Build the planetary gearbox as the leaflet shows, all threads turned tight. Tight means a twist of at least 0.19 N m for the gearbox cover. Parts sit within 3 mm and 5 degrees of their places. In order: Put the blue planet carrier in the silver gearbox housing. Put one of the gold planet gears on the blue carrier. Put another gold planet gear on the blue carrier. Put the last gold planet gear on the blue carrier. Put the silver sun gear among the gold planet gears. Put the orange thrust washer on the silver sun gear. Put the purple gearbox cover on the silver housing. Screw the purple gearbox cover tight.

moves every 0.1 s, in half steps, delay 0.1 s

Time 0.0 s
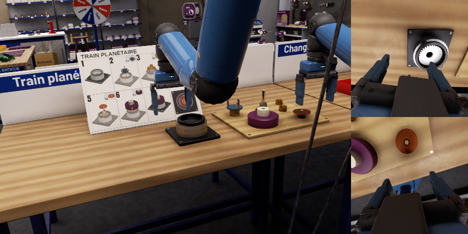C520 R609581496500600500598500518094e632546423 L496581492500600500598500518094e521540418

hold
B502502500
B509506500
B517512500
B523516500
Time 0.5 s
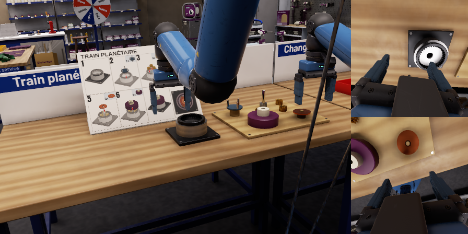C520 R607581498500600500598500518094e631546425 L494580493500600500598500518094e519540420

B526519500
B527519500
B524517500
B517512501
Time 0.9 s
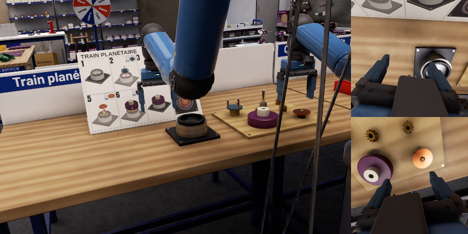C520 R596581509500600500598500518094e621546434 L483582505500600500598500518094e510540429

B508506500
hold
hold
hold
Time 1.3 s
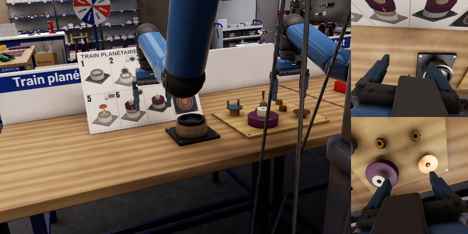C520 R593581511500600500598500518094e617546438 L480581507500600500598500518094e505540433

L500500500
hold
hold
hold
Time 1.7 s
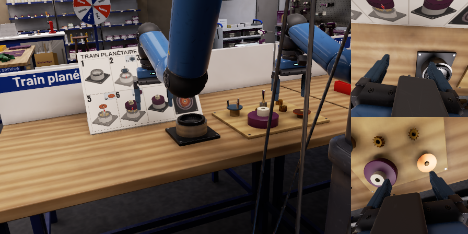C520 R594581511500600500598500518094e617546438 L481581507500600500598500518094e506540433

hold
hold
hold
R481498508500500500468 L483500490500496500500
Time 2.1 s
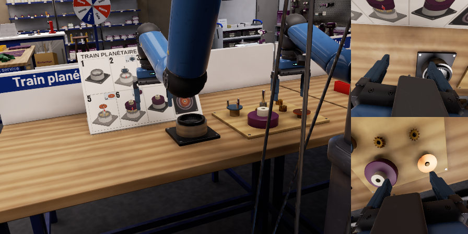C520 R594581511500600500598500518094e617546438 L481581507500600500598500518094e505540433

R460498521500498500500 L462500481500490500500
R439498533 L440500471500484500500
R424498540500498500500 L427498464500480500500
R416496543 L419498457500478500500
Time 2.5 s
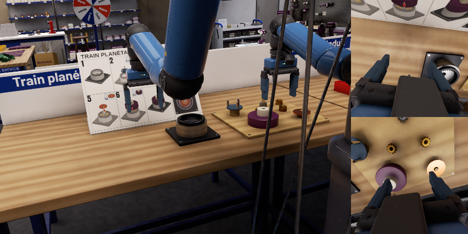C520 R584581516500600500598500519084e613544443 L471581502500600500596500527094e503541431

R416494543500496500500 L420496455500476500500
R416494543 L425496459500478500500
R416496543502498502500 L435496466500482500500
R422496541502498502500 L454498476500488502500
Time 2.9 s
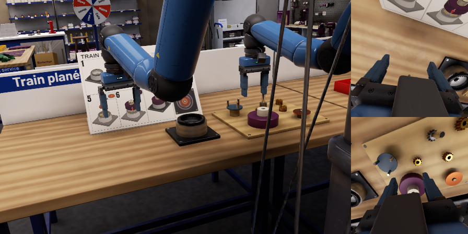C520 R565580526501600499598499521062e603537456 L454580493501600500590499543094e497541428

R433496534500496502500 L471500485500492502500
R452496524 L487500493
R473498516
R487498507502500500500 L502498498
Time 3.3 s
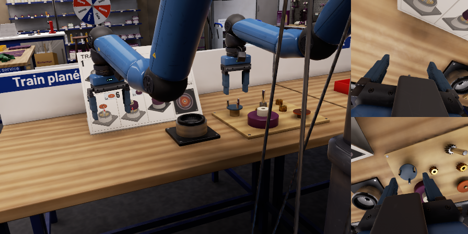C520 R552580533500600499597500523062e594529465 L448580490500600500588500547094e495540427

hold
hold
hold
R500520502500496500500
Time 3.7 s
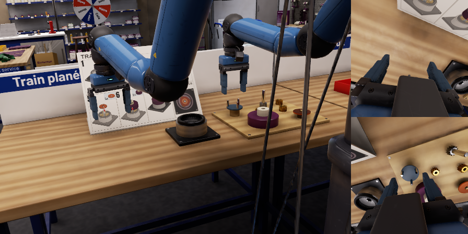C520 R551579533500600500597500523062e593528466 L448580490500600500588500547094e495540427

R500540504500494500500
R500540502
R500530500
hold
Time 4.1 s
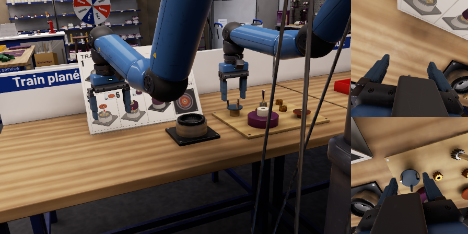C520 R551587534500600500597500525062e593527466 L448580490500600500588500547094e495540427

R500504498
hold
R500500500500498502460
R500498500500498502460
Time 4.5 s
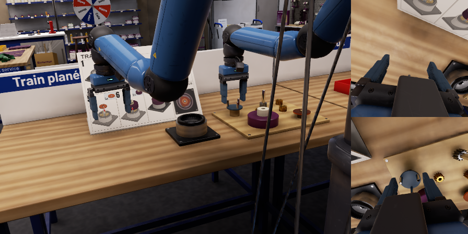C520 R551588533500600500597500525062e593528466 L448580490500600500588500547094e495540427

R500500500500500500460
R500500500
R500498500500500500460
R500498500500500500490
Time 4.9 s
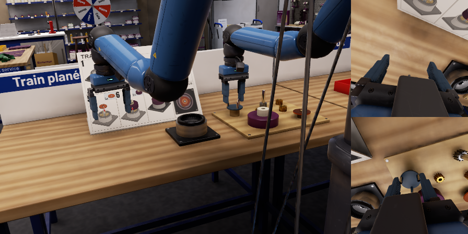C520 R551588534499600500597501526048e593528466 L448580490500600500588500547094e495540427

R500498500500500500490
R500498500500500500490
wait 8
R500476498
R500450498500502500500
R500426500500506500500
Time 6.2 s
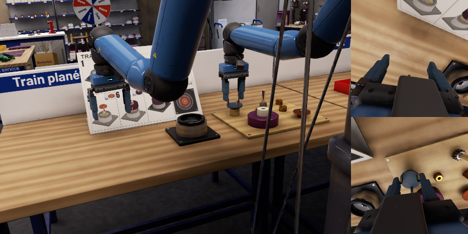C520 R551585534499600500597501526048e593528466 L448580490500600500588500547094e495540427

R496414496500510500500
R478424480500514500500
R455448462500518498500
R438472448498518498500
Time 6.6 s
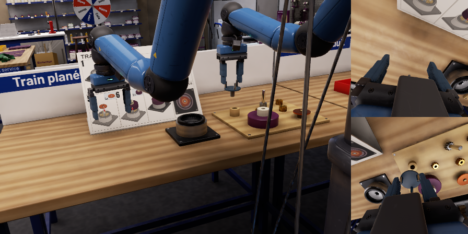C520 R547569531499600500599501517048e592527466 L449580490500600500588500547094e495540427

R427490439498518500500
R421500435500518502500
R421502433500516500500
R423500435500516500500
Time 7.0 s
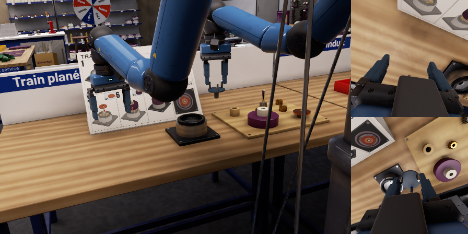C520 R531567517500600500600500503048e585527461 L448580490500600500588500547094e495540427

R423500437500518502500
R425504437500518502500
R433514442500516500500
R459532462500512500500
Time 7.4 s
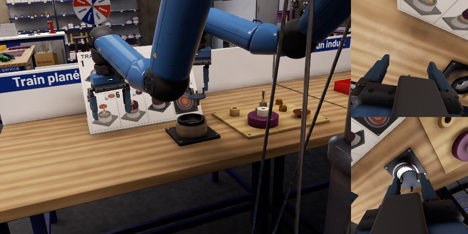C520 R514568504500600500599500490048e577525455 L448580490500600500588500547094e495540427

R485546487500510500500
R498544498
R502530500500502502500
R502522500
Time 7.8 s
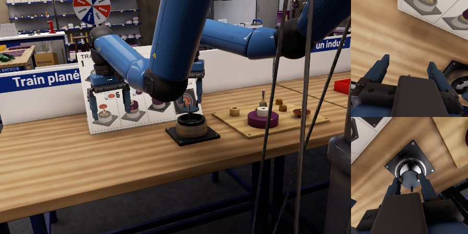C520 R510577500500600500599500484048e574525453 L448580490500600500588500547094e495540427

R502518500
hold
hold
R500498500
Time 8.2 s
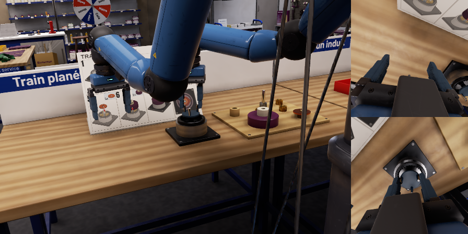C520 R511581500500600501599501484048e575526452 L448580490500600500588500547094e495540427

hold
hold
R500500498
R500504498
R502506498
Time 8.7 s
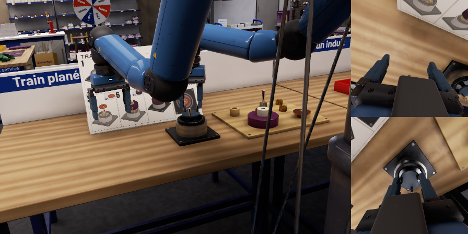C520 R511581500499600501599501484048e575526452 L448580490500600500588500547094e495540427

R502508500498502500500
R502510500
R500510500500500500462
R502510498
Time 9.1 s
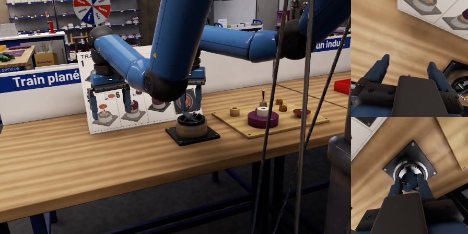C520 R511582501499600500598501483039e575525453 L448580490500600500588500547094e495540427

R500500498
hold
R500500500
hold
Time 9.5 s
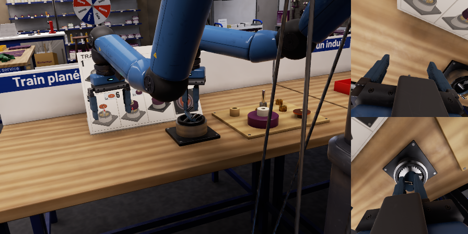C520 R510582501499600500599501483018e575525453 L448580490500600500588500547094e495540427

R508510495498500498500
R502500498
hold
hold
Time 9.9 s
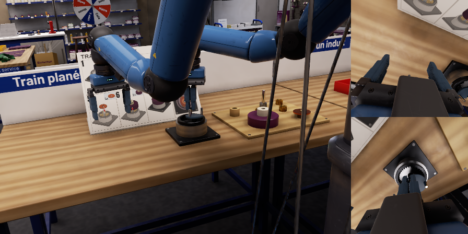C520 R511582501499600500598501483007e575525453 L448580490500600500588500547094e495540427

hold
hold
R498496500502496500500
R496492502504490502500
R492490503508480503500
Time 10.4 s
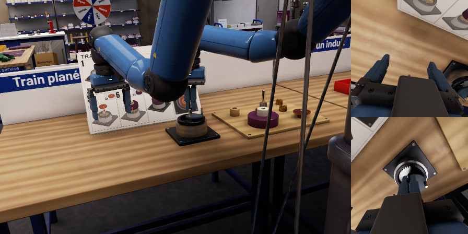C520 R511582501499600500599501484007e575525453 L448580490500600500588500547094e495540427

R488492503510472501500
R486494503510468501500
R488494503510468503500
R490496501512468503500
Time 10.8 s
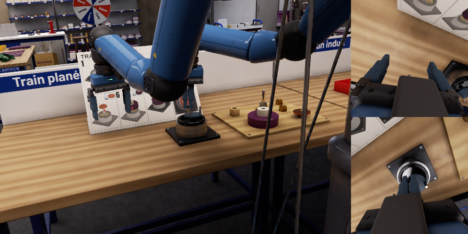C520 R508581501497600507600502504007e575526451 L448580490500600500588500547094e495540427

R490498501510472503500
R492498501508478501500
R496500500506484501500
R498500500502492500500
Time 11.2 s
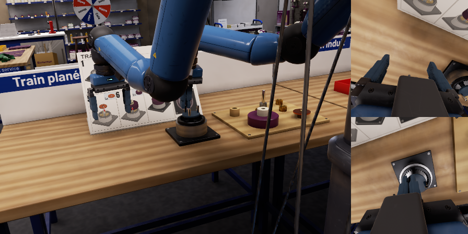C520 R506580502493599513597503525007e576527449 L448580490500600500588500547094e495540427

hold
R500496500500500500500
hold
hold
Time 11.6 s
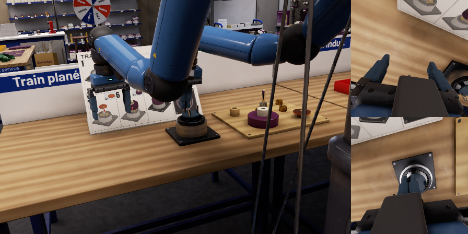C520 R505581502493599514596503528007e576528449 L448580490500600500588500547094e495540427

R500500500
R502502500500502498500
R502504500
R500506500
R500508500
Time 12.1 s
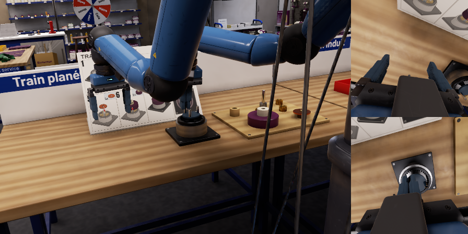C520 R506581502494599514596502528007e576528449 L448580490500600500588500547094e495540427

R500508498
R502508498
R502508498
R500508500
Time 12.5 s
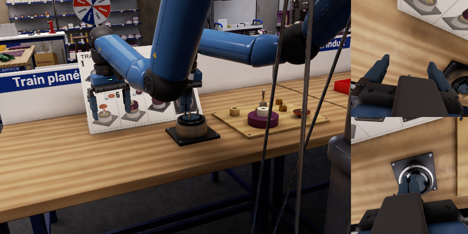C520 R506583502494599514596502528007e576528449 L448580490500600500588500547094e495540427

R500508500
R500506500
R500508500
R500508500
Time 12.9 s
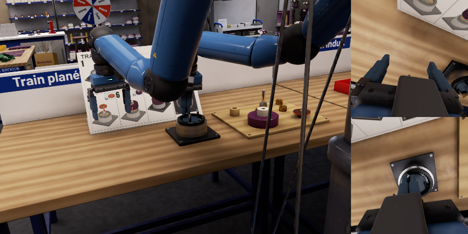C520 R506586502494599514596502528007e576528449 L448580490500600500588500547094e495540427

R500506498
R502506498
R502508500
hold
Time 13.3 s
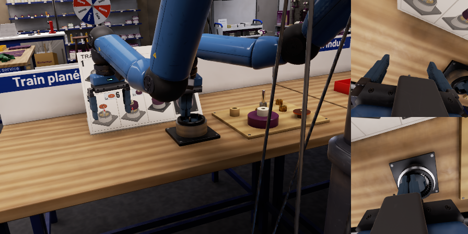C520 R506588502494599514596502528007e576528449 L448580490500600500588500547094e495540427

hold
hold
R500500500
hold
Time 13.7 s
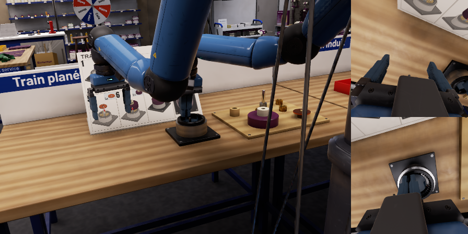C520 R506588502494599514596502528007e575527449 L448580490500600500588500547094e495540427

hold
hold
R500498500
hold
hold
hold
R500498500500500500510
R500500500500500500509
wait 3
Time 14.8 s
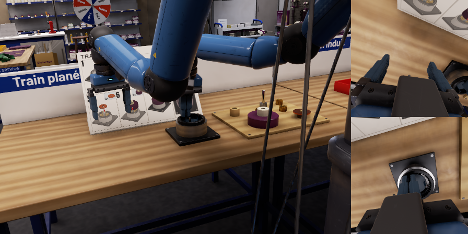C520 R505588502494599514596502528012e575527449 L448580490500600500588500547094e495540427

R502494496492500497500
R505486492479500490523
R508476497477500490500
R516466503486500495500
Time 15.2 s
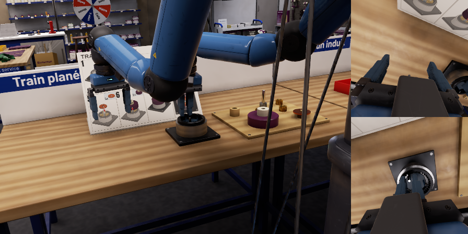C520 R506586501497600507596501527016e573525452 L448580490500600500588500547094e495540427

R539468515494498497500
R568476528
R589488536
R599498541500498500500
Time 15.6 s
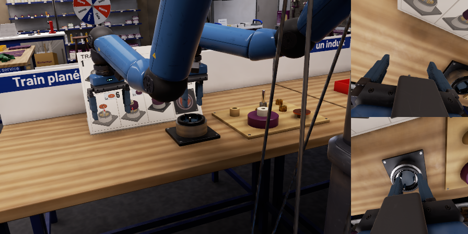C520 R514580505500600500596500528039e577526454 L448580490500600500588500547094e495540427

R599504543
R599506543500498498500
R597506542500498498500
R597504542
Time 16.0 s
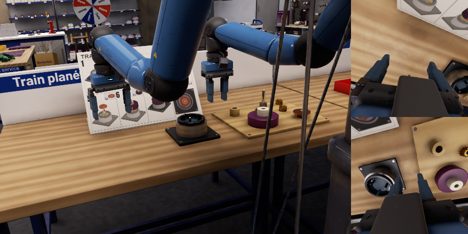C520 R536580514499600500596500530039e589532455 L449580490500600500588500547094e495540427

R597504542500498500500
R599506543
R595506540500498498500
R587508538500498498500
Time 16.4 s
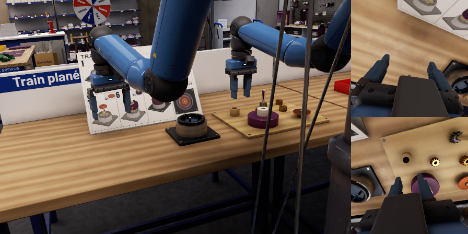C520 R558581524499600500595501531039e599536456 L448580490500600500588500547094e495540427

R568510530
R542512520
R521508510
hold
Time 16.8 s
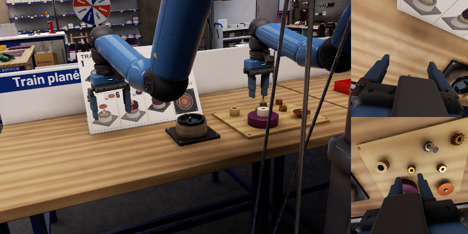C520 R573584530500600500595500532039e605536458 L448580490500600500588500547094e495540427

hold
R500504500500498500500
R500520500
R500536500500498500500
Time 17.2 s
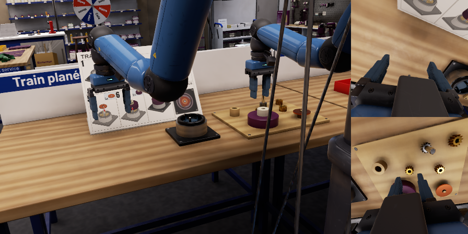C520 R574585531500600500595500532039e606536458 L448580490500600500588500547094e495540427

R500544500500496500500
R502544500
R502534498
R500524498
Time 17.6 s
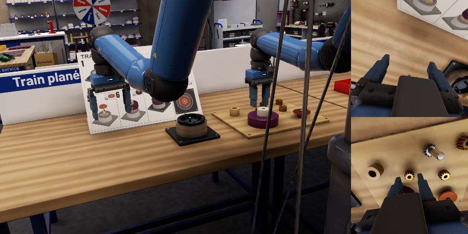C520 R574595531500600500594500534039e606537457 L448580490500600500588500547094e495540427

R500512500
R500504500
hold
R500500498500500500461
hold
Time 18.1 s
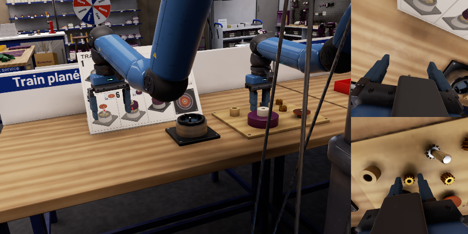C520 R574597531500600500594500534039e606537457 L448580490500600500588500547094e495540427

R500498500
hold
hold
hold
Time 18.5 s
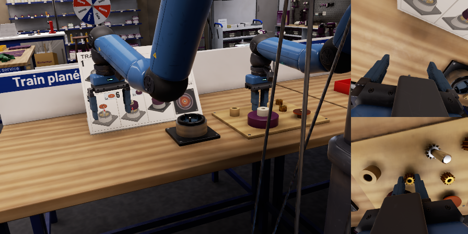C520 R574597531500600500594500534026e606537457 L448580490500600500588500547094e495540427

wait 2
R494478495
R485458491
R460452476
R433458462
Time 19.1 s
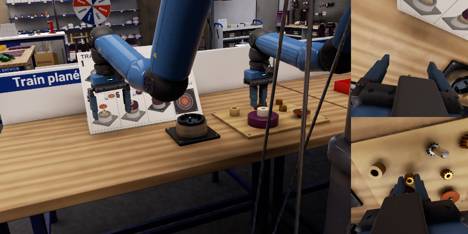C520 R571591529500600500594500534026e605537457 L448580490500600500588500547094e495540427

R416468455
R412476452
R410480450
R410482450
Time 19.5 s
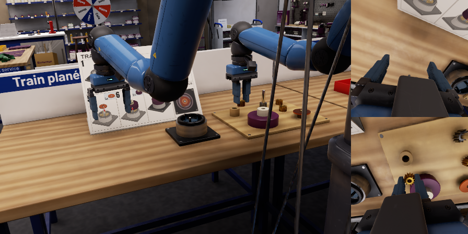C520 R553585519500600500594500534026e599536454 L448580490500600500588500547094e495540427

R412482450
R412482450500502500500
R410482452
R412484452
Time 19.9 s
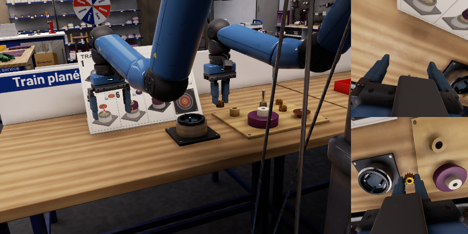C520 R533581508501600500594499534026e590534452 L448580490500600500588500547094e495540427

R419490457
R435498462
R460508476
R483514490
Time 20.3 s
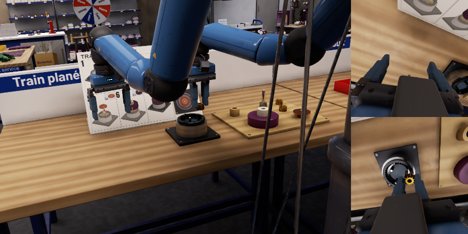C520 R517580499501600500594499534026e580530451 L448580490500600500588500547094e495540427

R498512498
hold
hold
R500498500
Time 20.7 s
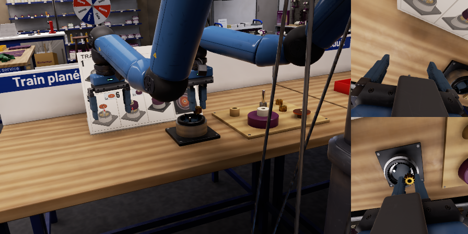C520 R516582499500600500594500533026e579529450 L448580490500600500588500547094e495540427

hold
R500504500
R500508500
R500510500
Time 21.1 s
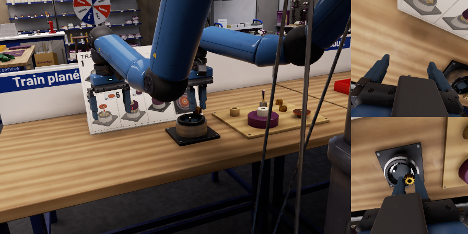C520 R516583499500600500594500534026e579529450 L448580490500600500588500547094e495540427

R500510500
R500510500
R500510500
R500510500
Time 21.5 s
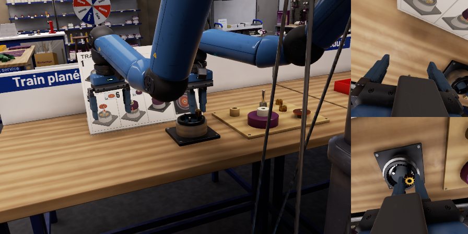C520 R516585499500600500594500534026e579529450 L448580490500600500588500547094e495540427

R502510498
R502510498
R502510500
R502508500
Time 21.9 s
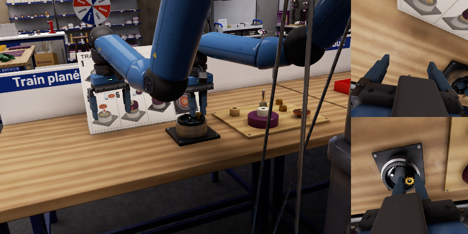C520 R516587499500600500594500534026e579529450 L448580490500600500588500547094e495540427

R502508500
R502506500
hold
hold
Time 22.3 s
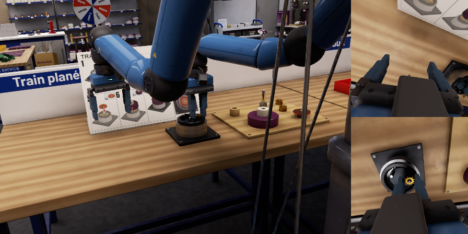C520 R516589499500600500594500534026e579529450 L448580490500600500588500547094e495540427

R502502500500500500510
R502502500500500500507
hold
hold
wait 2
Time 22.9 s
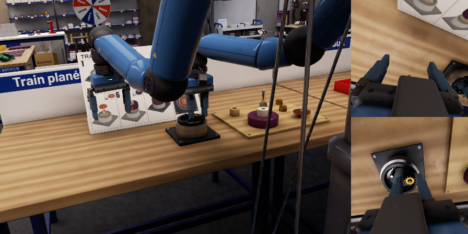C520 R516589499500600500594500533033e579529450 L448580490500600500588500547094e495540427

R500498500
R502480500500502500500
R508458503500504502506
R533450515500508502500
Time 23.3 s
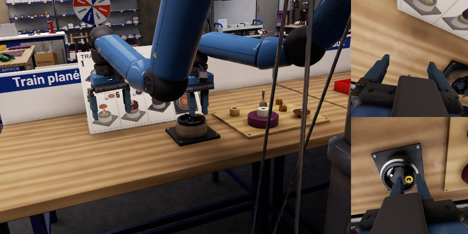C520 R517586499500600500595500533033e580530450 L448580490500600500588500547094e495540427

R560454527500512500500
R579472535500514498500
R591490540500514498500
R593502540500514500500
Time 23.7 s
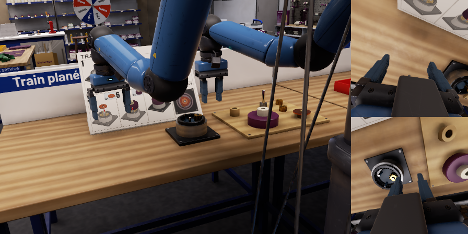C520 R531578505500600500597500524039e586533451 L448580490500600500588500547094e495540427

R593506540500514500500
R593506540500514500500
R591506540500514498500
R593506540500514498500
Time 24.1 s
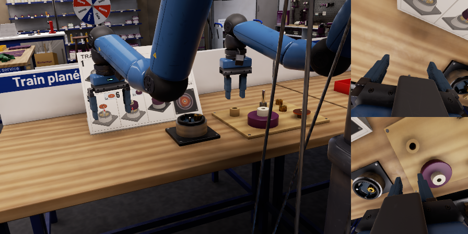C520 R551579515499600500599501513039e597537451 L448580490500600500588500547094e495540427

R593506540500514500500
R591506542500514500500
R593508542500516498500
R593508540500514498500
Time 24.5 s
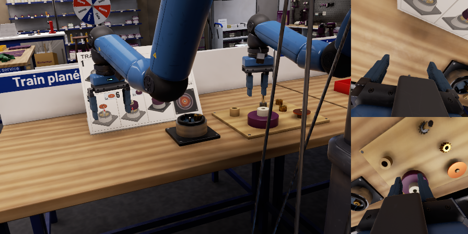C520 R574581525500600500600500500039e607539454 L448580490500600500588500547094e495540427

R591508540500514500500
R585508537500514500500
R575508533502512498500
R552510523502508498500
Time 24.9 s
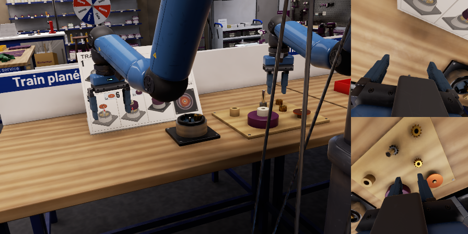C520 R591582532499600500600501491039e612538456 L448580490500600500588500547094e495540427

R531512513500504500500
R513506507500502500500
hold
hold
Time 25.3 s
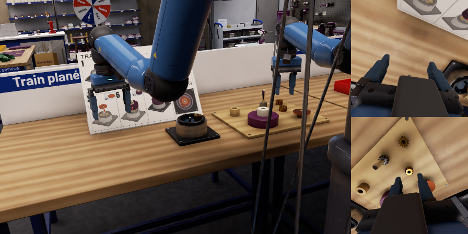C520 R597584535500600500599500488039e615538458 L448580490500600500588500547094e495540427

hold
R498520498
R498538498500498500500
R498546498
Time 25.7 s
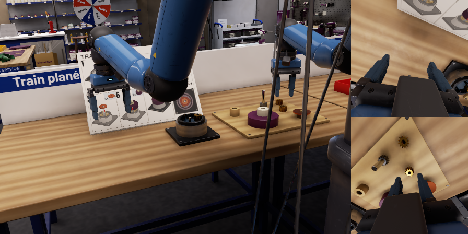C520 R597587535500600500599500488039e615538458 L448580490500600500588500547094e495540427

R498544500500498500500
R500536500
R500524500
R500512498
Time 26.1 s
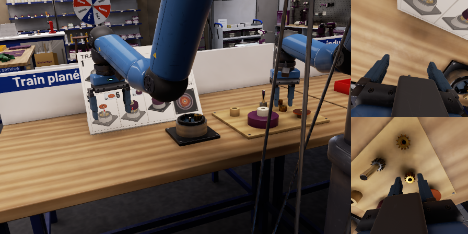C520 R597596535500600500599500490039e615538457 L448580490500600500588500547094e495540427

hold
hold
R500500500500500500461
hold
hold
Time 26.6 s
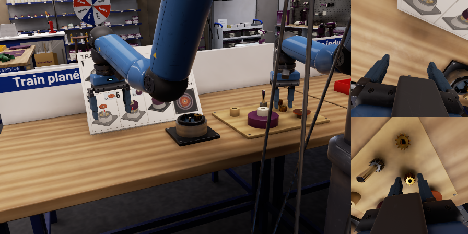C520 R597597535500600500599500490039e615539457 L448580490500600500588500547094e495540427

hold
hold
hold
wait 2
R491480493
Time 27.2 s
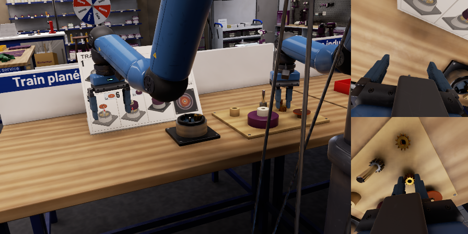C520 R597597535500600500599500490026e615538457 L448580490500600500588500547094e495540427

R475462486
R446462473500502500500
R417470461
R406476454500502500500
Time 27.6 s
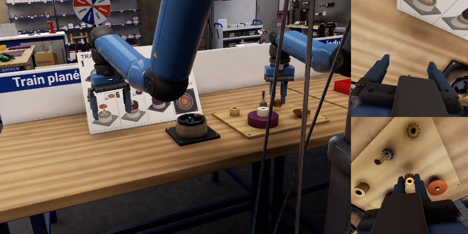C520 R588590531500600500599500489026e613539455 L449580490500600500588500547094e495540427

R402482451500502500500
R402484449500502500500
R404484452500502500500
R404484452500504502500
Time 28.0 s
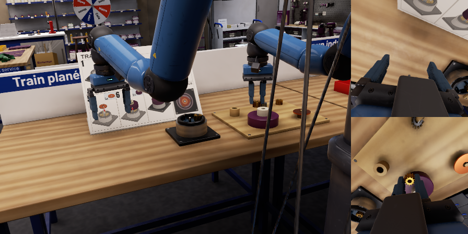C520 R566586520501600501599499487026e606540451 L448580490500600500588500547094e495540427

R404484452
R402484451
R402484451500502500500
R402484451
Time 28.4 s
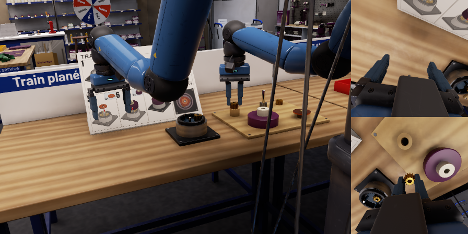C520 R545583509500600501599500486026e597538449 L448580490500600500588500547094e495540427

R404484454500502502500
R404484454500504502500
R404484452
R412490454
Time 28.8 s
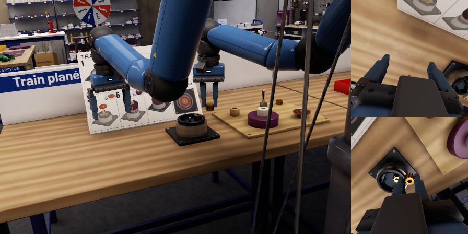C520 R521579497500600501599500483026e583532448 L448580490500600500588500547094e495540427

R425498461498502500500
R454508476
R479516490500500502500
R496512498
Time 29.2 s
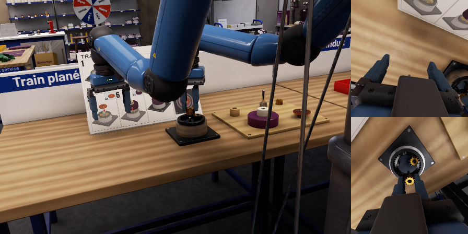C520 R509581491501600500598499482026e576528448 L448580490500600500588500547094e495540427

hold
hold
hold
R500500500
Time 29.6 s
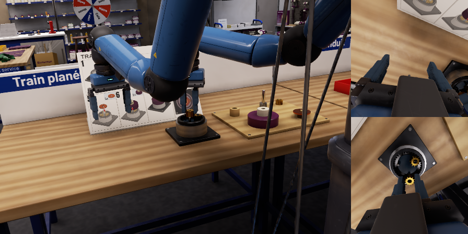C520 R509582491500600500598500482026e576528448 L449580490500600500588500547094e495540427

R500504500
R500508500
R500510500
R500510500
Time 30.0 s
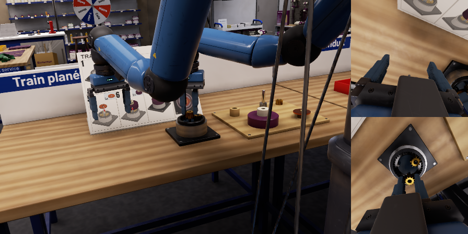C520 R509583491500600500598500482026e576528448 L448580490500600500588500547094e495540427

R502510500
R502510500
R500510500
R500510500
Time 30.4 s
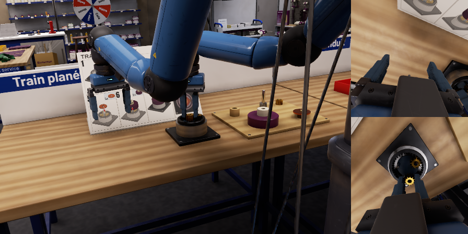C520 R509585491500600500598500482026e576529448 L448580490500600500588500547094e495540427

R500510498
R500510498
R500510498
R500508498
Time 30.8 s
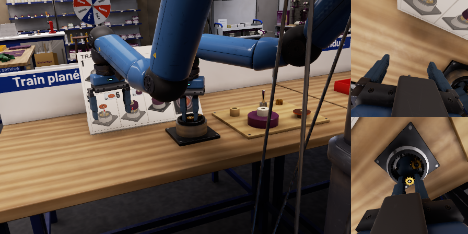C520 R509588491500600500598500482026e576529447 L448580490500600500588500547094e495540427

R500504498
hold
hold
R500502498500500500510
R500502498500500500507
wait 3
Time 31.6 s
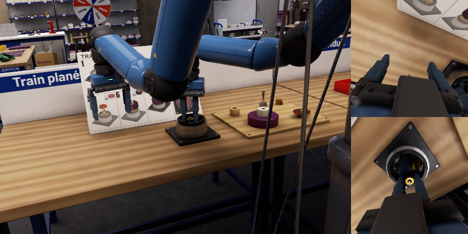C520 R509589491500600500598500482026e576529447 L448580490500600500588500547094e495540427

hold
R502490500
R504470500500496500500
R517452512500490500506
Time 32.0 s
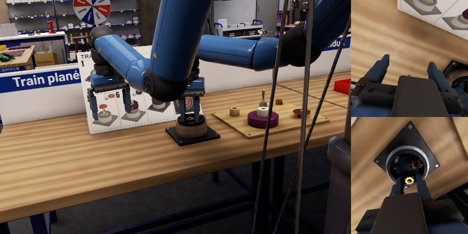C520 R509588491500600500598500482033e576529447 L448580490500600500588500547094e495540427

R542448530500484500500
R564458546500480500500
R578478555500478500500
R583494559500478500500
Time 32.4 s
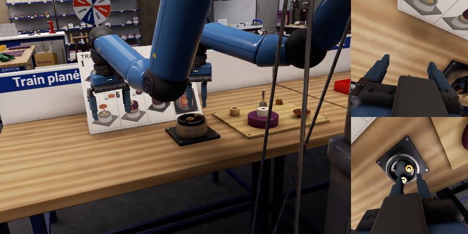C520 R517578497500600500600500493039e581531449 L448580490500600500588500547094e495540427

R585502560500476498500
R583502559500476498500
R583502557500478498500
R583502557500478500500
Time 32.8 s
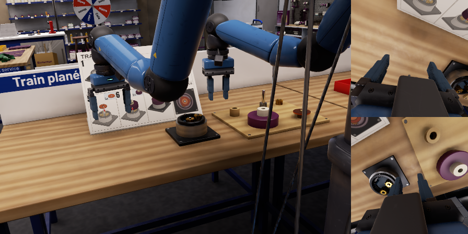C520 R536577510500600500599500511039e590534453 L448580490500600500588500547094e495540427

R583502559500478500500
R583502559500478500500
R583502559502478498500
R583502559502478498500
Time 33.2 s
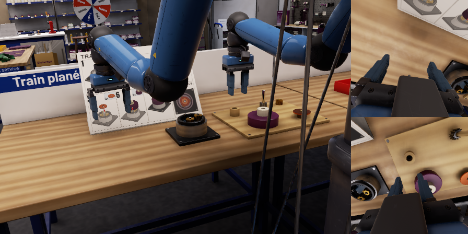C520 R555578523499600500596501528039e597534457 L448580490500600500588500547094e495540427

R583502559500476500500
R583502557500476500500
R583502559500478498500
R583502559500478498500
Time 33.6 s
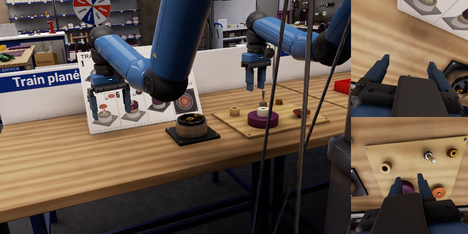C520 R573578536499600500589501545039e604533464 L448580490500600500588500547094e495540427

R581502559502478500500
R580508555502478500500
R574514551500480500500
R555518539500484500500
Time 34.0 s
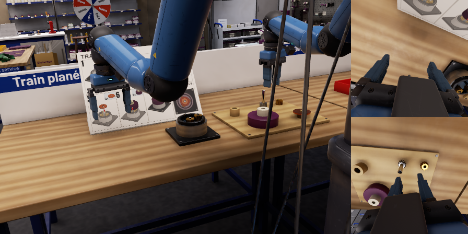C520 R591580549500600500581500559039e610528472 L448580490500600500588500547094e495540427

R530522523502490498500
R513518509502494498500
hold
hold
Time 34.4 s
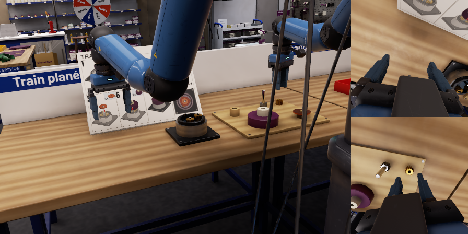C520 R600584555500600500575500566039e613525476 L448580490500600500588500547094e495540427

hold
hold
hold
hold
R500502500
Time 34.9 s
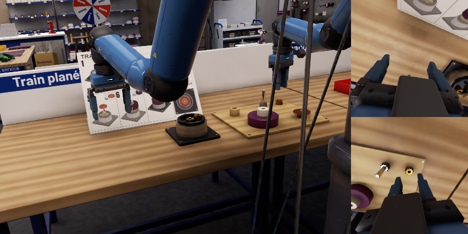C520 R600584555500600500575500566039e613525476 L448580490500600500588500547094e495540427

hold
hold
hold
R500518498
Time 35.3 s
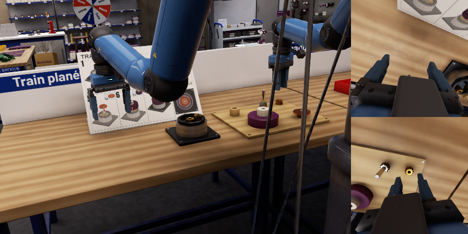C520 R600585555500600500575500566039e613525476 L448580490500600500588500547094e495540427

R500538498
R500546498
R500542500
R500534500
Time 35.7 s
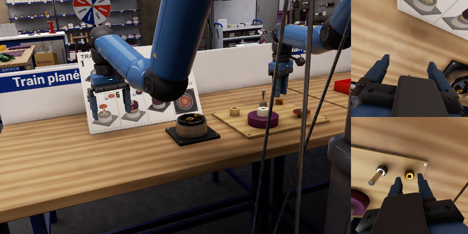C520 R600593555500600500575500566039e613525477 L448580490500600500588500547094e495540427

R500524500
R500512498
hold
hold
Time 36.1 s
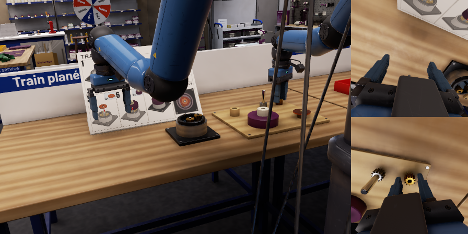C520 R600597555500600500575500566039e613524477 L448580490500600500588500547094e495540427

R500500500500500500461
hold
hold
R500498500
hold
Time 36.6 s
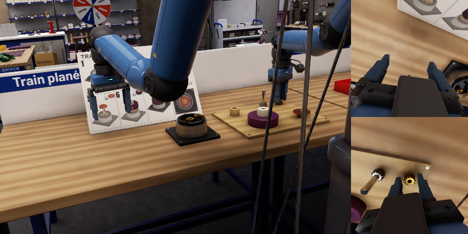C520 R600597555500600500575500566035e613524477 L448580490500600500588500547094e495540427

hold
hold
hold
R500474500
R496448498500498500500
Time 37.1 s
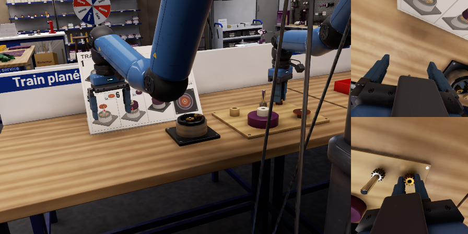C520 R600597555500600500575500566026e613524477 L448580490500600500588500547094e495540427

R481428488
R464420477500496500500
R441434463
R422458453498498500500
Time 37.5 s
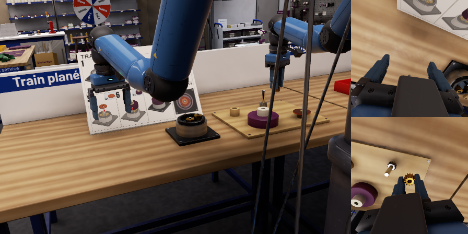C520 R594581552500600501573499568026e612527474 L448580490500600500588500547094e495540427

R410480448498496500500
R406492448
R408498446500496500500
R408498446
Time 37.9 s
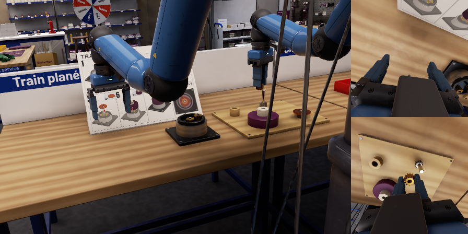C520 R574577540500600501572499570026e604530468 L448580490500600500588500547094e495540427

R408498446498496502500
R408496446
R406496446500498500500
R406496446500496500500
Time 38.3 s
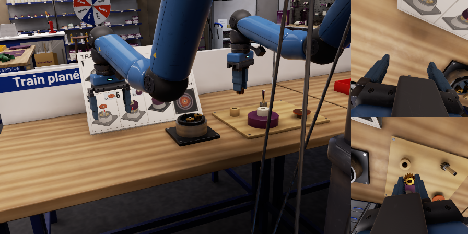C520 R554576528500600500570500571026e596531462 L448580490500600500588500547094e495540427

R408496446
R408496446500496502500
R408496446
R408496446500496500500
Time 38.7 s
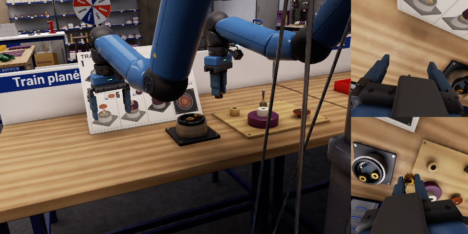C520 R533576517500600500568500573026e587530458 L448580490500600500588500547094e495540427

R408500446500496500500
R410502448
R420512455500498502500
R437522462500496502500
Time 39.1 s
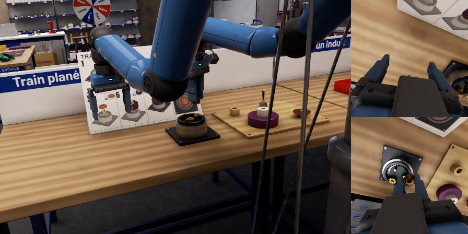C520 R513576505500600500566499575026e576525455 L448580490500600500588500547094e495540427

R464526477
R487522493
R500514500
R502504500
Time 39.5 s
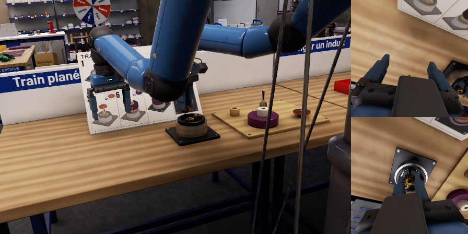C520 R506582501500600500565500576026e571521454 L448580490500600500588500547094e495540427

hold
hold
hold
R500504500
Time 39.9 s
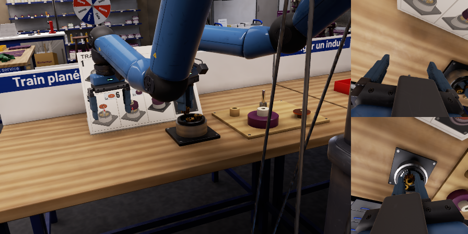C520 R506582501500600500565500576026e571522454 L448580490500600500588500547094e495540427

R500508500
R500510500
R500510500
R500510498
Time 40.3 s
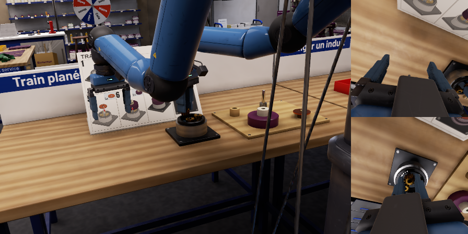C520 R506584501500600500565500576026e571521454 L448580490500600500588500547094e495540427

R500510498
R500510500
R500510500
R500508500
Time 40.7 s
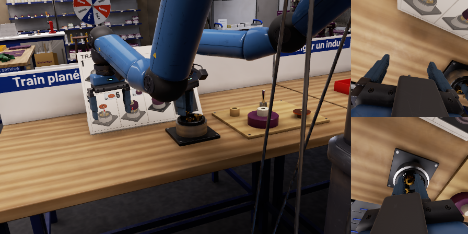C520 R506586501500600500565500576026e571521454 L448580490500600500588500547094e495540427

R500508500
R500510502
R498508502
R498504500
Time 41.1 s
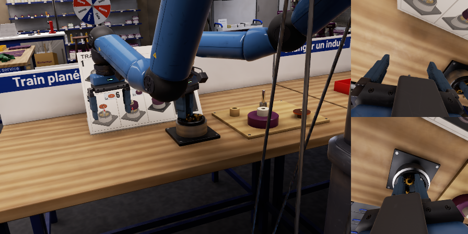C520 R506589501500600500565500576026e570521455 L448580490500600500588500547094e495540427

R500504500
hold
hold
R500500500
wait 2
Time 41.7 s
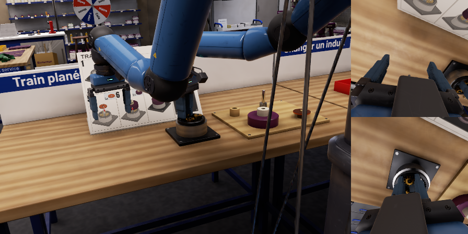C520 R506589501500600500565500576026e570520455 L448580490500600500588500547094e495540427

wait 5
R500500500500500500510
R500500500500500500507
hold
hold
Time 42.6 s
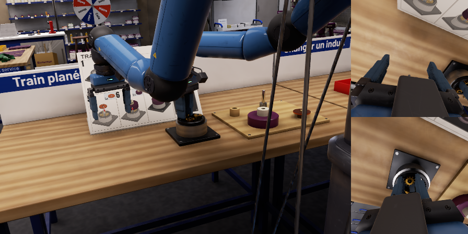C520 R506589501500600500565500576035e570520455 L448580490500600500588500547094e495540427

R500494500
R502478500
R510460505500500500493
R534450521
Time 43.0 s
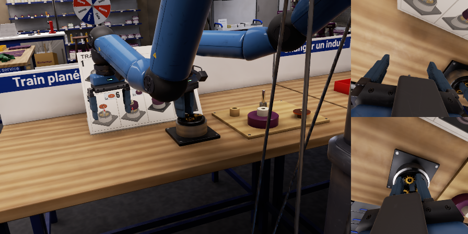C520 R506586501500600500565500576033e571521454 L448580490500600500588500547094e495540427

R559452535
R578470547
R588488554
R588496554
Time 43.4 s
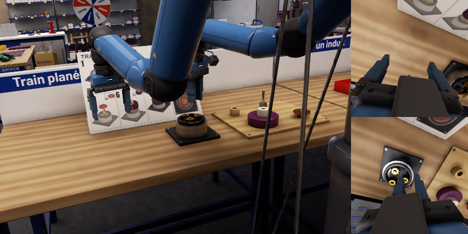C520 R517577508499600500565500576026e578525456 L448580490500600500588500547094e495540427

R588498554
R588500554
R588500552
R586500552
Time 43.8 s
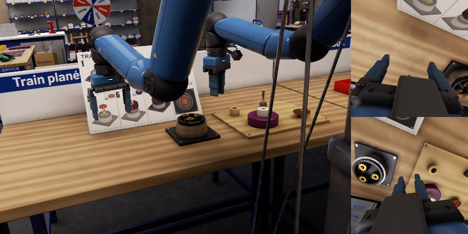C520 R537577520499600500565500576026e588529460 L448580490500600500588500547094e495540427

R588500554
R588500556500498498500
R588500554
R588500554
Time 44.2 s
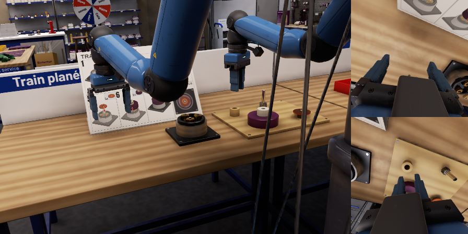C520 R559577534500600500565500576026e598530465 L448580490500600500588500547094e495540427

R586500552
R580502549
R571506542
R550508530
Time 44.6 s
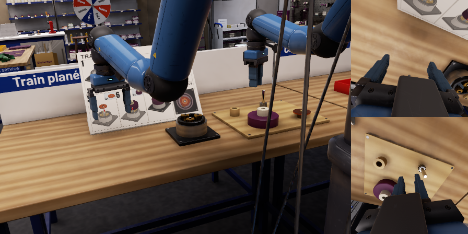C520 R577577545500600500565500576026e605528471 L448580490500600500588500547094e495540427

R529508519
R511504507
hold
hold
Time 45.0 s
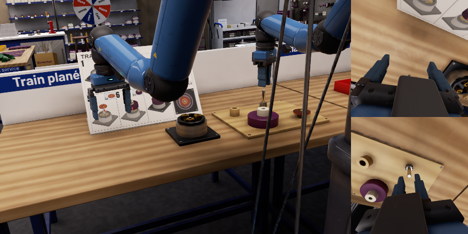C520 R583579549500600500565500576026e606527473 L448580490500600500588500547094e495540427

hold
R498514500
R498528500
R500532500
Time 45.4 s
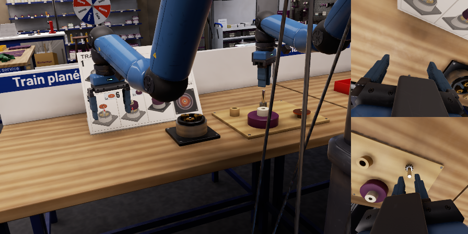C520 R582580549500600500565500576026e606527472 L448580490500600500588500547094e495540427

R500530500
R500528498
R500522498
hold
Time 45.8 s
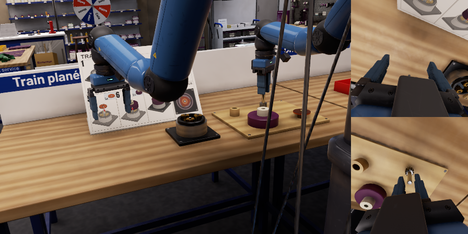C520 R582587549500600500565500576026e606527472 L448580490500600500588500547094e495540427

R500502500
R500500500500500500474
hold
hold
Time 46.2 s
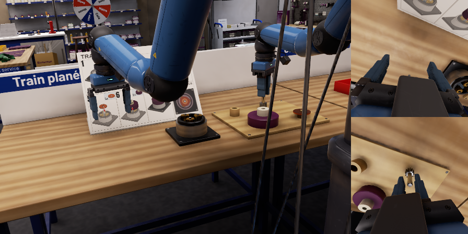C520 R582588548500600500565500576026e606527472 L448580490500600500588500547094e495540427

hold
hold
hold
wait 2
R496478496
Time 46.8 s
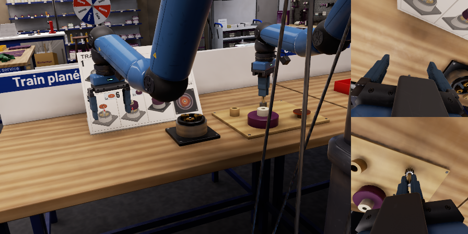C520 R582588548500600500565500576011e606527472 L448580490500600500588500547094e495540427

R485458489500502500500
R460454472500504500500
R438460454500506500500
R423470443500508500500
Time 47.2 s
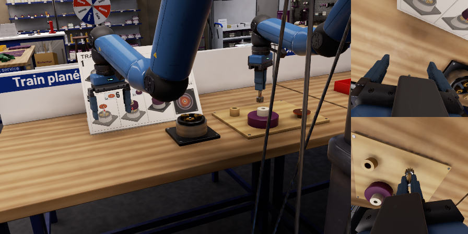C520 R574580543500600500567500575011e603529469 L449580490500600500588500547094e495540427

R417480441500508500500
R415486440500508502500
R417488441500508502500
R417488439498506500500
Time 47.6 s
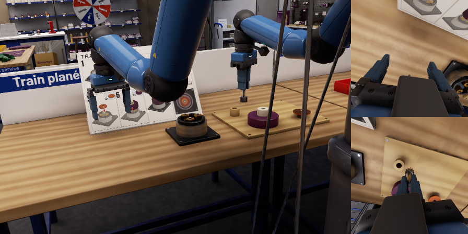C520 R555576529500600501571500570011e596531462 L448580490500600500588500547094e495540427

R417486441498506500500
R417486441500508500500
R415488438500508502500
R415486440500506502500
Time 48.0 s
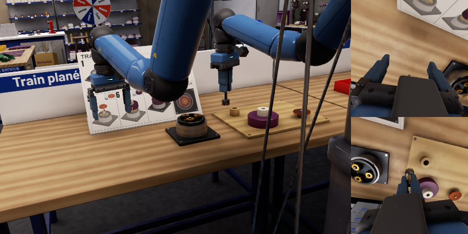C520 R539574518500600500575499567011e590531458 L448580490500600500588500547094e495540427

R417486441500506500500
R417488441500508500500
R419490441500508502500
R430496450500506502500
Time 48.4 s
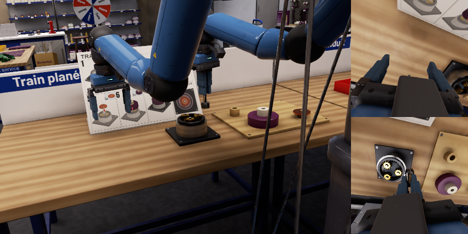C520 R518571503500600500579500562011e579528453 L448580490500600500588500547094e495540427

R445504459500504500500
R468512475
R487516491
R500512500
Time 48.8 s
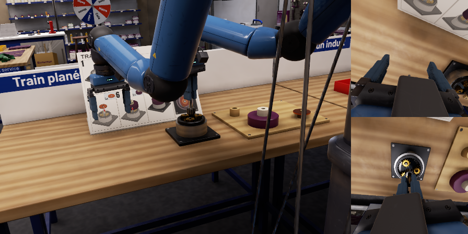C520 R510573497500600501580499560011e575526451 L448580490500600500588500547094e495540427

hold
R502498500500502500500
hold
hold
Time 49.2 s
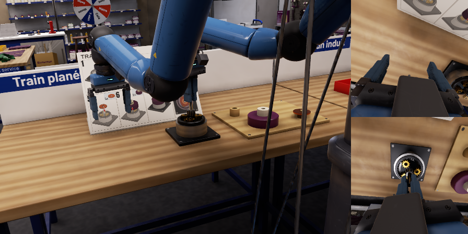C520 R510574497500600500580500560011e575526451 L448580490500600500588500547094e495540427

hold
R500502500500498500500
R500506500500496500500
R500508498
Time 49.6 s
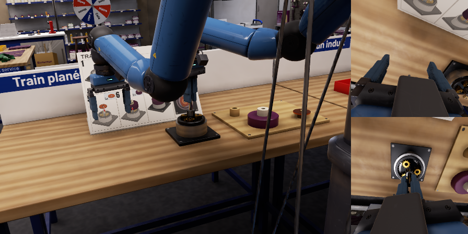C520 R510575497500600500580500561011e575526451 L448580490500600500588500547094e495540427

R502508498
R502508498
R500508500
R500508500
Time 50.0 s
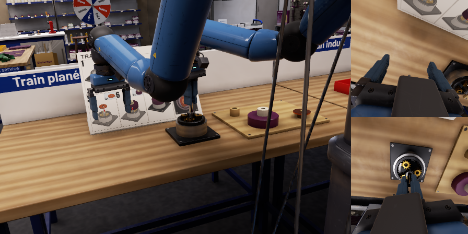C520 R510577497500600500579500561011e575526451 L448580490500600500588500547094e495540427

R500508500
R500508500
R500508500
R500508500
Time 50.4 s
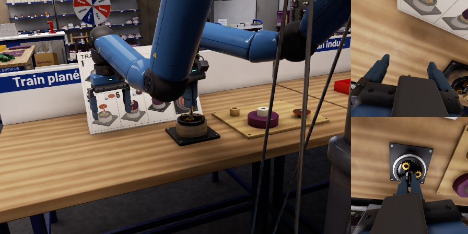C520 R510579497500600500579500561011e575526451 L448580490500600500588500547094e495540427

R500508498
hold
R500498500
hold
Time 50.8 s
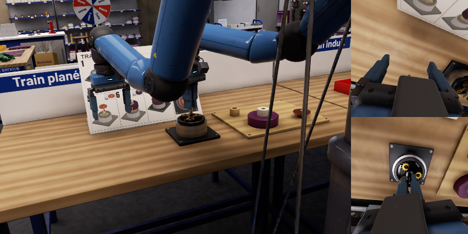C520 R510580497500600501579499561011e575526451 L448580490500600500588500547094e495540427

R500498500
hold
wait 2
R500500498500500500510
hold
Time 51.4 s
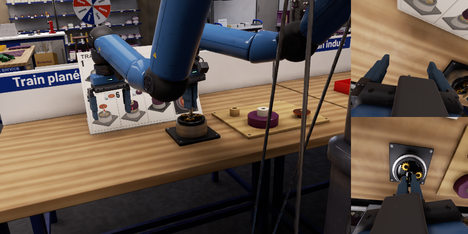C520 R510580497500600500579500561011e575526451 L448580490500600500588500547094e495540427

hold
hold
hold
hold
R502492500
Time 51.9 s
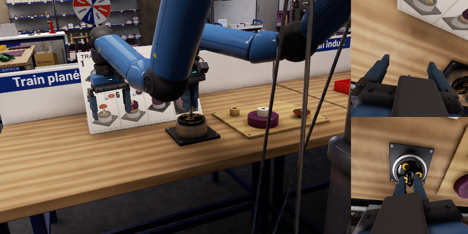C520 R510580497500600500579500561021e575526451 L448580490500600500588500547094e495540427

R504470500500498502500
R518456504500494502540
R555468511500486500540
R591486518500480498535
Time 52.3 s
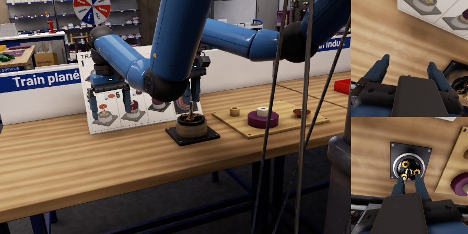C520 R512574497499600500578500563035e576527451 L448580490500600500588500547094e495540427

R607500519500476498500
R611508522498474500500
R611514522498474500500
R607514521500476500500
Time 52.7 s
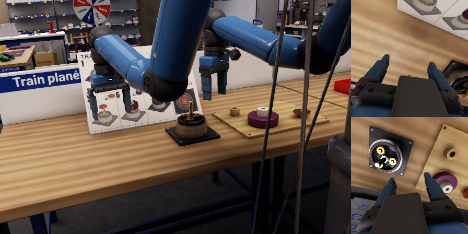C520 R533573502499600500566500575070e590536449 L448580490500600500588500547094e495540427

R607512519502476498500
R607512519502474498500
R607512521502474500500
R609512521502476500500
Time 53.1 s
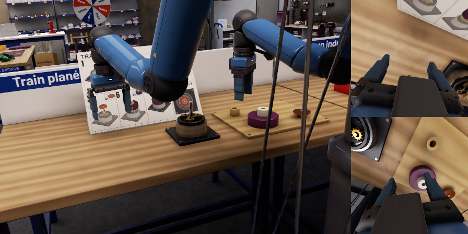C520 R557576506499600501550500587070e603542445 L448580490500600500588500547094e495540427

R609512521502476498500
R607512521500474498500
R607512521498474498500
R605512521498476498500
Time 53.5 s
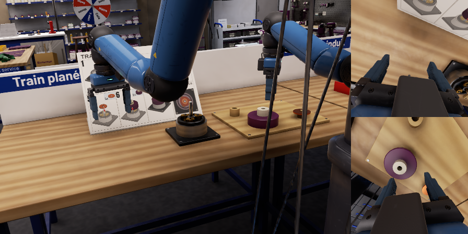C520 R581579511499600501532499595070e613545441 L448580490500600500588500547094e495540427

R599514519500478498500
R587514516500480498500
R561514511500486498500
R534512507500490498500
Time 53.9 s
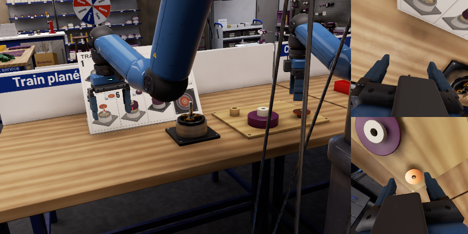C520 R603582515499600500516500599070e619545440 L448580490500600500588500547094e495540427

R514506503
R502502500
hold
hold
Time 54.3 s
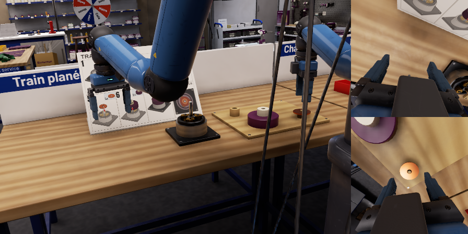C520 R607584516500600500511500599070e620545440 L448580490500600500588500547094e495540427

R500518500
R500538500
R500546498
R500544498
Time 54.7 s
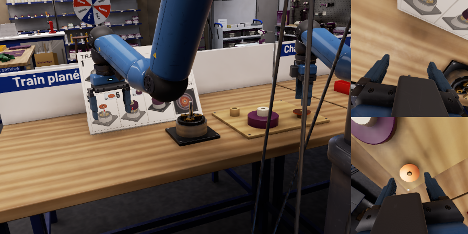C520 R607588516500600500511500599070e620546439 L448580490500600500588500547094e495540427

R500536500
R500524500
R500512500
hold
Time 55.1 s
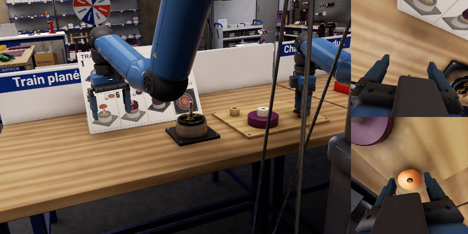C520 R607596516500600500511500599070e620546438 L448580490500600500588500547094e495540427

hold
R500500500500500500460
R500500500500500500460
R500500500500500500460
hold
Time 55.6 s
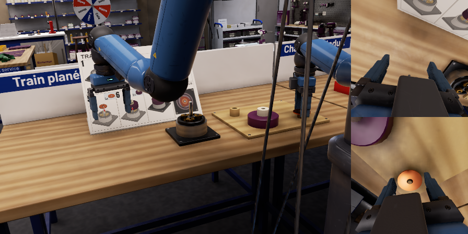C520 R607597516500600500511500599062e620546438 L448580490500600500588500547094e495540427

R500498500500500500460
R500498500500500500490
R500500500500500500490
R500500500500500500490
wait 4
R496478498500498500500
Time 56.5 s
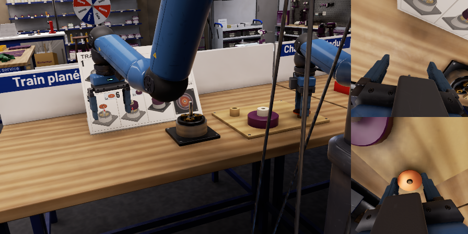C520 R607597516500600500511500599057e620546438 L448580490500600500588500547094e495540427

R488456497500494500500
R460450493500488500500
R431454486500482500500
R411464482500478500500
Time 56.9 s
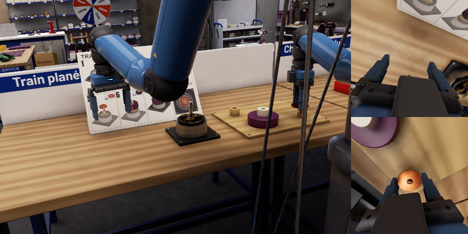C520 R603589515500600500506500600057e619546438 L449580490500600500588500547094e495540427

R403474480500478500500
R401480479500478500500
R403482482500478500500
R403482482498478502500
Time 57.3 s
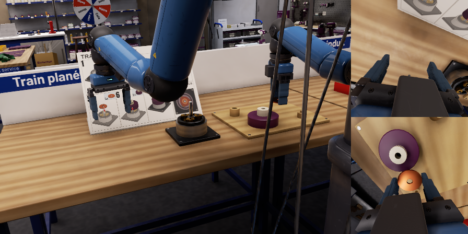C520 R582583511501600501490499599057e613545440 L448580490500600500588500547094e495540427

R401482481498478502500
R401482479500478502500
R401482479500476500500
R403482482500478500500
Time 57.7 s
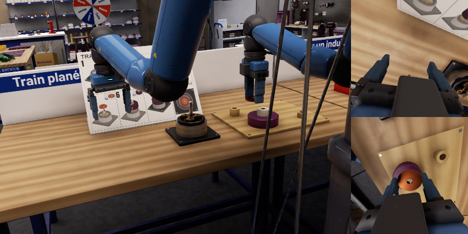C520 R561579507500600500473500596057e605542444 L448580490500600500588500547094e495540427

R403482482500478502500
R401482481500478502500
R401482481500478502500
R401482479500478502500
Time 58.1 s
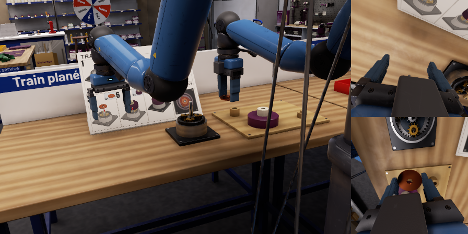C520 R536575502500600500455500589057e589535449 L448580490500600500588500547094e495540427

R403482480500478500500
R411488482500480500500
R423494485500482502500
R449504490502486502500
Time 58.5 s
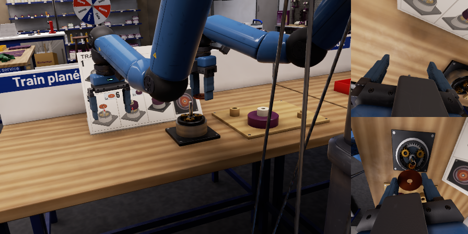C520 R518573499501600500442501582057e579529451 L448580490500600500588500547094e495540427

R474512494
R492510497500498500500
R500502500
hold
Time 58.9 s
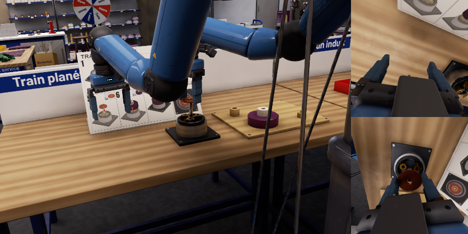C520 R510574497500600500437500578057e575526451 L448580490500600500588500547094e495540427

hold
R500506500
R500512500
R502518500500500502500
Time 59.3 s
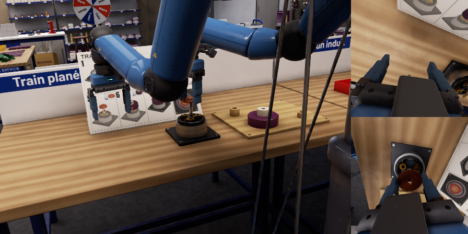C520 R510575497500600500437500578057e575526451 L448580490500600500588500547094e495540427

R502524500
R500530500
R500534500
R500530500
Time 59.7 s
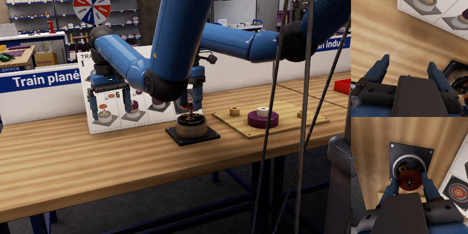C520 R510581497500600500437500578057e575526451 L448580490500600500588500547094e495540427

R500524500
R500516500
R500510500
hold
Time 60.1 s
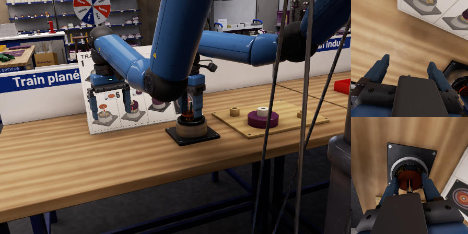C520 R510586497500600500437500578057e575527451 L448580490500600500588500547094e495540427

hold
hold
R500502498500500500510
R500502498500500500508
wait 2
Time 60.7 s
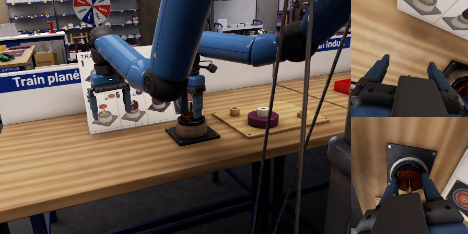C520 R510587497500600500437500578057e575526451 L448580490500600500588500547094e495540427

hold
hold
R502488500500498500500
R506468501500494500500
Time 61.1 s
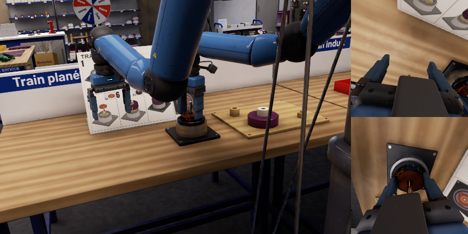C520 R510587497500600500437500578065e575527451 L448580490500600500588500547094e495540427

R524458504500488500487
R553462509500478500500
R577474511500470500500
R589486514500468500500
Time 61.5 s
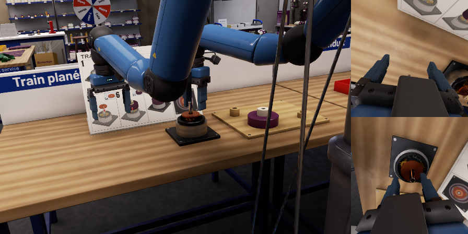C520 R516579498499600500430500571052e580530450 L448580490500600500588500547094e495540427

R593496514500468498500
R591500514500468498500
R589500514500468498500
R589500514500468500500
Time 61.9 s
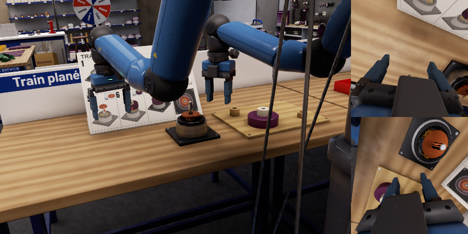C520 R536578501499600500414499552052e592537447 L449580490500600500588500547094e495540427

R589500514500468500500
R591500514500466498500
R587502514500468498500
R581504513502472500500
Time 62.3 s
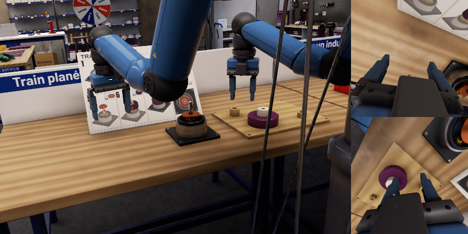C520 R556578504499600500404499528052e603542444 L448580490500600500588500547094e495540427

R565508510502476500500
R544510506500482498500
R522508502498490498500
R508504501
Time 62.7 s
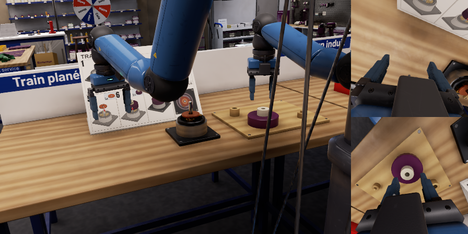C520 R570579507499600501401499510052e609544441 L449580490500600500588500547094e495540427

hold
hold
hold
R500518500
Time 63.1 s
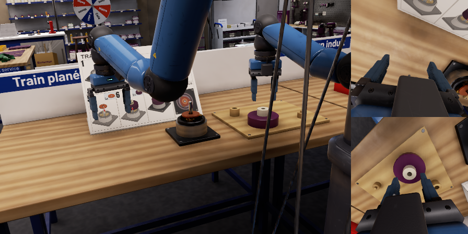C520 R571580507500600500400500509052e610544441 L448580490500600500588500547094e495540427

R500536500
R500542500
R500538500
R500532500
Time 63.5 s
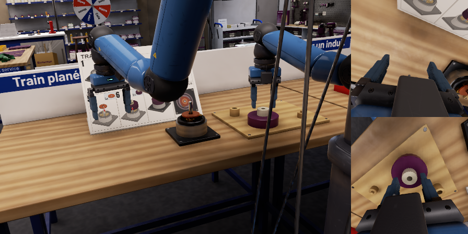C520 R571587507500600500400500509052e610545439 L448580490500600500588500547094e495540427

R500524498
R500514498
hold
hold
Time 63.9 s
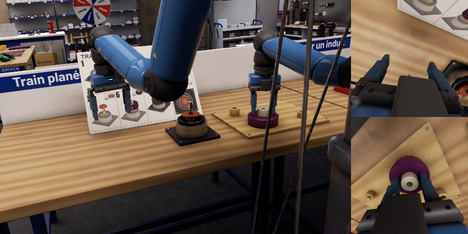C520 R571592507500600500400500509052e611545438 L448580490500600500588500547094e495540427

R500498500500500500495
R500500500
hold
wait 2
R500500500500500500495
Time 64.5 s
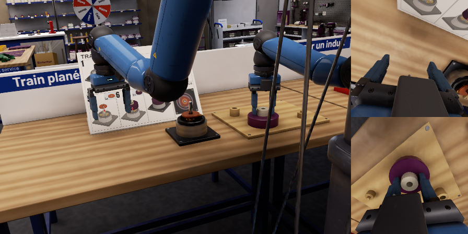C520 R571592507500600500400500509047e611545438 L448580490500600500588500547094e495540427

hold
R500498500500500500495
hold
R500498500500500500495
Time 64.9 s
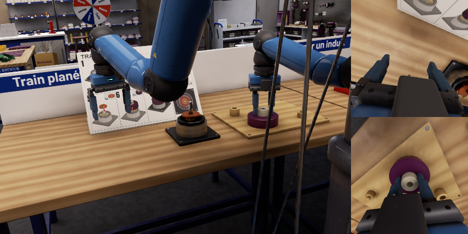C520 R571592507500600500400500509040e611545439 L448580490500600500588500547094e495540427

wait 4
R498478498500496500500
R492454497500490500500
R470438495502482500500
R448432494504474502500
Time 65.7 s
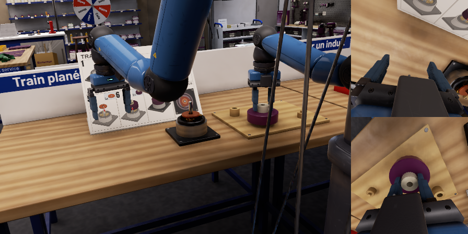C520 R570587507500600500400500506040e610545439 L448580490500600500588500547094e495540427

R426438492506470505500
R415452489506470505500
R409460486506470505500
R405462486506470505500
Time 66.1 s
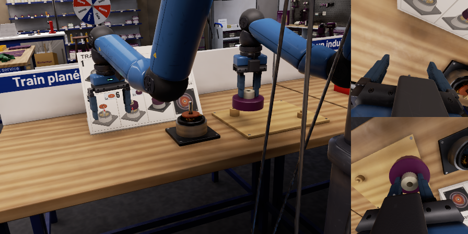C520 R555574505497600503401498484040e603542443 L448580490500600500588500547094e495540427

R405462486504470502500
R407464486502470502500
R407464486500468500500
R407466486500468498500
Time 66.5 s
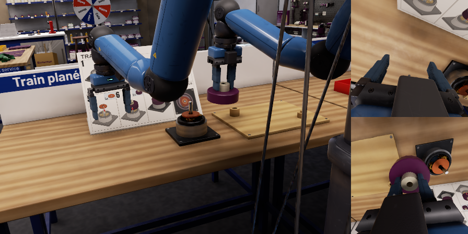C520 R532565501495600505409497459040e588535448 L448580490500600500588500547094e495540427

R409476484495470494500
R415490483491472489500
R441512487495478494500
R468530493498484500500
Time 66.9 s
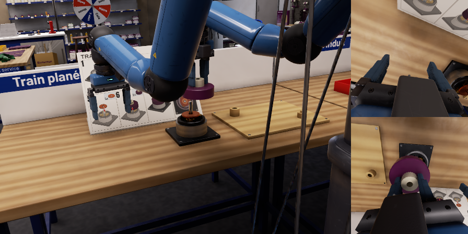C520 R514562498500600501419500441040e576526452 L448580490500600500588500547094e495540427

R490534497500492502500
R500524500
R504520500500500500500
R502518500
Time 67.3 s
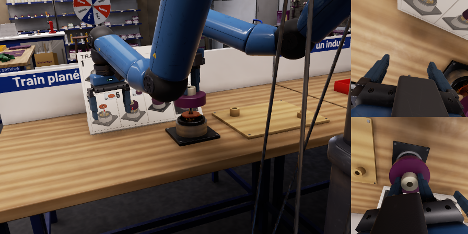C520 R510569497500600500424500435040e574525452 L448580490500600500588500547094e495540427

R500512500
hold
hold
hold
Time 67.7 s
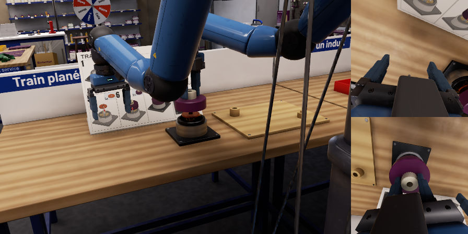C520 R510571497500600500424500435040e574525452 L448580490500600500588500547094e495540427

hold
hold
R500506500
R500514500
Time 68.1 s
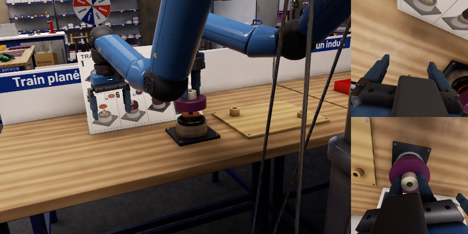C520 R510571497500600500424500435040e574525452 L448580490500600500588500547094e495540427

R500520498
R500524498
R500528500
R502530500
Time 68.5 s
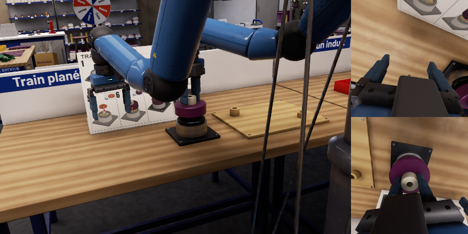C520 R510576497500600500424500435040e575526451 L448580490500600500588500547094e495540427

R500524500
R500516500
hold
hold
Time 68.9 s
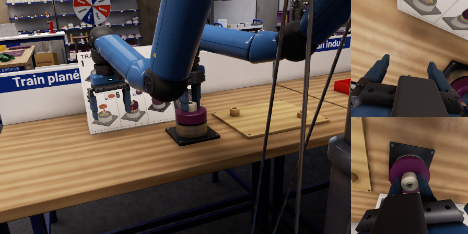C520 R510581497500600499424500435040e575526451 L448580490500600500588500547094e495540427

hold
R500500500502544500500
R500500500502590500500
R500500500502606500500
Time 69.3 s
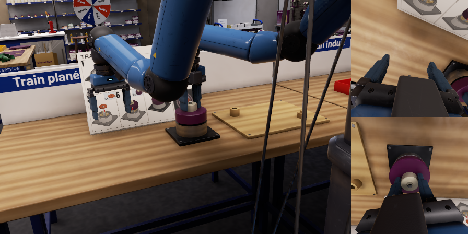C520 R510581497500600500411500455040e575526451 L448580490500600500588500547094e495540427

R500500500500608500500
R500500500500610500500
R500500500500608500500
R500500500500606500500
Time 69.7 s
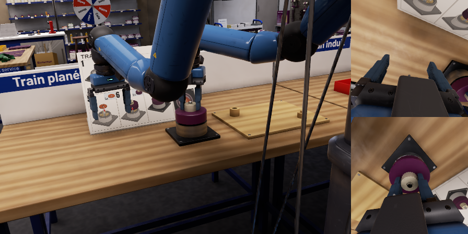C520 R510581497500600500406500535040e575526451 L448580490500600500588500547094e495540427

R500500500500608500500
R500500500500610500500
R500500502500608500500
R500500502500608500500
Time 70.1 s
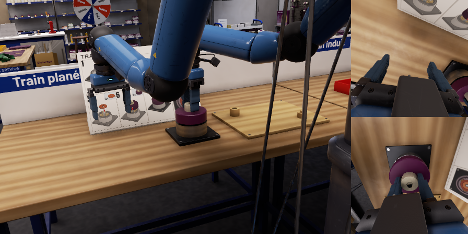C520 R510581497500600500462500593040e575527451 L448580490500600500588500547094e495540427

R500500502500608500500
R498500502500608500500
R498500502500608500500
R500500502500608500500
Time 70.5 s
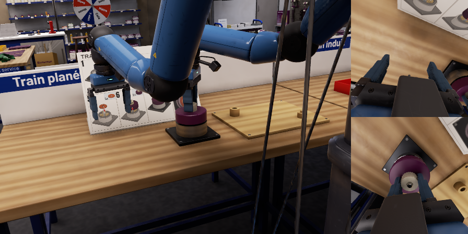C520 R510581497500600500551500586040e575526451 L448580490500600500588500547094e495540427

R500500502500608500500
R500500502500608500500
R500500502500608500500
R500500502500608500500
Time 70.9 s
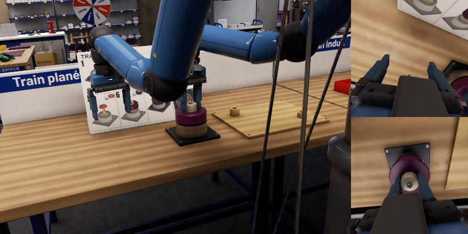C520 R510581497500600500595500531040e575526451 L448580490500600500588500547094e495540427

R500500502500608500500
R500500502500608500500
R500500502500608500500
R500500502500608500500
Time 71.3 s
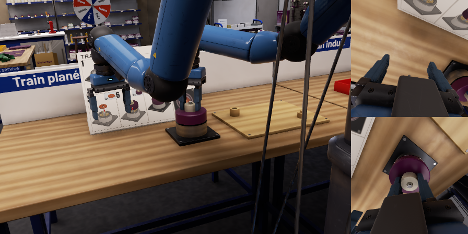C520 R510581497500600500587500451040e575526451 L448580490500600500588500547094e495540427

R500500502500608500500
R500500502500608500500
R500500502500608500500
R500500502500608500500
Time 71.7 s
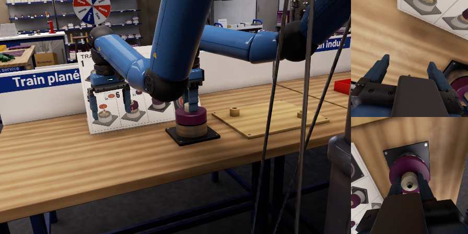C520 R510581497500600500523500403040e575526451 L448580490500600500588500547094e495540427

R500500502500602500510
R500500502500568500509
R500500502500532500500
hold
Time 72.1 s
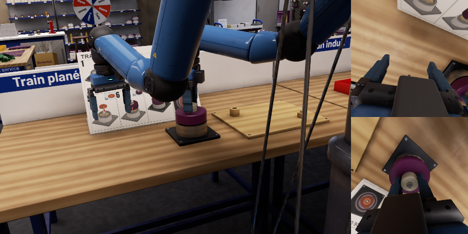C520 R510581497500600500463500407041e575526451 L448580490500600500588500547094e495540427

R500502500500502500500
hold
R502500498
hold
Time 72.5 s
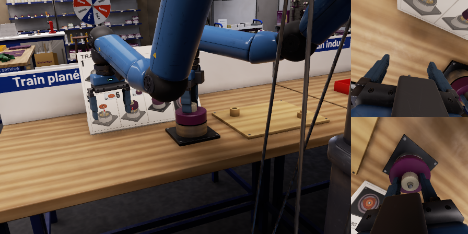C520 R510582497500600500460500408049e575526451 L448580490500600500588500547094e495540427

hold
hold
R500498500500454500500
R500498500500408500500
R500500500500392500500
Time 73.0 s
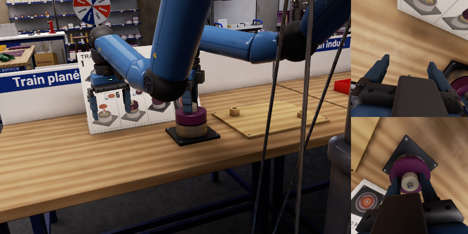C520 R510582497500600500473500404049e575526451 L448580490500600500588500547094e495540427

R500500500500390500500
R500500500500390500500
R500498498500390500500
R500498498500392500500
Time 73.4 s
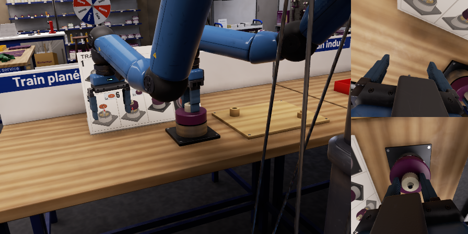C520 R510582498500600500553500415049e575526451 L448580490500600500588500547094e495540427

R500500500500392500500
R500500500500390500500
R500500500500390500500
R500500500500392500500
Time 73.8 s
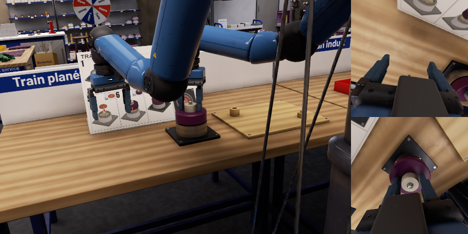C520 R510582497500600500598500483049e575526451 L448580490500600500588500547094e495540427

R502500500500392500500
R502498500500390500500
R500498500500390500500
R500500500500392500500
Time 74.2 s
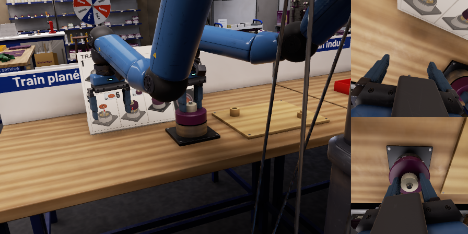C520 R510582497500600500579500561049e575527451 L448580490500600500588500547094e495540427

R500500498500392500500
R500500498500390498500
R500500500500390500500
R500498500500390500500
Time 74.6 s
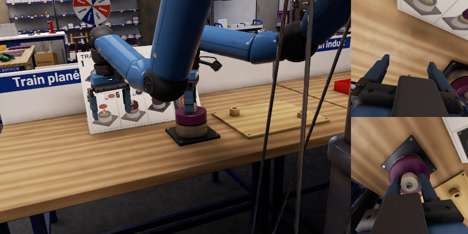C520 R510582497500600500508500600049e575526451 L448580490500600500588500547094e495540427

R500498500500392500500
R500500500500392500500
R500500500500398500495
R500500500500430500500
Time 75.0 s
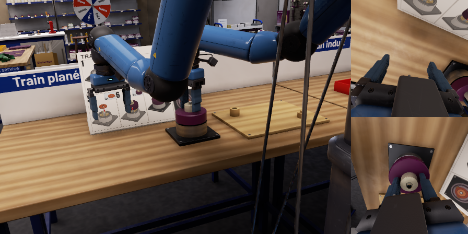C520 R510582497500600500432500573049e575526451 L448580490500600500588500547094e495540427

R500498500500468500500
R500498500500490500495
hold
R500500500502500500495
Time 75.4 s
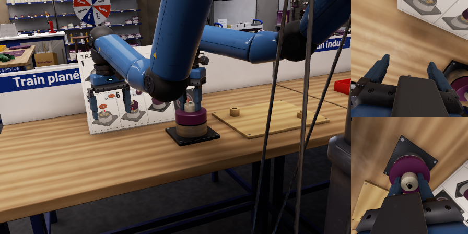C520 R510582497500600499411501546040e575526451 L448580490500600500588500547094e495540427

hold
hold
hold
R500500500500546502500
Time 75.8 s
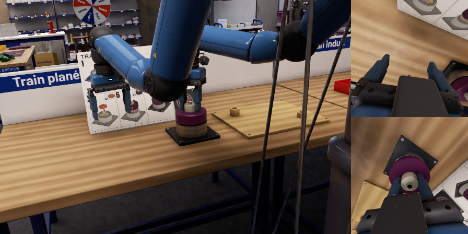C520 R510582497500600500411500546040e575526451 L448580490500600500588500547094e495540427

R500500500500594502500
R498500500500608500500
R498500500500608500500
R498500500500608500500
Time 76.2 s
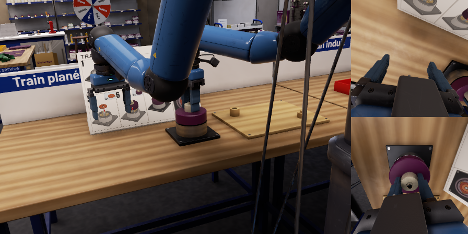C520 R510582497500600500458500591040e575526451 L448580490500600500588500547094e495540427

R498500502500610500500
R498500502500610500500
R498500502502610500500
R498500502502610500500
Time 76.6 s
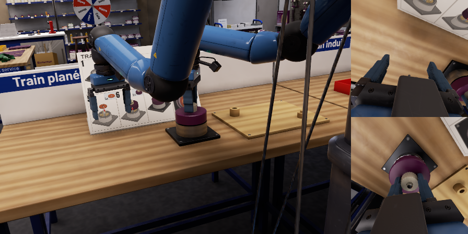C520 R510582497500600500539500592040e575526451 L449580490500600500588500547094e495540427

R498500502500610500500
R500500502500608500500
R500500502500608500500
R500500502500610500500
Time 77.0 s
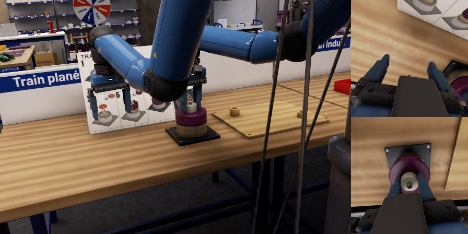C520 R510582497500600500594500533040e575526451 L448580490500600500588500547094e495540427

R500500502500610500500
R500500502500610500500
R500500502500610500500
R500500502500608500500
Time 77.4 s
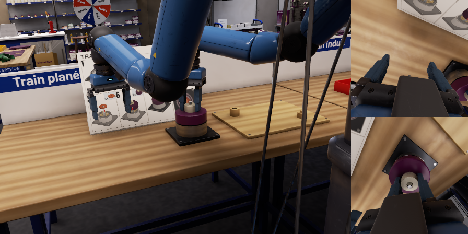C520 R510582497500600500588500452040e575527451 L448580490500600500588500547094e495540427

R500500502500608500500
R500500502500610500500
R502500502500610500500
R502500502500610500500
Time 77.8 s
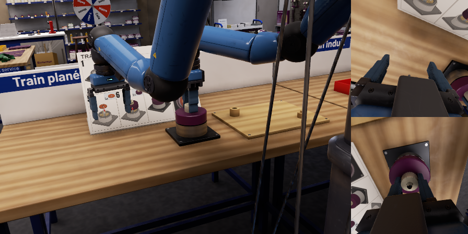C520 R510582497500600500523500403040e575527451 L448580490500600500588500547094e495540427

R502500502500602500510
R502500502500568500509
R502500500500532500500
R500500500500512500500
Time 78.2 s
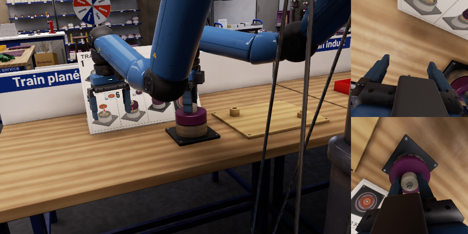C520 R510582497500600500463500407041e575526451 L448580490500600500588500547094e495540427

R500500500
hold
hold
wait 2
R500498500500454500500
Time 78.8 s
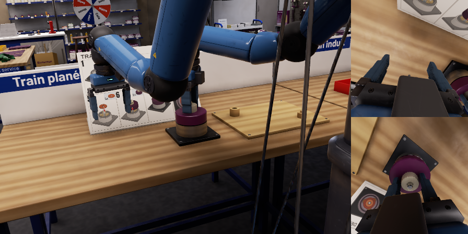C520 R510582497500600500460500408049e575526451 L448580490500600500588500547094e495540427

R500498500500408500500
R500500500500392500500
R502500500500390500500
R502500500500390500500
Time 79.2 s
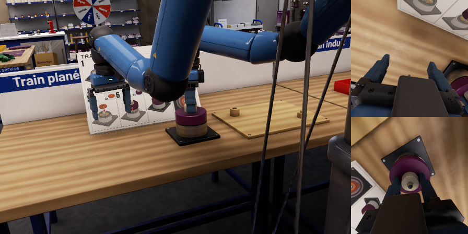C520 R510582497500600500514500401049e575526451 L448580490500600500588500547094e495540427

R500500500500392500500
R500500498500390500500
R500498498500390500500
R500498500500390498500
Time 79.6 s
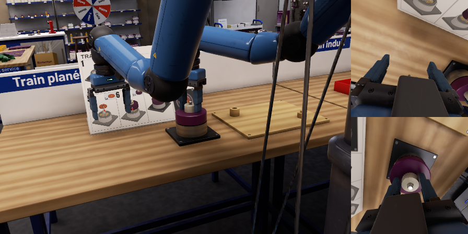C520 R510582497500600500583500444049e575527451 L448580490500600500588500547094e495540427

R500500500500390498500
R500500500500390500500
R500500500500392500500
R500498500500392500500
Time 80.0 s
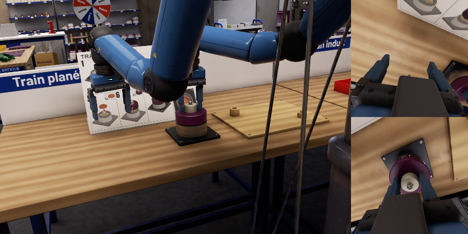C520 R510582497500600500597500524049e575526451 L448580490500600500588500547094e495540427

R500498500500390500500
R500500500500390500500
R500500500500390500500
R500500498500390500500
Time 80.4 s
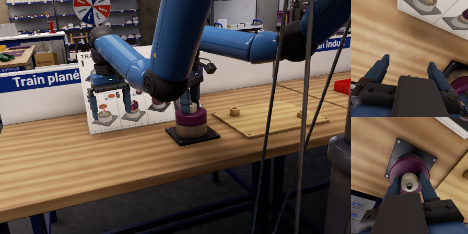C520 R510582497500600500548500588049e575526451 L448580490500600500588500547094e495540427

R502498500500392500500
R502500500500392500500
R500500500500390500500
R500500498500390500500
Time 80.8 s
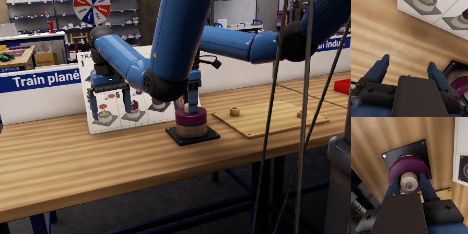C520 R510582498500600500468500595049e575526451 L448580490500600500588500547094e495540427

R500498500500398500495
R500498500500430500500
R500498500500468500500
R500500500500490500500
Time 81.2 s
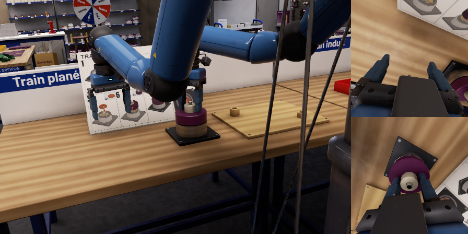C520 R510582497500600500413500548049e575526451 L448580490500600500588500547094e495540427

hold
R500500500500500500495
hold
R500498500502500500495
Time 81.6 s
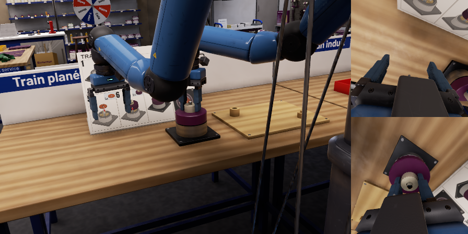C520 R510582497500600499411500546039e575526451 L448580490500600500588500547094e495540427

hold
hold
hold
hold
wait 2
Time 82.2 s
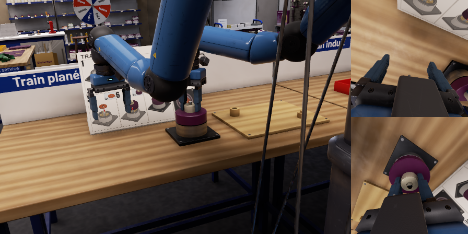C520 R510582497500600500411500546039e575526451 L448580490500600500588500547094e495540427

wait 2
R498498500500546500500
R498498500500594500500
R498498500500610500500
R498498500500610500500
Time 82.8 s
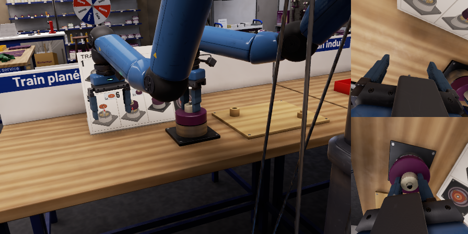C520 R510582497500600500441500580039e575526451 L449580490500600500588500547094e495540427

R498498500500608500500
R498498502500610500500
R498498502500610500500
R498498502500610500500
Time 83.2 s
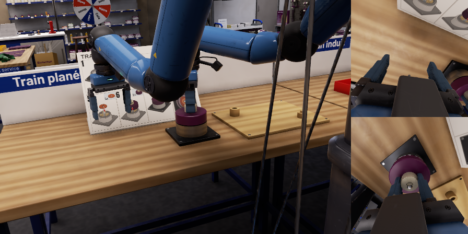C520 R511582497500600500519500598039e575526451 L449580490500600500588500547094e495540427

R498498502500610500500
R498498502500610500500
R498498502500610500500
R498498502500610500500
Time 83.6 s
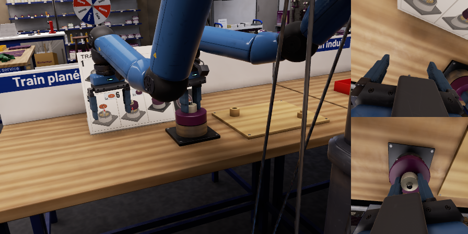C520 R510582497500600500586500552039e575526451 L448580490500600500588500547094e495540427

R500498504500610500500
R500498504500610500500
R500498504500610500500
R500498504500612500500
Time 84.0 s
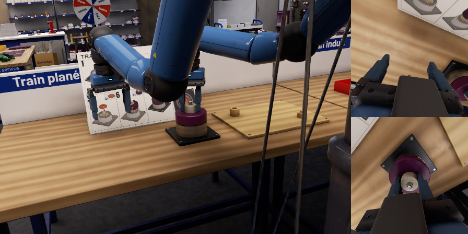C520 R510582497500600500596500472039e575527451 L448580490500600500588500547094e495540427

R500498504500612500500
R500498502500610500500
R500498502500610500500
R502498502500610500500
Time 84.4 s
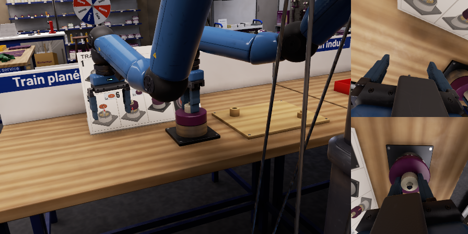C520 R510582497500600500543500410039e575527451 L448580490500600500588500547094e495540427

R502498502500610500500
R502498502500602500510
R502498502500568500509
R502498500500532500500
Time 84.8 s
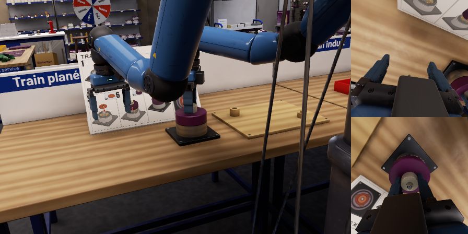C520 R510582497500600500468500405039e575527451 L448580490500600500588500547094e495540427

R502498500500512500500
hold
R500500500
hold
hold
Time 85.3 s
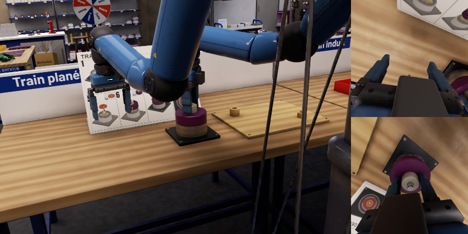C520 R510582498500600500460500409048e575526451 L448580490500600500588500547094e495540427

hold
R500498498500454500500
R500498500500408500500
R500500500500392500500
R500500500500390500500
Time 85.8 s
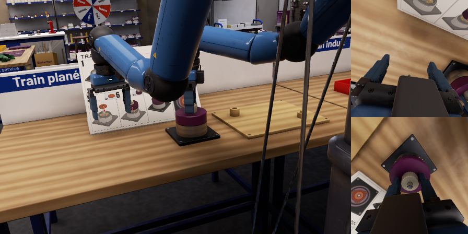C520 R510582498500600500503500400048e575526451 L448580490500600500588500547094e495540427

R500500498500390500500
R502500498500392500500
R502500500500392500500
R500498500500390500500
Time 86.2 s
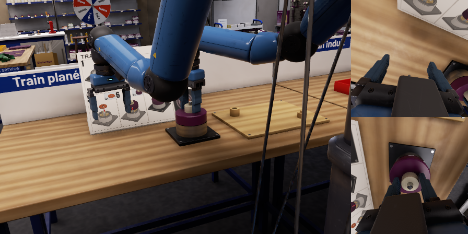C520 R510582497500600500569500428048e575527451 L448580490500600500588500547094e495540427

R500498500500390500500
R500500500500390500500
R500500500500392500500
R500498500500392500500
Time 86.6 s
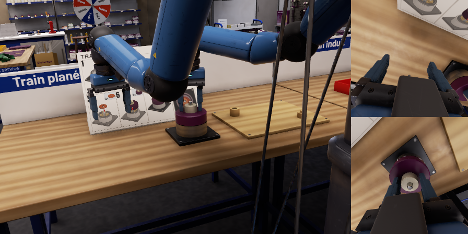C520 R510582497500600500600500503048e575526451 L448580490500600500588500547094e495540427

R500498500500392500500
R500500500500390500500
R500500500502390500500
R500500500502392500500
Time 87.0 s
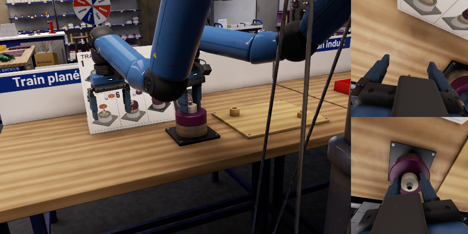C520 R510582497500600499566500575048e575526451 L448580490500600500588500547094e495540427

R500500498500392500500
R500498498500390500500
R502498500500390500500
R502500500500392500500
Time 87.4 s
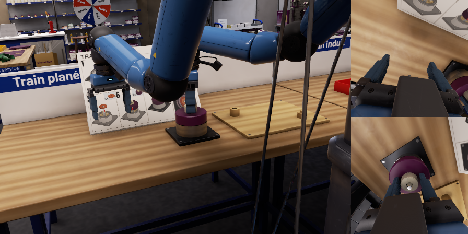C520 R510582497500600500488500599048e575526451 L448580490500600500588500547094e495540427

R500500500500392500500
R500500500502398500495
R500500500502430500500
R500500500500468500500
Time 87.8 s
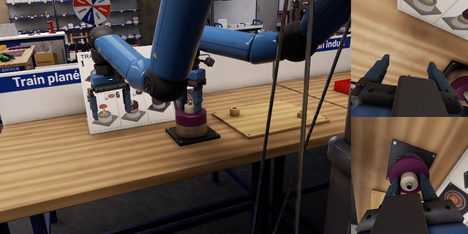C520 R510582497500600500416500555048e575527451 L448580490500600500588500547094e495540427

R500498500500490500500
R500498500500498500495
hold
R498500500500500500495
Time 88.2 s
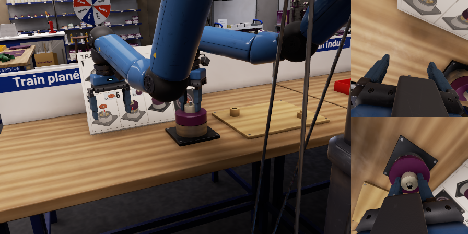C520 R510582497500600500412500548039e575526451 L448580490500600500588500547094e495540427

hold
hold
R498500500500544500500
R498500500500588500500
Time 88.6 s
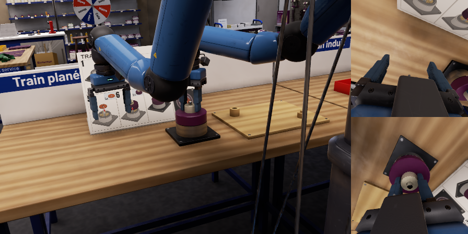C520 R510582497500600500419500558039e575526451 L449580490500600500588500547094e495540427

R498500500500602500500
R498500500500604500500
R498500500500604500500
R498500500500604500500
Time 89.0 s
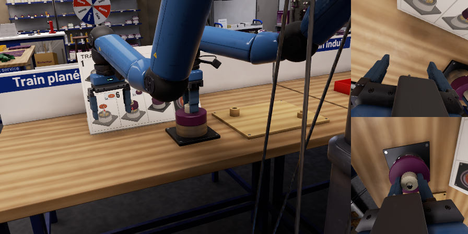C520 R511582497500600500474500596039e575526451 L449580490500600500588500547094e495540427

R498500502500604500500
R498500502500604500500
R498500502500604500500
R498500502500604500500
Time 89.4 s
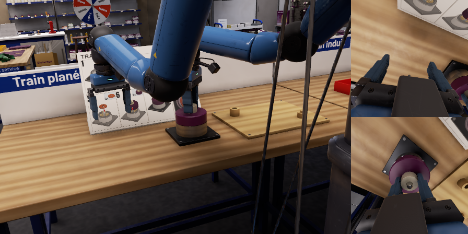C520 R511582497500600500549500587039e575526451 L448580490500600500588500547094e495540427

R498500502500604500500
R498500504500604500500
R498500504500606500500
R498500504500606500500
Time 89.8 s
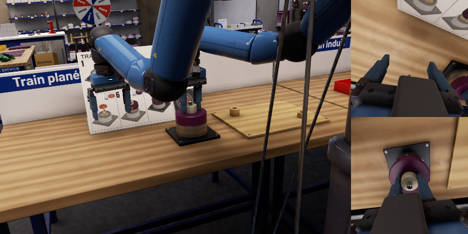C520 R510582497500600500596500527039e575526451 L448580490500600500588500547094e495540427

R500500504500604500500
R500500504500604500500
R500500504500604500500
R500500504500600500500
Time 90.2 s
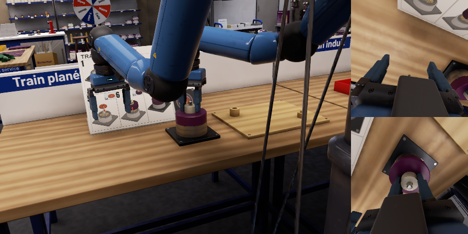C520 R510582497500600500587500451039e575526451 L448580490500600500588500547094e495540427

R500500504500580500500
R502500502500560500500
R502500502500550500500
R502500502500548500500
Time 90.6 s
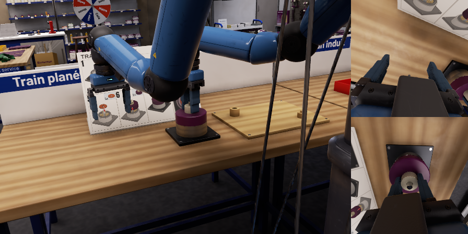C520 R510582497500600500550500413039e575526451 L448580490500600500588500547094e495540427

R502500502500550500500
R502500502500550500500
R502500502500550500500
R500500502500548500505
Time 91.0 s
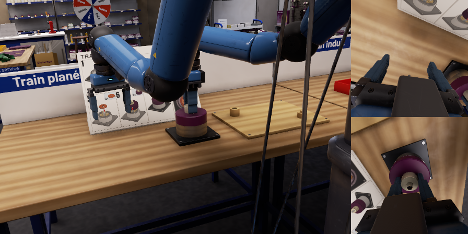C520 R510582497500600500518500402040e575526451 L448580490500600500588500547094e495540427

R500500502500532500500
hold
hold
hold
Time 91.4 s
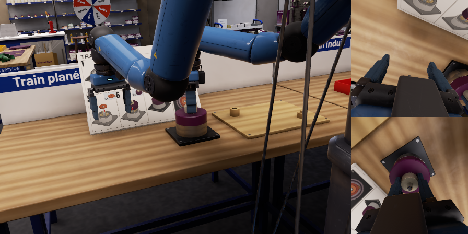C520 R511582497500600500500500400039e576527451 L449580490500600500588500547094e495540427

hold
R500500500500500500500
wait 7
R500500500500500500517
hold
hold
hold
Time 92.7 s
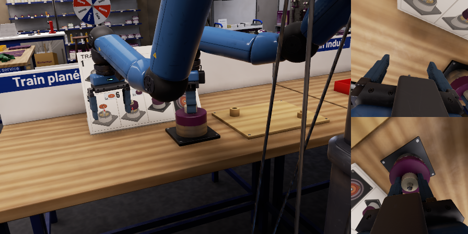C520 R511582497500600500500500400039e576527451 L448580490500600500588500547094e495540427

hold
hold
R500492500
R500472500500502500500
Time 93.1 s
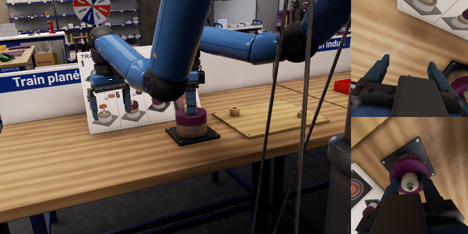C520 R511582497500600500500500400056e576527451 L448580490500600500588500547094e495540427

R502448500
R522432496
R549434492502500502500
R575460486504500504500
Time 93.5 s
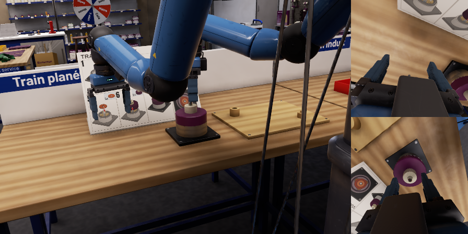C520 R515569497499600501499501400056e579529450 L448580490500600500588500547094e495540427

R584488485504500504500
R569500488504500504500
R543502494504500504500
R518502498
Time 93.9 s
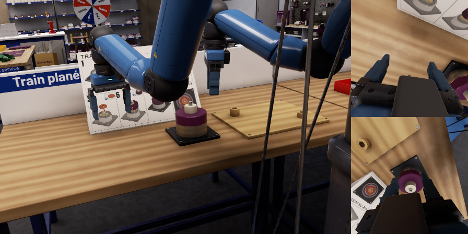C520 R529567494495600504499504400056e588536445 L449580490500600500588500547094e495540427

hold
hold
hold
hold
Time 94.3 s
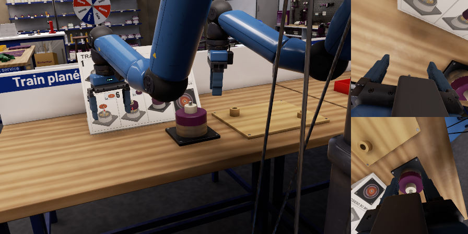C520 R530567494495600504499504400056e591538444 L448580490500600500588500547094e495540427

hold
R502500498
hold
hold
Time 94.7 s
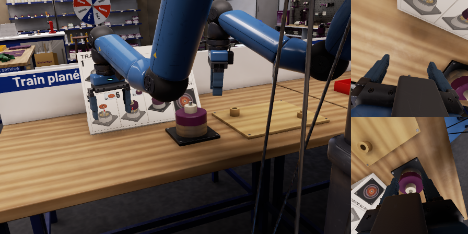C520 R530567494495600504499504400056e591538444 L448580490500600500588500547094e495540427

R500500500
hold
hold
hold
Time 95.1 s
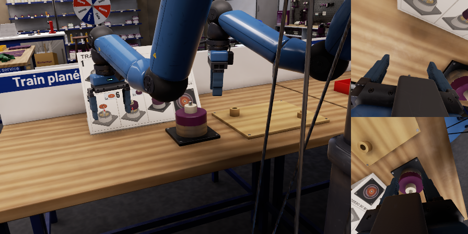C520 R530568494495600504499504400056e591538444 L448580490500600500588500547094e495540427

hold
hold
hold
hold
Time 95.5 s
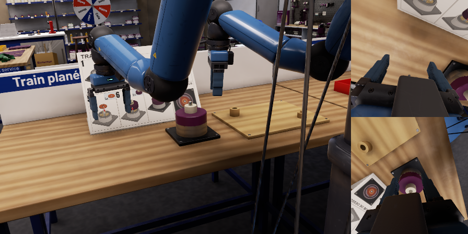C520 R530568494495600504499504400056e591538444 L448580490500600500588500547094e495540427

done
